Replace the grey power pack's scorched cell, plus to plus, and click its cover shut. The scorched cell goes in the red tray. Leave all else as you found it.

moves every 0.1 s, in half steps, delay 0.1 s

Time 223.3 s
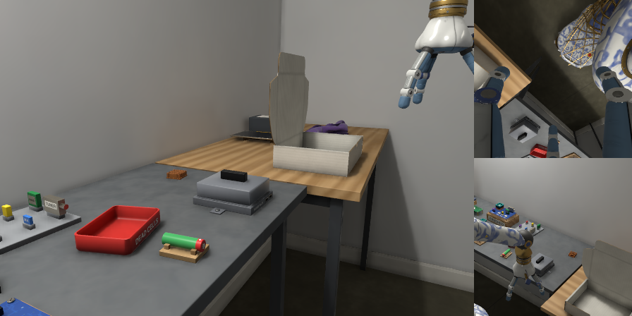C514 R598507407500600500488500401142t500418647i571541647m429541647e646413350

hold
B503503500
B512510500
B523520500
B533528501
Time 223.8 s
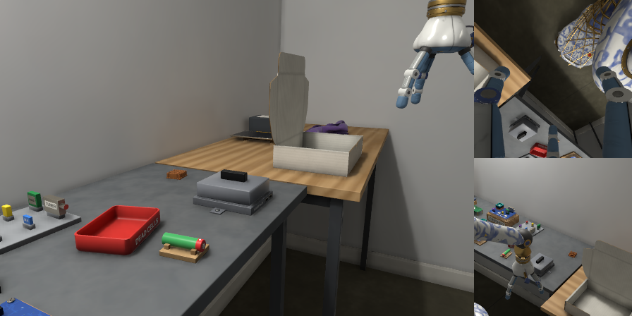C514 R594507405500600499488499401142t500418647i571541647m429541647e644413349

B539534501
B541535501
B538533501
B532528501
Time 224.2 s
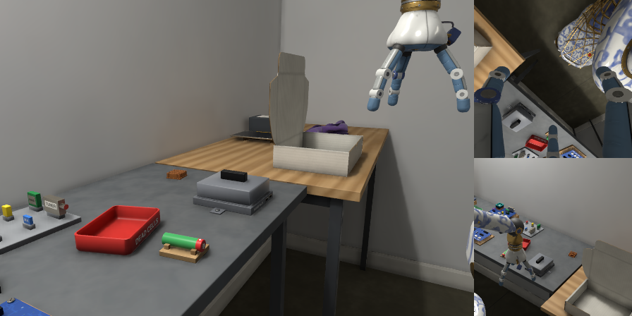C514 R576507392500600500488500401142t500418647i571541647m429541647e627413337

B524521500
B513511500
hold
hold
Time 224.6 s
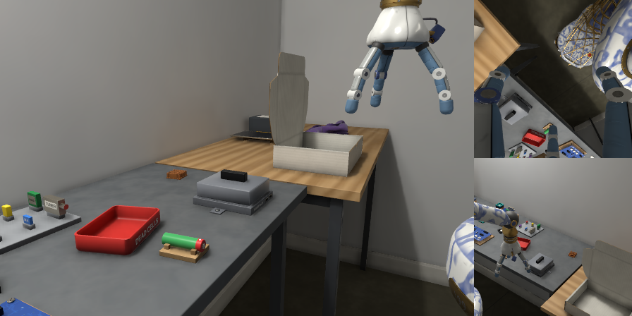C514 R566508386500600500488500401142t500418647i571541647m429541647e615413329

hold
hold
hold
R498500501
R488502503500502500500t500506500i495497500m505497500
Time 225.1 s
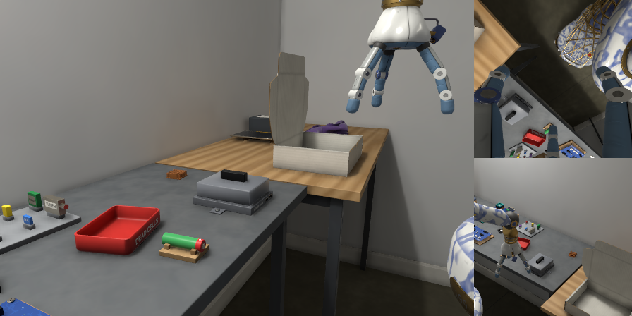C514 R567507386500600500488500401142t500418647i571541647m429541647e616413330

R473504506500504500500t500512500i490494500m510494500
R453506513500506500500t500511500i490494500m510494500
R437508518500510500500t500509499i491495499m509495499
R422512524500512500500t500506500i491495500m509495500
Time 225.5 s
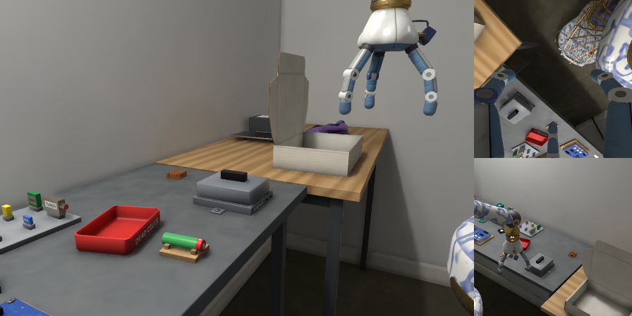C514 R561508388500600500486500401126t500429647i562536647m438536647e610413332

R411512526501514502500t500505500i490495500m510495500
R403514527501514502500t500506500i490494500m510494500
R403514527501514502500t500507500i490494500m510494500
R404514526501516502500t500508500i490494500m510494500
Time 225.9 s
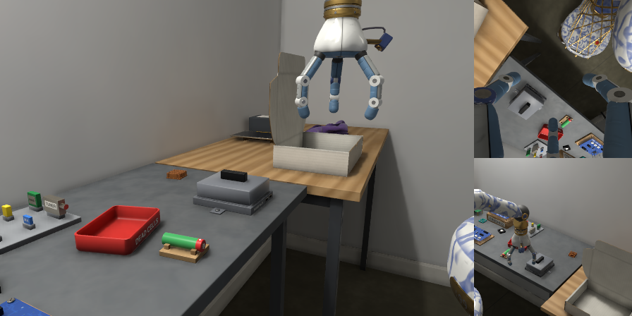C514 R543511393501600499476500403105t500436647i551530647m449530647e592414338

R403512527501516502500t500508500i490494500m510494500
R403512527501514502500t500508500i491495500m509495500
R403514527501514502500t500508500i496498500m504498500
R405514528501516502500t500509500i497498500m503498500
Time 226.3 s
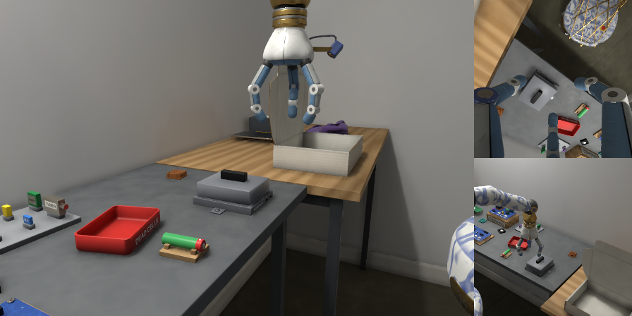C514 R522514399501600500465500406081t500446647i539523647m461523647e574421345

R411514526502514503500t500510500
R427518520501512504500t500508499i487492497m513492497
R448524516499508503500t500501500i499500500m501500500
R471526510501504502500t500501500
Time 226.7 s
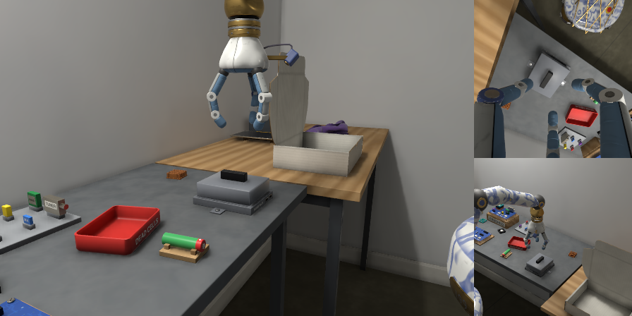C514 R504517404501600500456500410066t500457647i535520646m465520646e559430350

R488524503501502502500
R498514501
hold
Ri501500500m499500500
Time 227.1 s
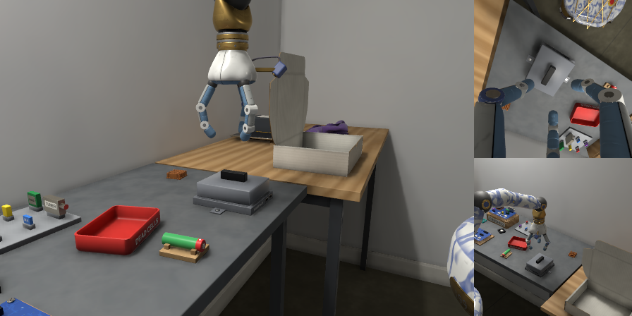C514 R500522405500600500454500411067t500458647i536521647m464521647e555434352

R500498500
hold
hold
R500512500
R498526501
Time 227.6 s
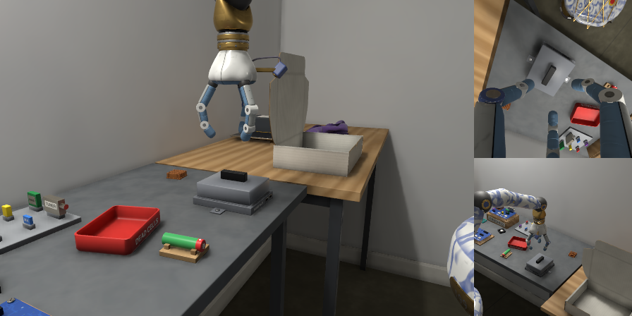C514 R500522406500600500454500411068t500458647i536521647m464521647e556434352

R498542504
R499554506t500503500i497498500m503498500
R499558506t500505500i495497500m505497500e479522505
R498554504t500505500
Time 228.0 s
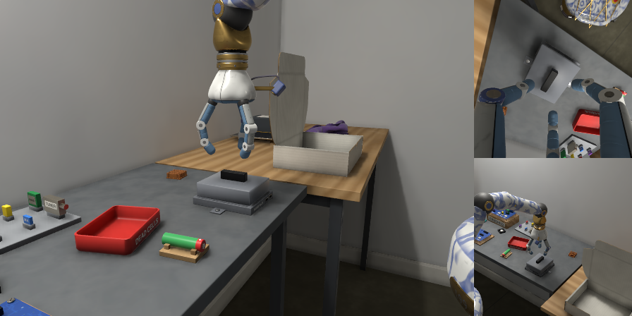C514 R499532406500600500454500411065t500459647i535520647m465520647e553436354

R498546501t500505500i495497500m505497500
R500536500t500505500i495497500m505497500
R500526500t500505500i495497500m505497500
R500520500t500505500i495497500m505497500
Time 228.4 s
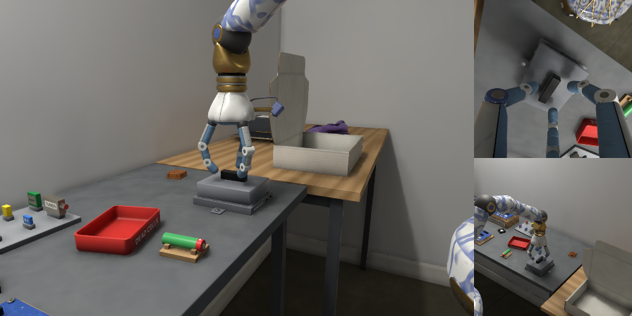C514 R499541407500600500454500411052t500466647i529517647m471517647e550440355

R501512502t500505500i495497500m505497500
R502506499t500505500i495497500m505497500
Rt500505500i495497500m505497500
Rt500505500i495497500m505497500
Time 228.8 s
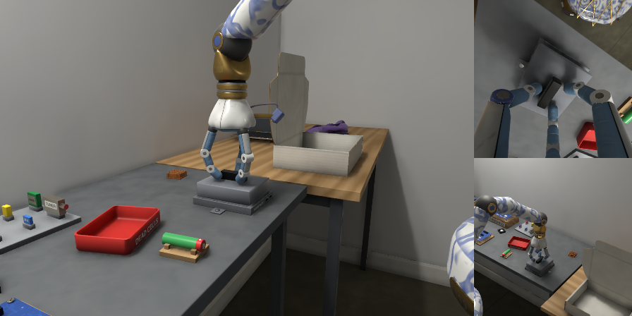C514 R499544407500600500454500411039t500472647i524514647m476514647e549441356

Rt500505500i495497500m505497500
Rt500505500i495497500m505497500
Rt500505500i495497500m505497500
R500500500t500500499i495497500m505497500
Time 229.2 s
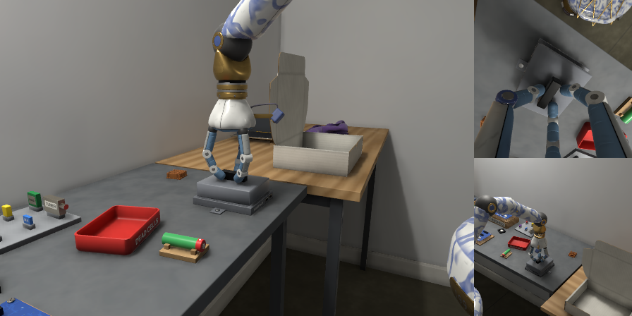C514 R499544407500600500454500411027t500477647i518510647m482510647e549441356

Rt500499500i495497500m505497500
Ri495497500m505497500
R500500500i495497500m505497500
Ri495497500m505497500
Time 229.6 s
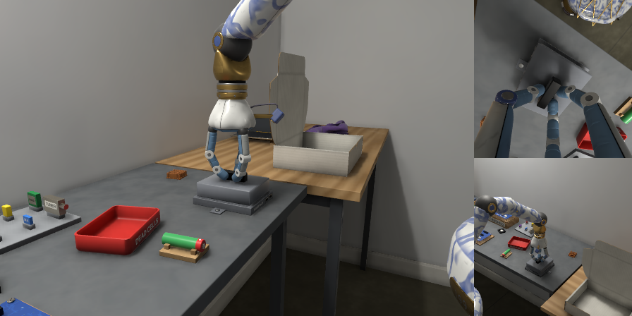C514 R499544407500600500454500411019t500476647i513507647m487507647e549441356

Ri494497499m506497499
Ri494496499m501499499
Ri494496499
Rt500516493i483489488m518489488
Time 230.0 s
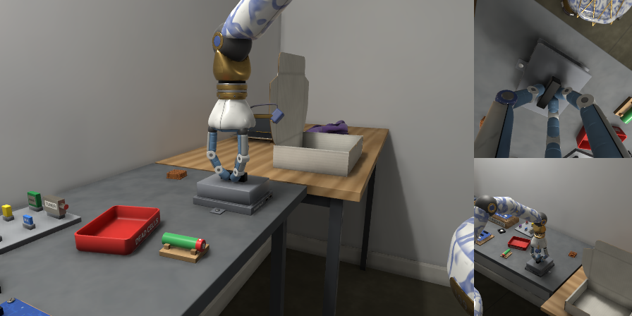C514 R499544406500600500454500411014t500476647i508506648m491506647e549441356

Rt500529484i469481470m533480471
Rt500538475i462476454m540476456
Ri463477456m537477458
Rt500536476m537477458
R500498500i463477456
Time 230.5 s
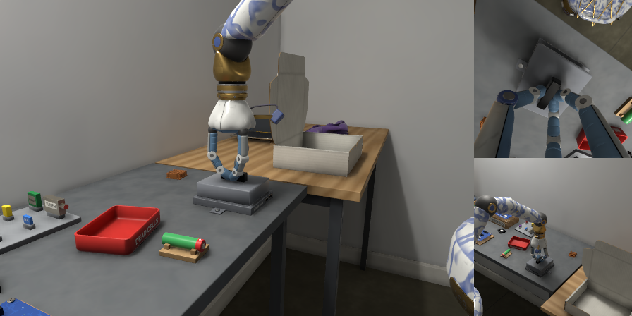C514 R499544407500600500454500411007t500479646i505505646m495505645e549441356

Rt500535477
hold
R500496500
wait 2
R500490500
R500482500
R500472500
R502470499
R500466500
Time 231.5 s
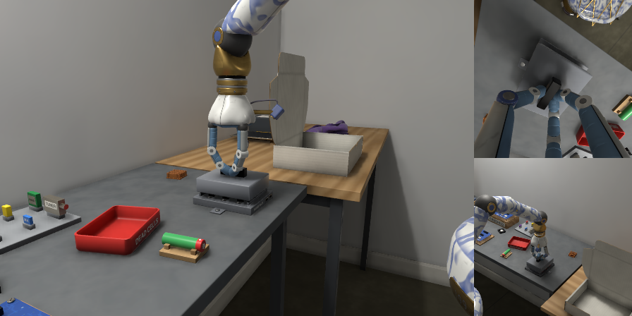C514 R499541407500600500454500411007t500479646i505505646m495505645e550440355

R501454504
R508452526
R513460554
R519476581
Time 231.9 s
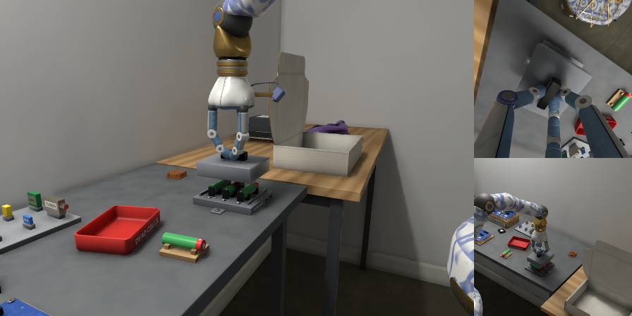C514 R500532409500600500454500411007t500479646i505505646m495505645e552438355

R523492598
R524500607
R523500605502500499500
R521504592
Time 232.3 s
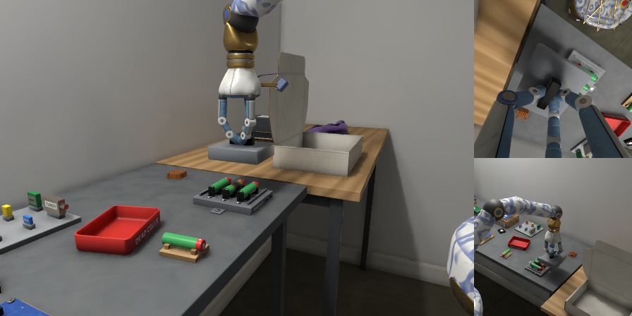C514 R504529428500600499454500411007t500479646i505505646m495505645e553444367

R518514577
R511528553
R506542530
R502548511e488522508
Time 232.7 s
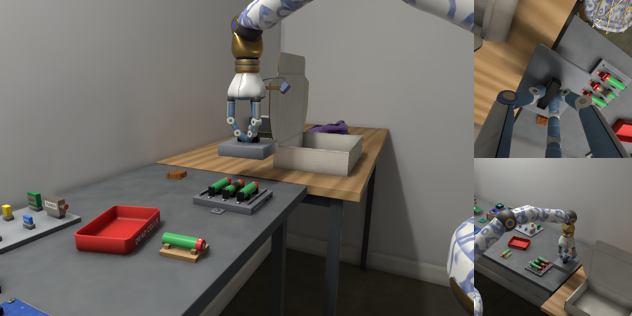C514 R508533445501600500454500411007t500479646i505505646m495505645e553455379

R499550503
R500544500
R500536500
R500526500
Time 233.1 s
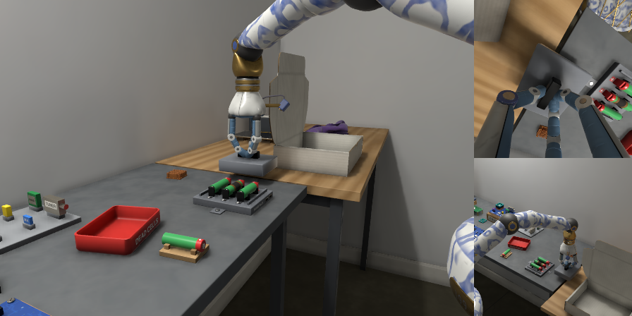C514 R508543447500600500454500411007t500479646i505505646m495505645e551460380

R500518500t500528484i469481469m531481471
R502510499t500510496i488492492m512492492
Rt500499500i501500500m500500501
R500498500t500499500i501500500m499500500
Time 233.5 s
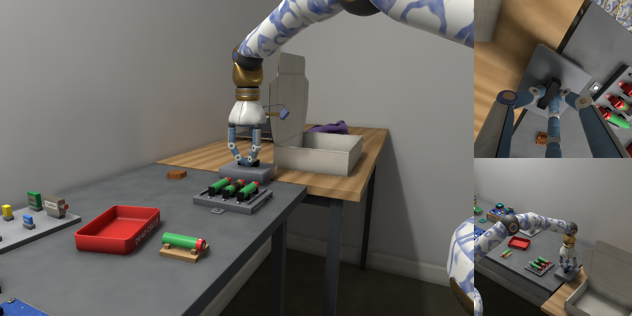C514 R508548447500600500454500411007t500479646i505505646m495505645e551461381

Rt500499499i501501499m499501499
Rt500499499i501501499m498501499
Rt500495500i505503500m494503500
Rt500488500i515507500m484507501
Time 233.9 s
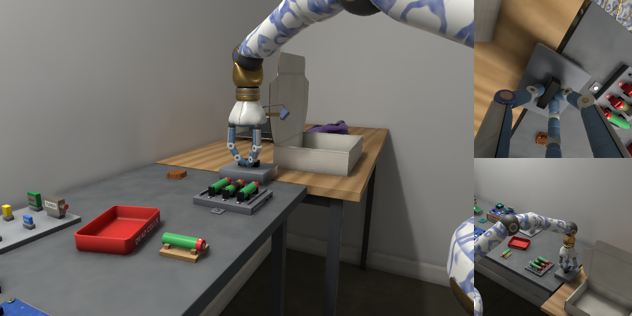C514 R508547447500600500454500411013t500476646i508506646m493506645e551461381

Rt500490500i515507500m485507501
Rt500496500
Rt500502500i506503500m494503500
Rt500504500
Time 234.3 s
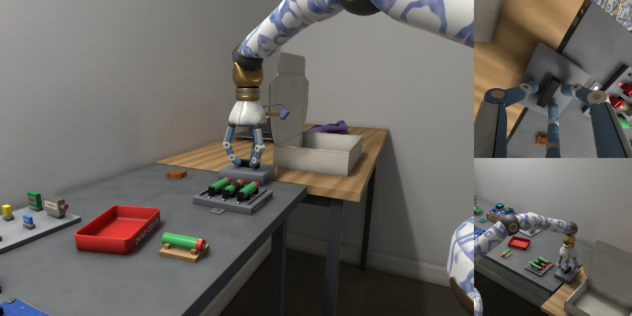C514 R508547447500600500454501411040t500465646i521513646m479513646e551461381

R500498500t500504500
Rt500504500
hold
hold
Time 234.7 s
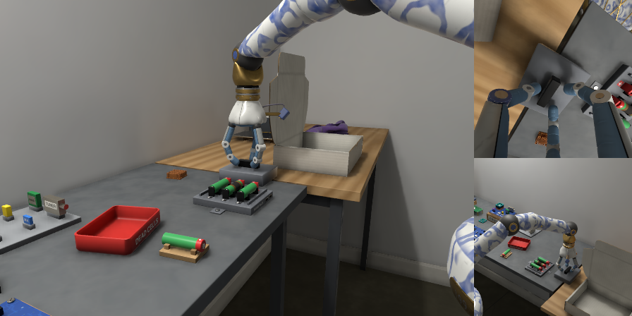C514 R508547447500600500454501411041t500470646i524514646m476514646e551461381

hold
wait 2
R500486500
R500470500
R502454499
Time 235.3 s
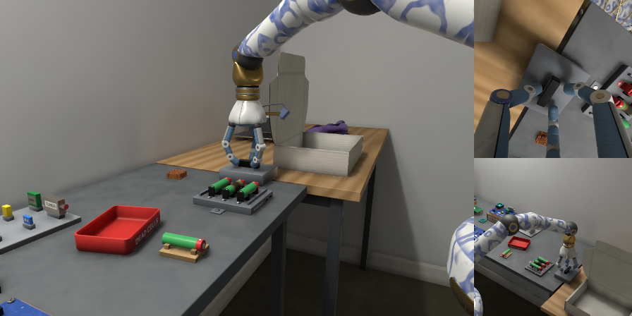C514 R508546447500600500454501411040t500472646i524514646m476514646e551461381

R501446497500502500500t500501500i498499500m501499500
R498440489500508500500t500504500i497498500m503498500
R495444479500518500500i497498500
R493466464498540501500t500504500m503498500
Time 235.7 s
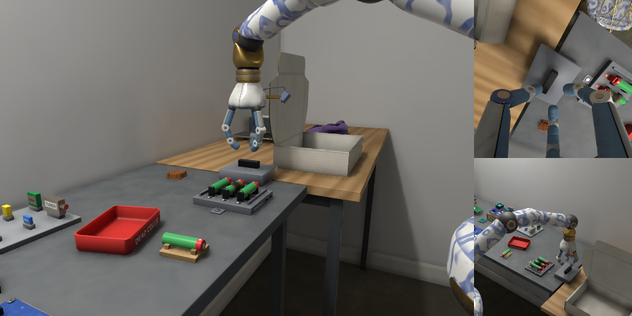C514 R508535446500600501452501412037t500473646i522513646m477514646e552456379

R489488452498560501500t500503499i495497498m505497498
R486498444500570500500t500514494i481488490m519489491
R487500441499572498500t500502500i496498499m503498499e480476446
R488500443500574500500t500511496i486492493m514492493e481480447
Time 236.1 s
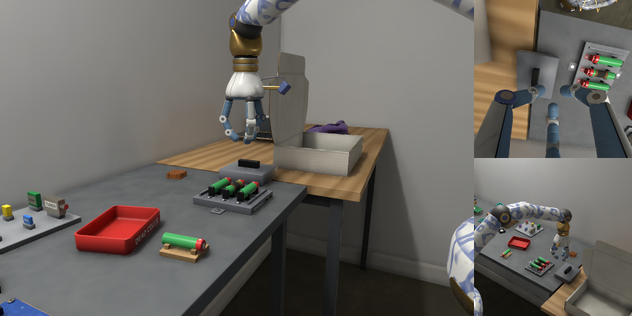C514 R506531436500600501422500437022t500480644i515509644m484509644e551449371

R488500443500574500500t500493504i510506505m490505505e485482450
R488498443500572500500e489482452
R488500443500572500500e486484451
R489500445498570501500m495503502e487488453
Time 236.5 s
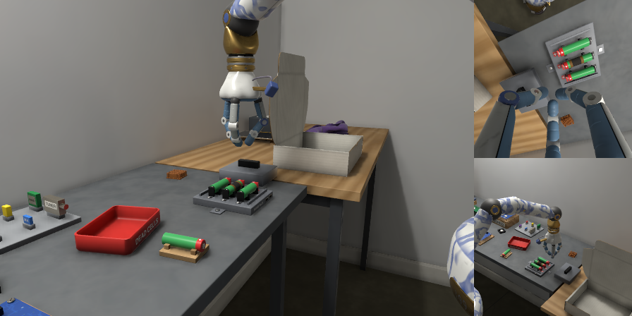C514 R503531424500600501401500487020t500480646i514508644m485508645e548445359

R490502446498568501500i502501501
R491504458499558498500
R493508468499546498500
R497516481500528500500
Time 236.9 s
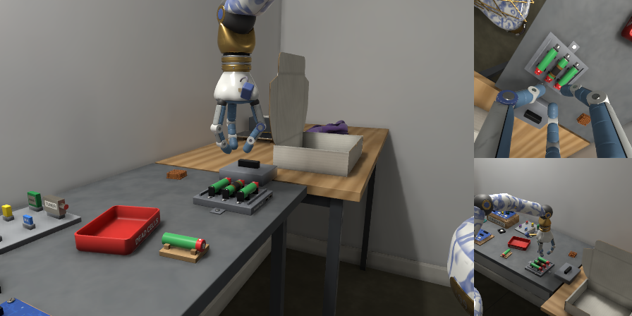C514 R501531413500600501406500535029t500477647i519511646m480511646e545442350

R498520489
R499514496
hold
hold
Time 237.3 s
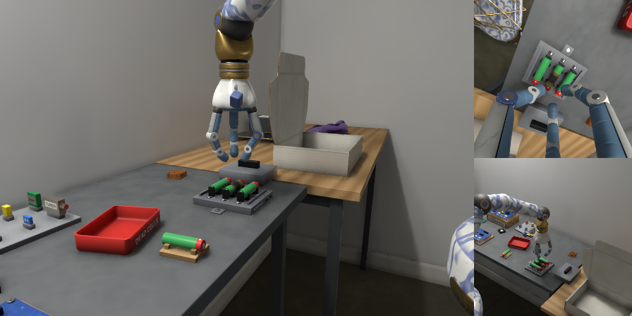C514 R501535410500600501411500547029t500477647i520512647m480511646e544443348

hold
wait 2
R496512498501500504500
R492528496504500509500
R491542497506500513500
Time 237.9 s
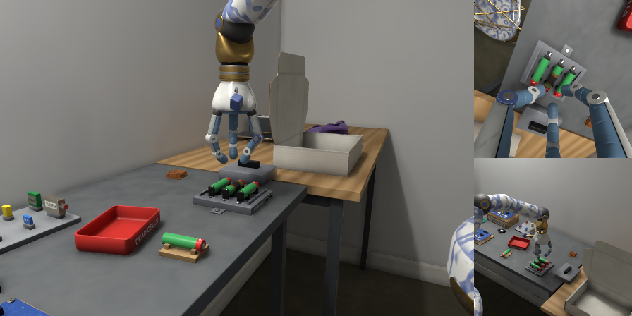C514 R500537410498600501411498546029t500477647i520512647m480511646e544443348

R491550497506498513500
R494544499504500509500
R497534499
R499526498
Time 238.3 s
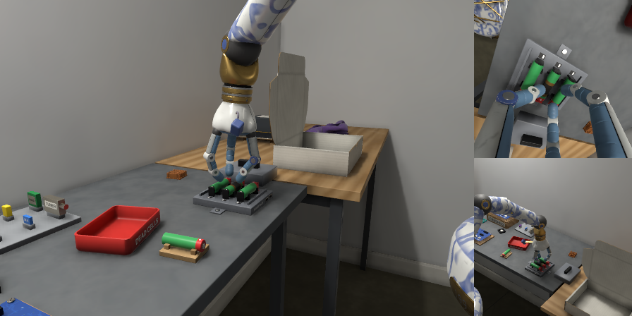C514 R498546410491599505412490546029t500477647i520512647m480511646e544443348

R501522497t500503500i498499500m502499500
R500514500499498498500t500501500i496498500m504498500
hold
R497508502498500494500i496498500m504499500
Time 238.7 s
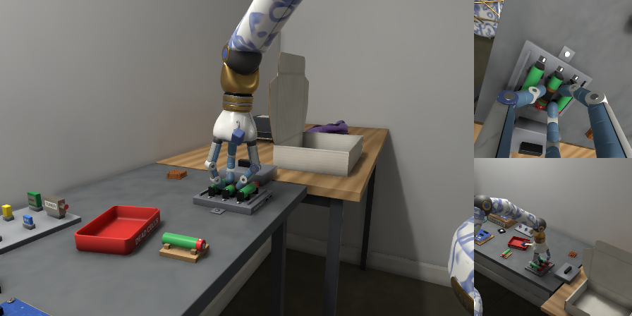C514 R498549409491600504411491545025t500477647i517509646m482509646e543445349

R497510502497500492500i497498501m504499501
R497512502496500491500i497498501m504499501
R497512502494500492500i498498501m504498500
R498512501494500492500i498498501m504498500
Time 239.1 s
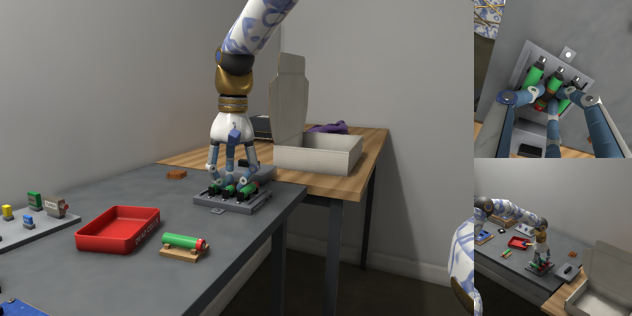C514 R498550409497600502411496546017t500476647i510507646m488507646e541448350

R498512501i498498501m499501500
Ri498498501
R498510501499500498500i497497501
R498510501i497497500
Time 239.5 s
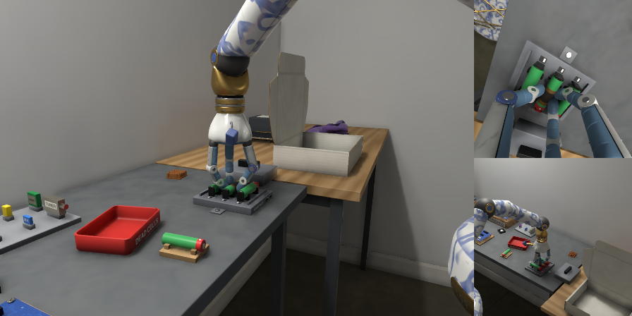C514 R498551409499600500411500546014t500476647i508506647m489506646e540450351

Ri496496500
Rt500506498i495496497m503499499
Rt500518492i481488485m517491489
Rt500530483i468480469m531483474
Rt500538475i463476455m537479461
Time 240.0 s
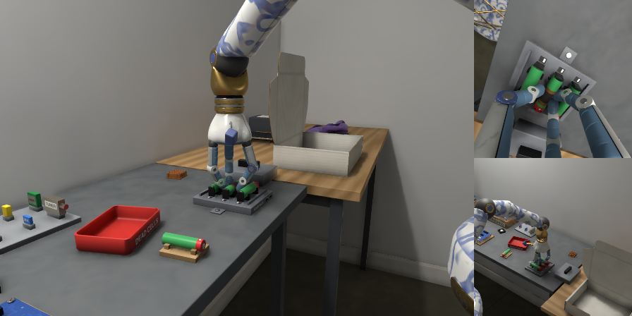C514 R498551409500600499411500546010t500477647i504505646m492505644e539451351

R498506501i464476457m534479463
R498504501
Rm533479464
R498496501
R498486501
R498478501
R498468501
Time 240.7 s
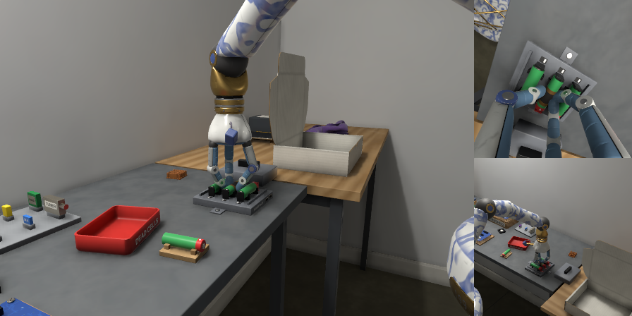C514 R498551409501600499411501546008t500479646i503505645m494505643e540450351

R500466500
R497456499
R494442494e509482484
R487436487500502500500
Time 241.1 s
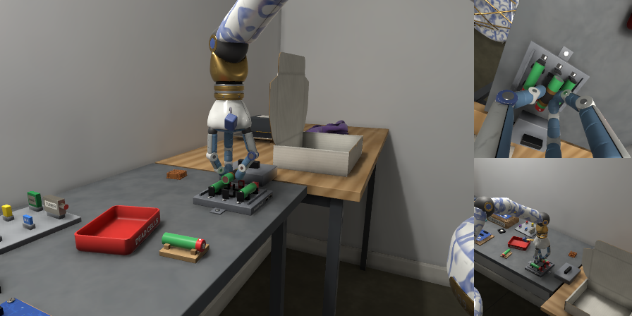C514 R498543409500600499411500546008t500479646i503506645m494505643e542447350

R463450467500508500500
R441470448500516500500
R426488434502518499500
R423496429500520500500
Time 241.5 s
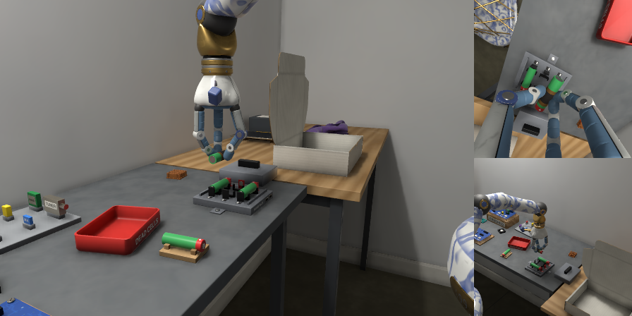C514 R490533403500600500414500551008t500479646i503506645m494505643e541445345

R423500429500520500500
R421502430500520500500
R421500430498520501500
R422500432498520501500
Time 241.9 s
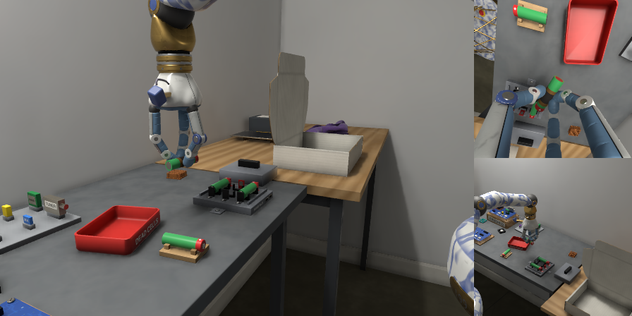C514 R473532388501600500423500563008t500479646i503506645m494505643e535452339

R427502436500520500500
R435508443501518502500
R452520458499514503500
R469532472498508501500
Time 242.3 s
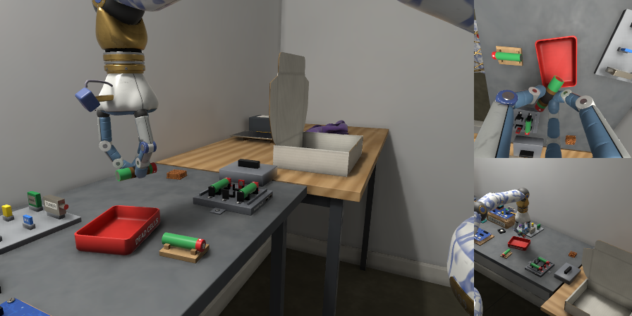C514 R458533374501600500433500574008t500479646i503506645m494505643e529463337

R484534487498504501500
R494528494
R500514500
R500504500
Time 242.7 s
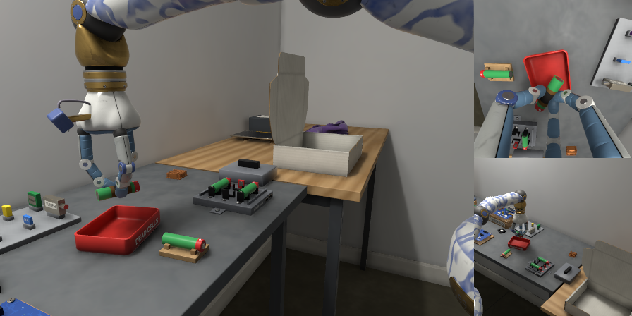C514 R453539370501600500436501577008t500479646i503506645m494505643e527469337

hold
hold
hold
R500514500
R500532500
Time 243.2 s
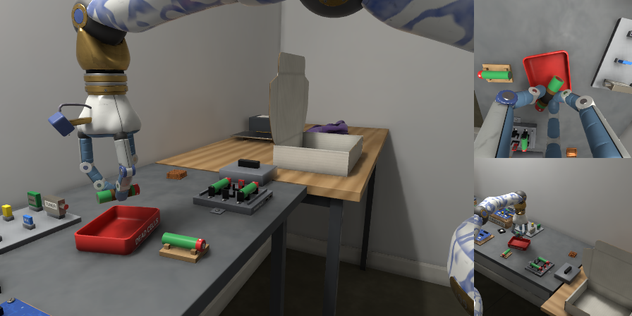C514 R453540370500600500436500577008t500479646i503506645m494505643e527469337

R500548500
R499552498e493524490
R502546499
R500534500
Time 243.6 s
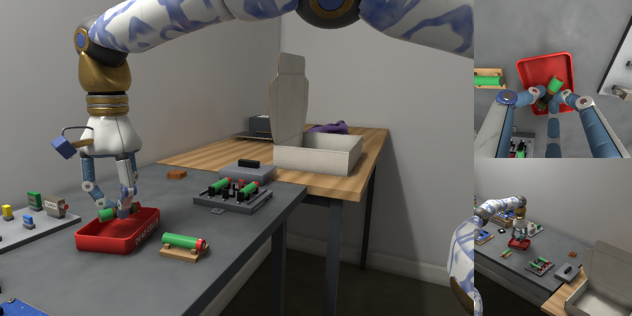C514 R453549370500600500436501577008t500479646i503506645m494505643e526473336

R501522502
R500516500t500528484i471480471m527483475
Rt500510496i488492492m511493493
Rt500499500i501500500m500500501
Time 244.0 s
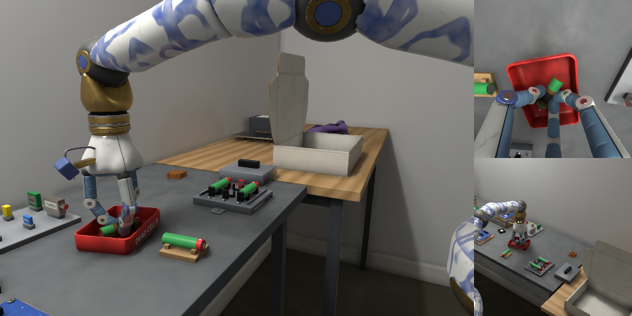C514 R453555370500600500436500577008t500479646i503506645m494505643e525475336

R502500499t500499500i501500500m499500500
Rt500499499i501500499m499500499
Rt500499499i501500499m498500499
Rt500499499
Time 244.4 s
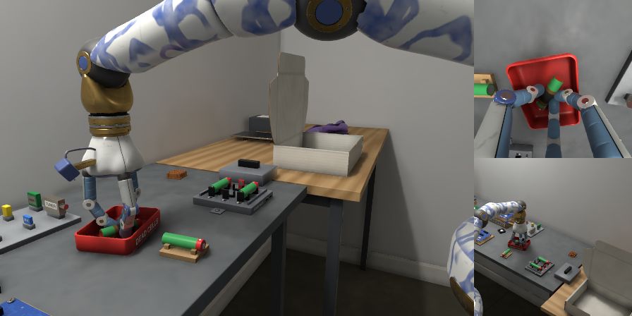C514 R454555370500600500436500577013t500475646i506507646m492507644e525475336

Rt500499500i501500500m499500500
hold
hold
R500486500
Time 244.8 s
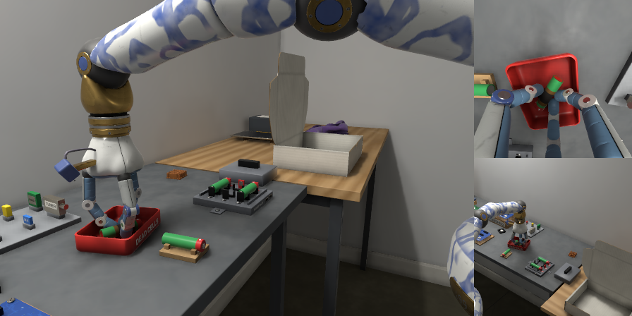C514 R454555370500600500436500577015t500474646i506507645m491507643e525475335

R500472500
R502458499i503501500m496502501
R504448499t500501501i509504501m493503502
R508434497t500502501i511504501m492504503
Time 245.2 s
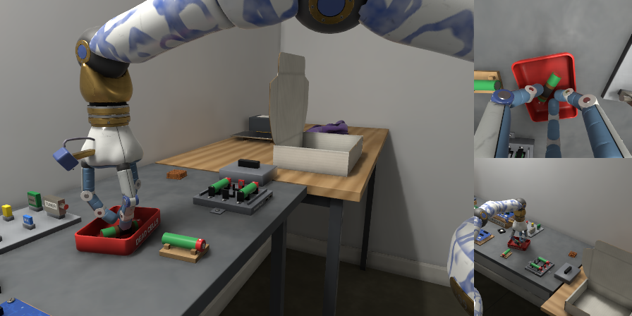C514 R454550370500600500436500577016t500474646i507507645m490507643e526473335

R515428494500502500500t500503500i509503501m494503502
R527436489500514500500t500503500i506501501
R539452483500530500500m497501501
R550472478500550500500
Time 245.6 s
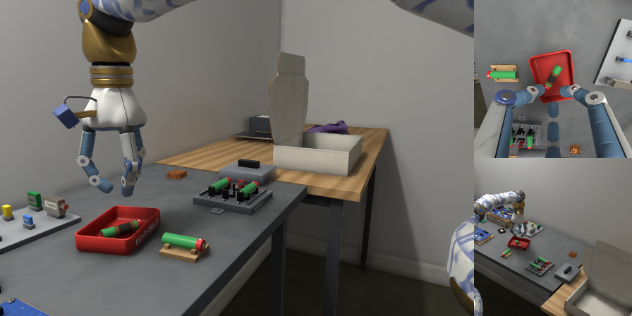C514 R457536369499600500439500579027t500477646i517511646m483511646e529463333

R560486474500566500500t500501500e531448438
R566496472501572497500
R567498471501572497500
R566500472500570500500
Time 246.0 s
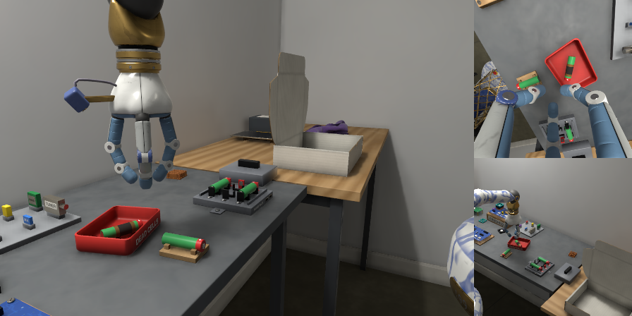C514 R469532363499600500478500598028t500478646i519511647m481511647e536451320

R564500473500566500500
R550506478499556498500
R536512485499544498500
R520520491501524497500e503504479
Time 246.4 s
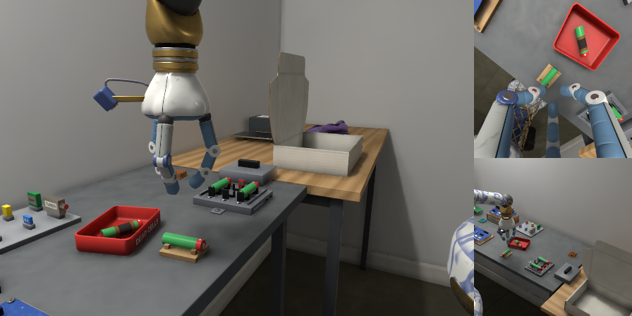C514 R482533358499600500526500597027t500478646i519511647m481511647e543443311

R511520495e495510486
R503514498
hold
hold
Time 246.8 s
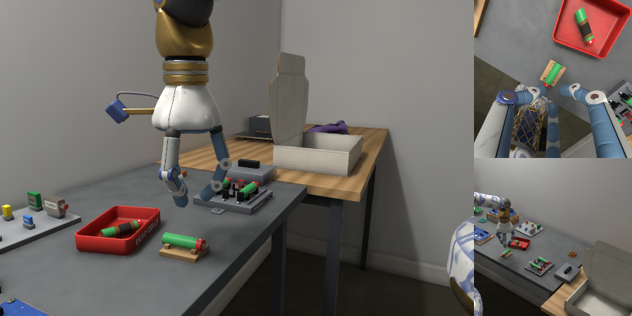C514 R485536356500600500536500593027t500478646i519511647m481511647e544444308

R500500500
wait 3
R497512502
R493528504
R490542507498500501500
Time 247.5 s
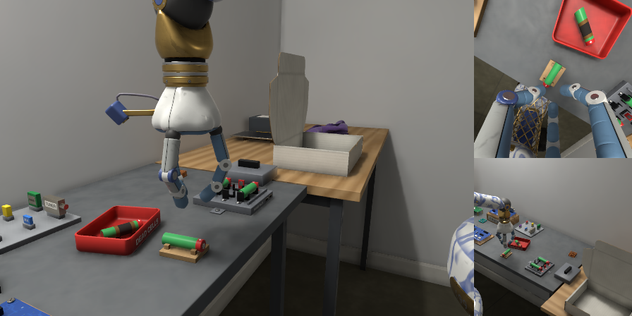C514 R485537357500600500536500593027t500478646i519511647m481511647e543445308

R489550505
R494548502
R498538501
R500528500
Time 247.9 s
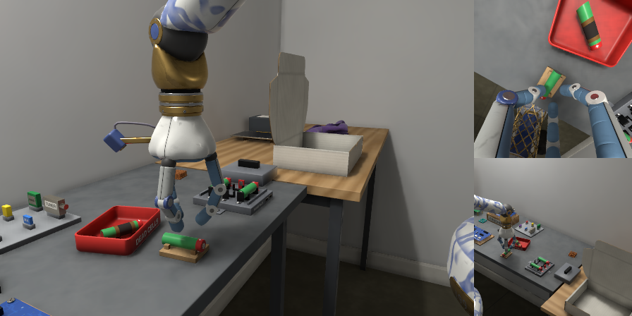C514 R483547358500600500536500593027t500478646i519511647m481511647e539450310

R501522502t500502500i497499500m503498500
R500514500t500504500i495498500m504497500
R500506500t500502500i495497500m505497500
R500504500t500498500i495497500m505497500
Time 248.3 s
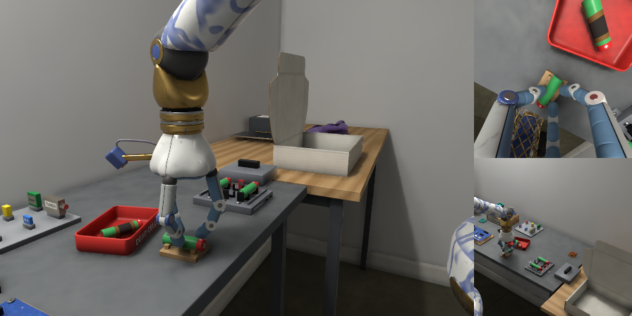C514 R483552358500600500536500593024t500480646i517510647m483510647e537452310

R500506500i495497500m505497500
Ri495497500m505497500
R500504500i495497499m505497499
Ri495496499m506496499
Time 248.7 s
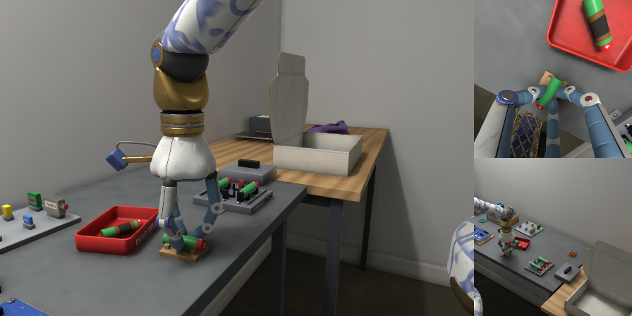C514 R483553358500600500536500593018t500478646i511507647m488507647e537452310

Ri495496499m506496499
R499502498m503498500
Rt500501500i495496500m500499500
Rt500506498i493495496m508494495
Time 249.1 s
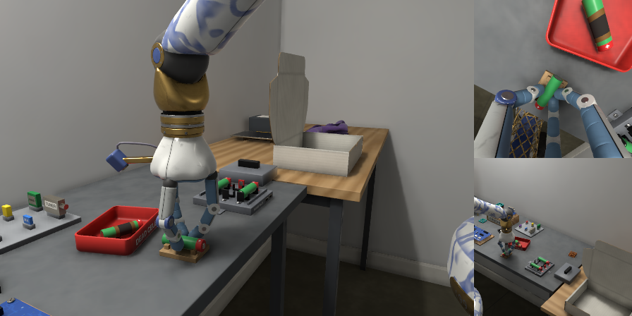C514 R483553358500600500536500593013t500476647i508506647m492506648e537452311

Rt500516493i482488486m520487486
Rt500526487i472482474m530482474
Rt500527486i471482473m530482473
Rt500527486
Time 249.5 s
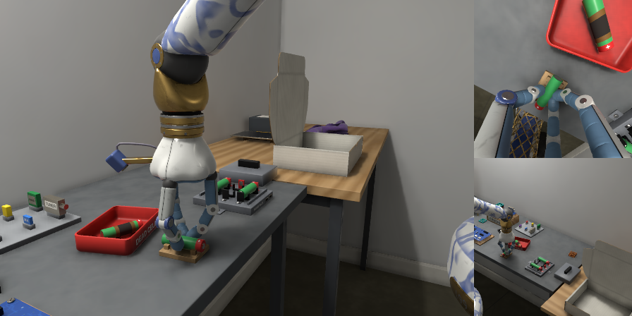C514 R483553358500600500536500593008t500478646i505504646m494504646e537452310

R500490500m529482473
R500476500
R501460502
R504452507e512482497
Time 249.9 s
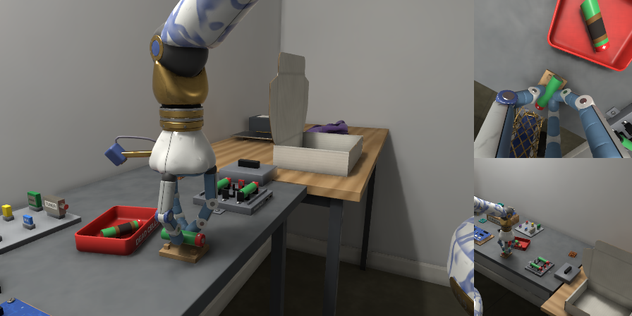C514 R483550358499600500536500593008t500478646i505505646m495505646e538451310

R507442517500498500500
R507436529500490500500
R515452550502466499500
R520476569502442499500
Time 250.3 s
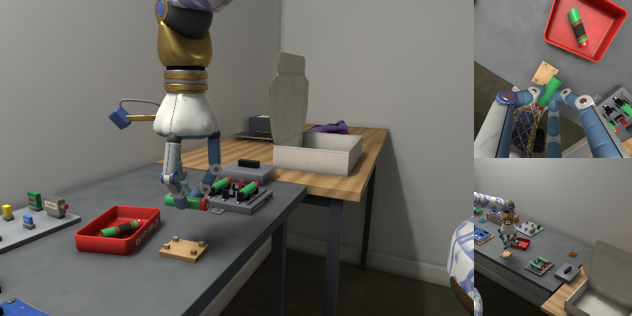C514 R484538362499600500530500595008t500478646i505505646m495505646e541446311

R522492582500428500500
R525498590500426500500
R526500589500426500500
R526500589502426499500e499502563
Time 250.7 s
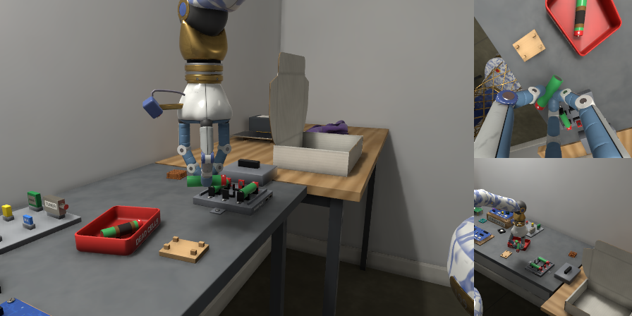C514 R489536380500600500478500598008t500478646i505505646m495505646e542442324

R524498590502426499500e499504563
R525500587500426500500e503504565
R524502582500428500500
R520506573501434502500
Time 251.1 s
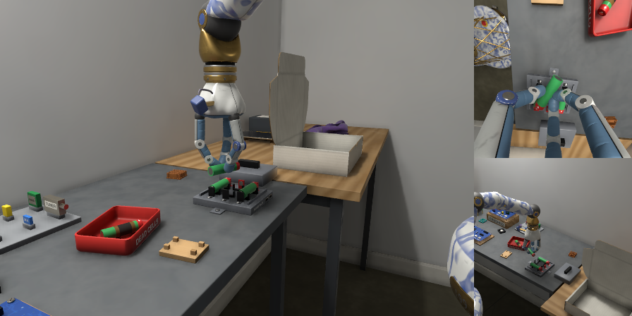C514 R495536399500600499431500572008t500478646i505505646m495505646e542443339

R515516555501452502500
R511526534500472500500
R504530517502486499500
R500526507
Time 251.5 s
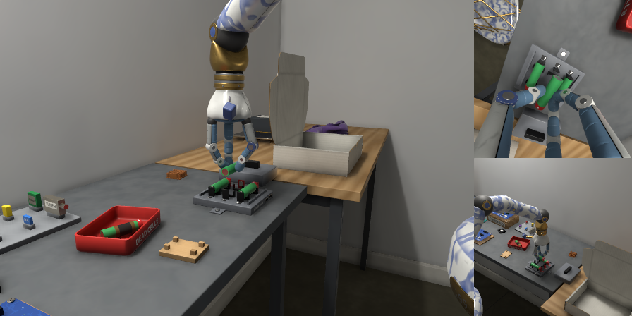C514 R498540409500600499412500547008t500478646i505505646m495505646e543445349

R501516502
hold
hold
hold
hold
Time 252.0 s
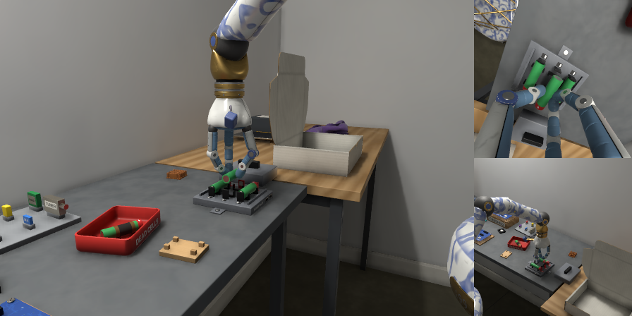C514 R498543410500600500411500546008t500478646i505505646m495505646e542447350

R501510497
R501520497500498500500
R501524497
R502522499
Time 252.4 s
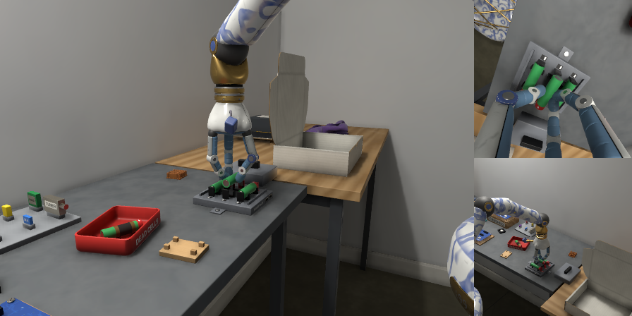C514 R498546409500600500411500546008t500478646i505505646m495505646e541447350

R500518500
R500516500
R499514498
R499518498
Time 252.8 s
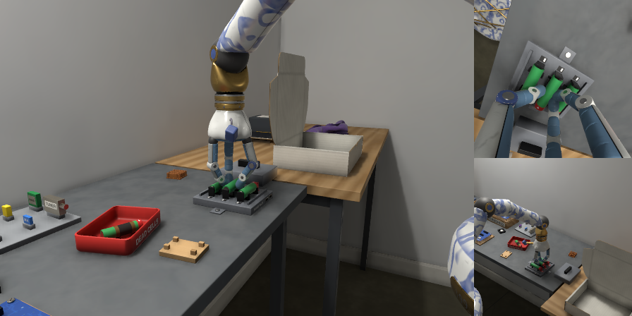C514 R498549409500600500411500546008t500478646i505505646m495505646e541449351

R499522498
R500520500
hold
hold
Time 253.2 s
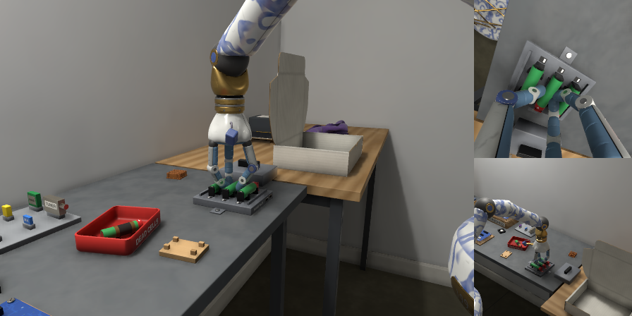C514 R498551409500600500411500546008t500478646i505505646m495505646e540449351

R499512498
R499506498
R499500498
R499498498
R500498500
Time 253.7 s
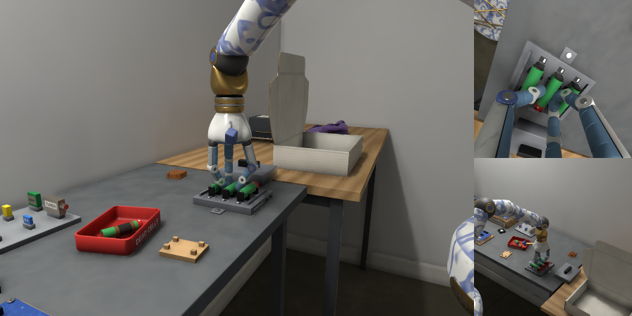C514 R498550409500600500411500546008t500478646i505505646m495505646e540449351

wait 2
R500500500t500524488i475483477m526483477
R502502499t500516493i488491489m513491489
R502500499t500507499i505501499m496501499
R503496498t500503501i511504501m490504501
R503492498t500501500i515505501m486505501
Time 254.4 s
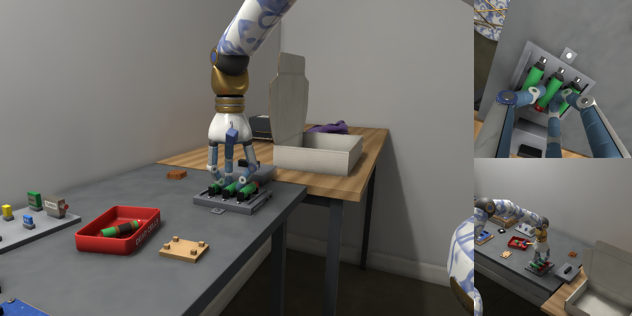C514 R498550409500600500411500546010t500478646i506506645m494506645e540449351

R502488499i515504501m486504501
R499480498i512503501
R500474500t500498500i508501501
R501470502t500493500i504503500m496503500
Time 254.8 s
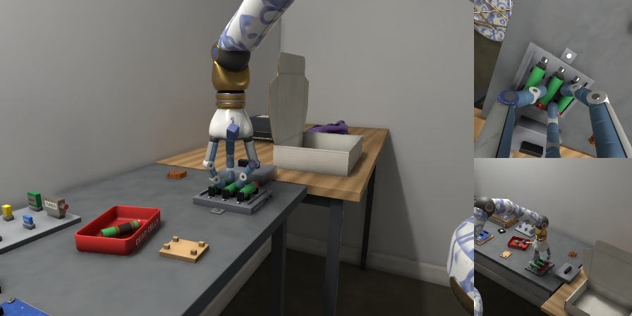C514 R499548409500600500411500546029t500479646i521511646m480511646e541447350

R502466503
R503452508i500501500e507488493
R503440512
R506436523502494499500
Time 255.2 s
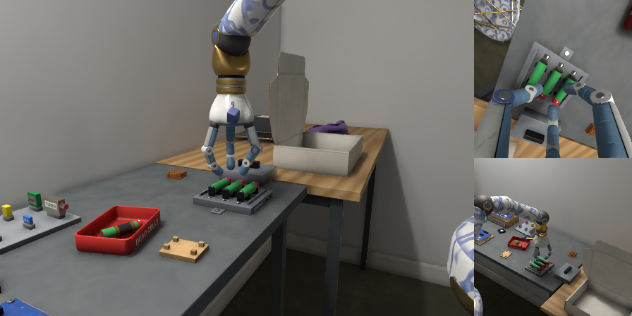C514 R499540410500600500411500546039t500473646i524514646m476513646e543445349

R510442532501482497500
R511460541499460498500
R510476544500440500500
R512490550500430500500
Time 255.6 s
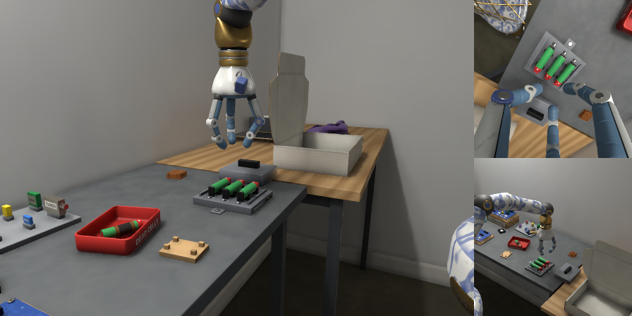C514 R500528416500600500405500532039t500472646i524514647m476514646e546442353

R513496554500426500500
R512500557500426500500
R514500556500426500500
R514500556500428500500
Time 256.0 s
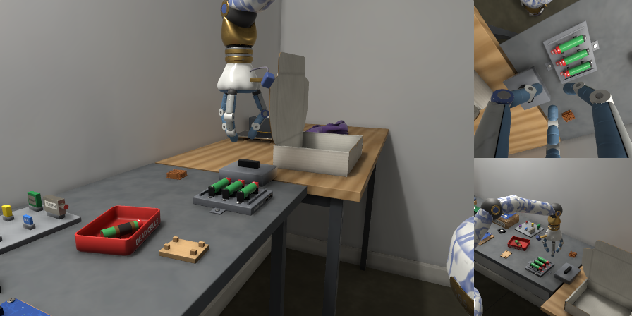C514 R503527427500600500402500479039t500472646i524514647m476514646e549445363

R514500556500430500500
R514502556500430500500
R514502553500430500500
R510504544501440502500
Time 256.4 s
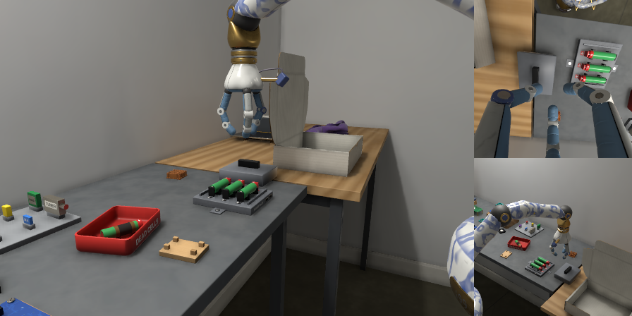C514 R506527439500600500426500432039t500472646i524514647m476514646e552450374

R507508532501454502500
R503516519500474500500
R502520511e493516504
R502514503
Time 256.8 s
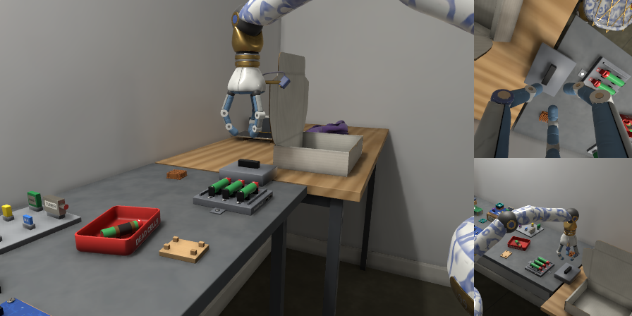C514 R508529446500600499454499411039t500472646i524514647m476514646e554456381

hold
hold
hold
hold
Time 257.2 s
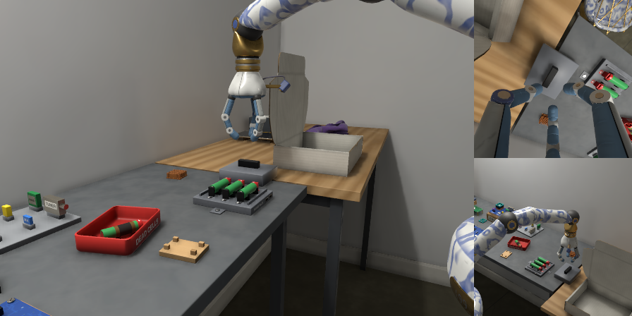C514 R508531447500600499454500411039t500472646i524514647m476514646e553457380

R500514500
R501530502
R503548501501498502500
R503556501
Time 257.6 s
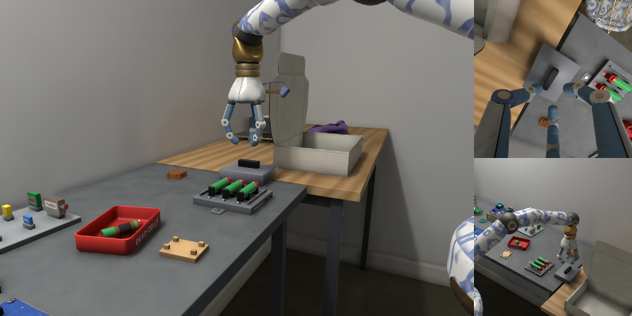C514 R508535447500600500454500411039t500472646i524514647m476514646e553457381

R503550501
R501542502
R500530500
R500522500t500502500i497499500m502499500
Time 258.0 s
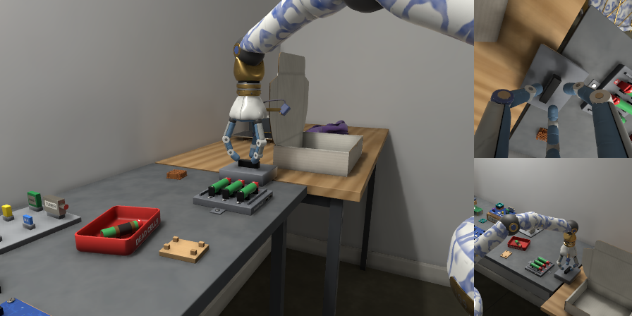C514 R508545447499600500454500411039t500472646i524514647m476514646e552460382

R500514500t500504500i495498500m504498500
R500508500t500504500
Rt500504500i496497500m504498500
Rt500504500i496497500m504498500
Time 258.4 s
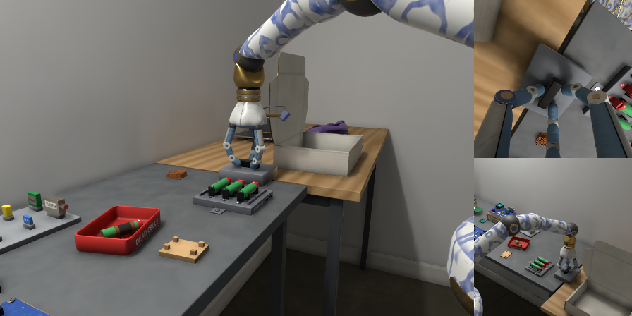C514 R508548447499600500454500411031t500476646i520512647m479512646e551461382

R500500500t500504500i496497500m504498500
Rt500504500i495497500m504498500
Rt500499500i495497500m504498500
Rt500499500i495497499m504498500
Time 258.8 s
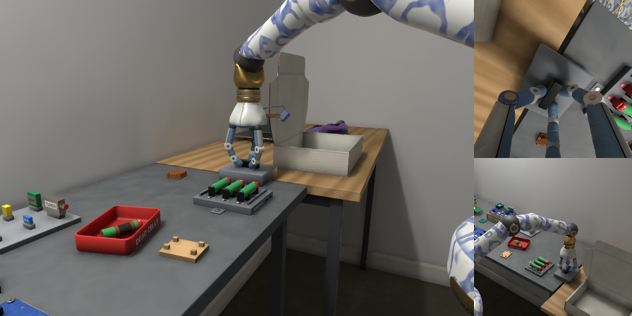C514 R508548447499600500454500411023t500480647i516509647m483510646e551461382

Ri494496499m504497500
Ri494496499m504497500
Ri499499500m504497500
Rm505497500
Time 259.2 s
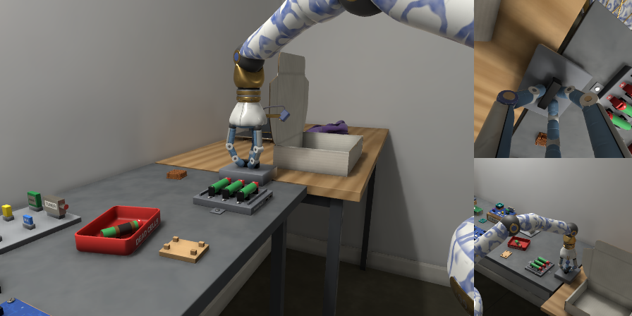C514 R508548447499600500454500411018t500478647i512507647m487508647e551461382

Ri501500499m505497500
R500502500m505496499
Rm506496499
Rm506496499
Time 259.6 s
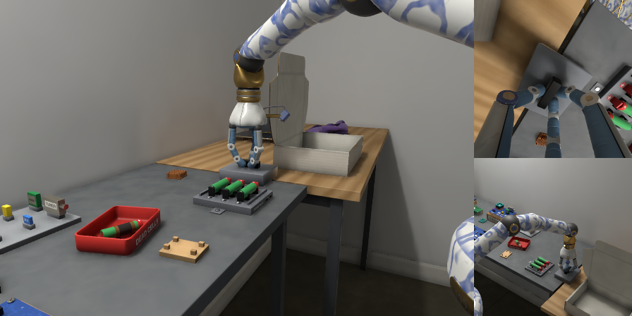C514 R508548447499600500454500411016t500477647i513507647m491506648e551461382

Rt500515494i483490490m518489488
Rt500528484i468482474m532480470
Rt500538474i462478459m538476453
Rt500536475i466479463m536476456
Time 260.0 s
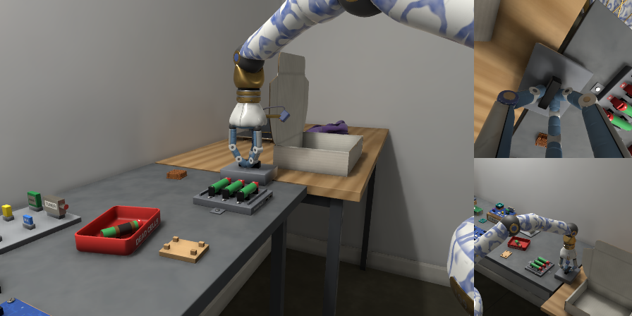C514 R508548447499600500454500411008t500479646i507505644m496505646e551461382

Ri465478462
Rm535475457
Rt500535477
R500496500
R500486500
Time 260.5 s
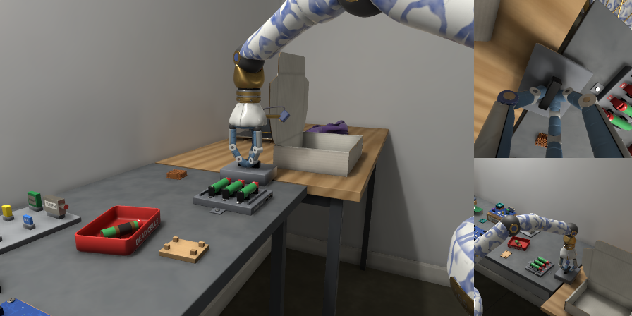C514 R508548447499600500454500411007t500480645i507506644m497506645e551461382

R502474499
R502456499
R501442497
R498430489
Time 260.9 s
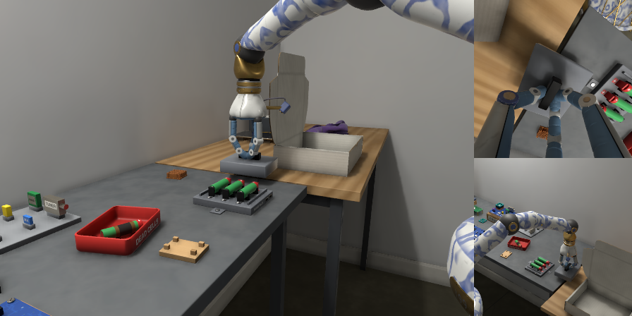C514 R508542447499600500454500411007t500480645i507506644m497506645e552459381

R495430475
R488454443
R479482413m534474458
R475496396e491448426
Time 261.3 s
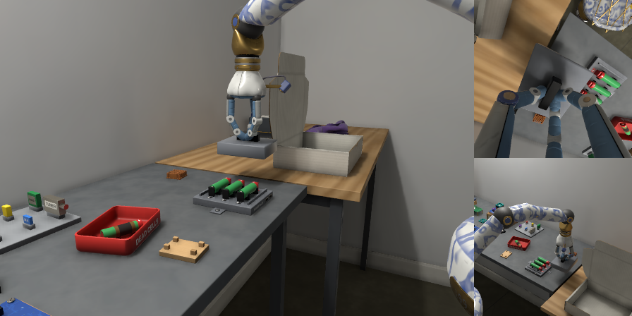C514 R507530438499600500454500411007t500480645i507505644m497506645e554450376

R475498396
R478498399
R479502405
R484514426499500498500
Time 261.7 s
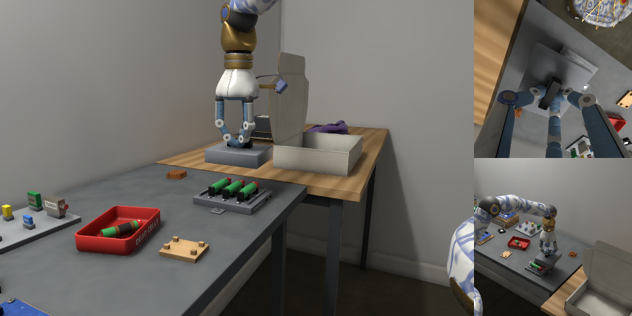C514 R501530416499600501454500411007t500480645i506505644m497506645e553440361

R488524450
R494528473
R498526489
R501516497
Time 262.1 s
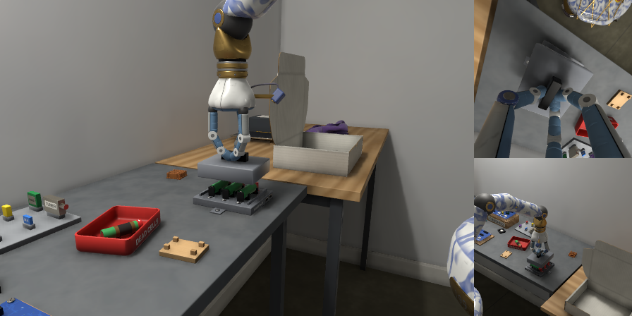C514 R499535407500600500454500411007t500480645i506505644m497506645e552438355

hold
hold
hold
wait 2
R496510501502508499500
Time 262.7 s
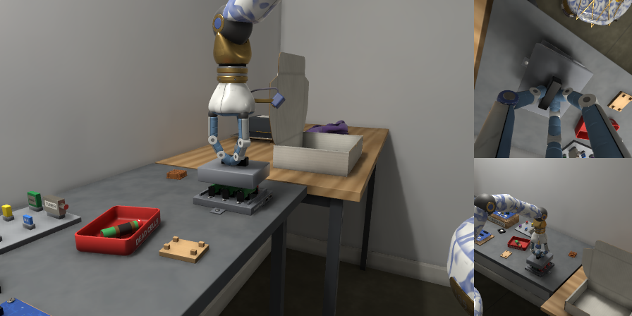C514 R499536407500600500454500411007t500480645i506505644m497506645e552438355

R494520502502514499500
R496528501t500535476m533473458
R500528500
R501522502
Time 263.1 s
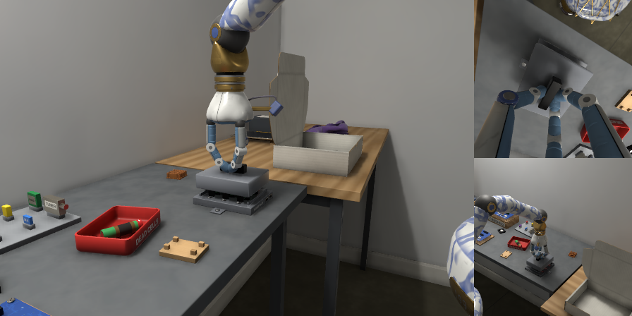C514 R499541407501600501449501414007t500480645i506505644m497505645e550440355

R501518502
R500514500
R500514500
R500514500
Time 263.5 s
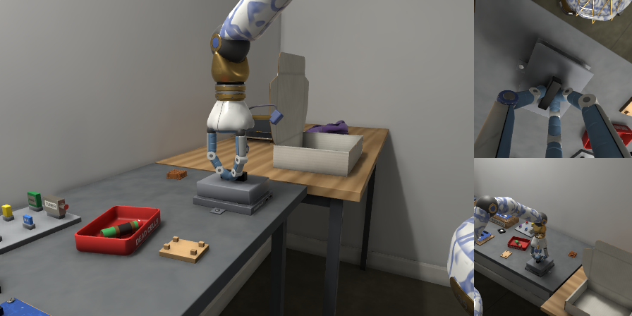C514 R499544407500600501449501414007t500480645i506505643m497505645e549442356

R500520500m536476457
R500524500i466478463
R500526500t500535477
R497526499
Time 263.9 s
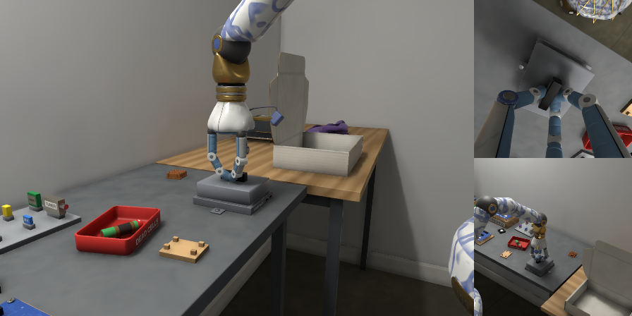C514 R499545407500600501449501414007t500481645i506506643m497506645e548442357

hold
R499516498
R499508498499500498500
R499502498
R500496500
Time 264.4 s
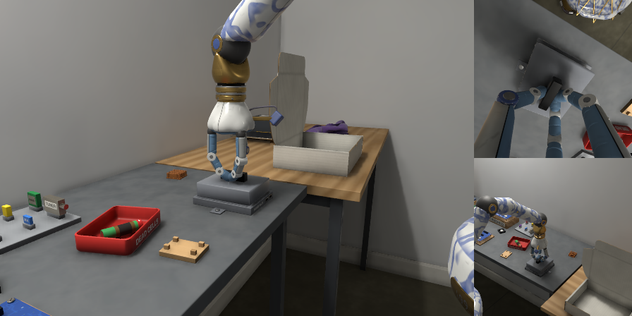C514 R499545407500600501449501414007t500481645i506506643m497506645e549442356

R500496500
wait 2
Rt500519491i480487485m522485482
R499498498t500500499i499500500m501500500
Rt500499500i501500500m499500500
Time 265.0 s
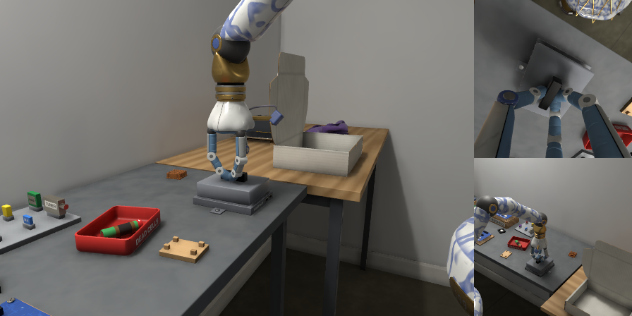C514 R499545407500600501449501414007t500480645i506506644m497506646e549442357

Rt500499499i501501499m499501499
Rt500500499i501501499m499501499
Rt500499499i501501499m499501499
Rt500491500i511506501m489505500
Rt500488501i513506503m483507501
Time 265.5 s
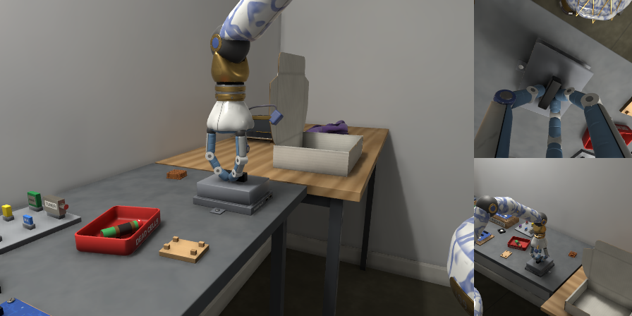C514 R499545407500600501449501414014t500477645i509507644m494508646e549442356

Rt500491501i513505503m484506501
Rt500498501i508503502
Rt500503500m495501500
Rt500504500
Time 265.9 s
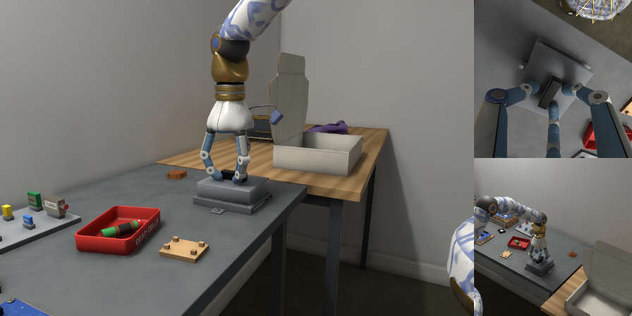C514 R499545407500600501449501414041t500466646i522513646m478514647e549442356

R500492500t500495500i508504500m492504500
R500480500t500493500i510505500m491505500
R502462499m492504500
R503448498
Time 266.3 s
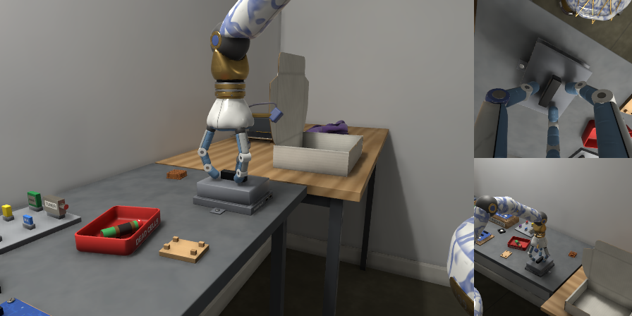C514 R499543407500600501449501414051t500465646i528516647m472517647e549441356

R508436494e517474482
R517428489
R522426485
R522434485
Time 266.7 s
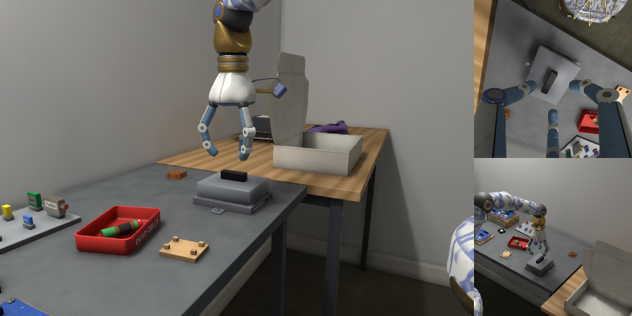C514 R500530406500600501449501414060t500462646i533519647m467519647e554435352

R518448488
R515462490499500498500
R508478494
hold
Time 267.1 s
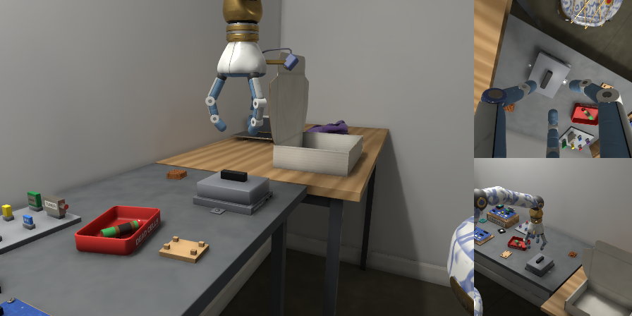C514 R504518403500600501449501414060t500462646i533519647m467519647e560429349

hold
hold
hold
hold
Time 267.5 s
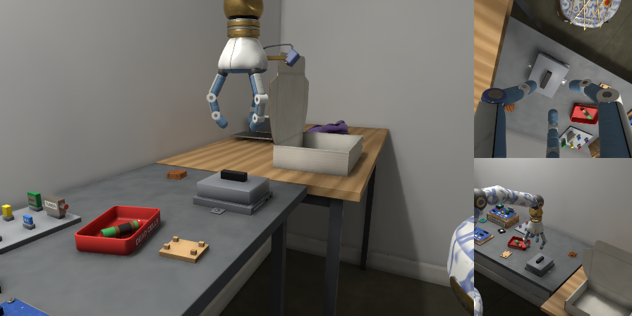C514 R505517403501600501449501414060t500462646i533519647m467519647e560429349

hold
hold
hold
hold
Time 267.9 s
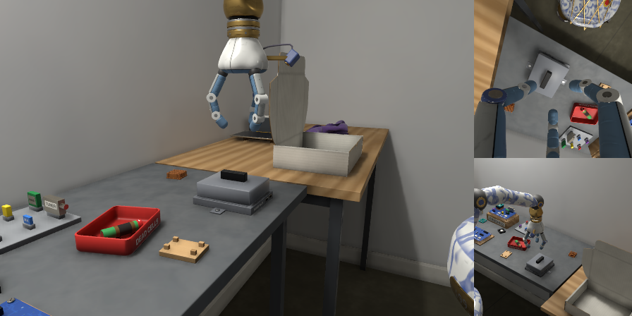C514 R505517403501600501449501414060t500462646i533519647m467519647e560429349

hold
R500500500
done
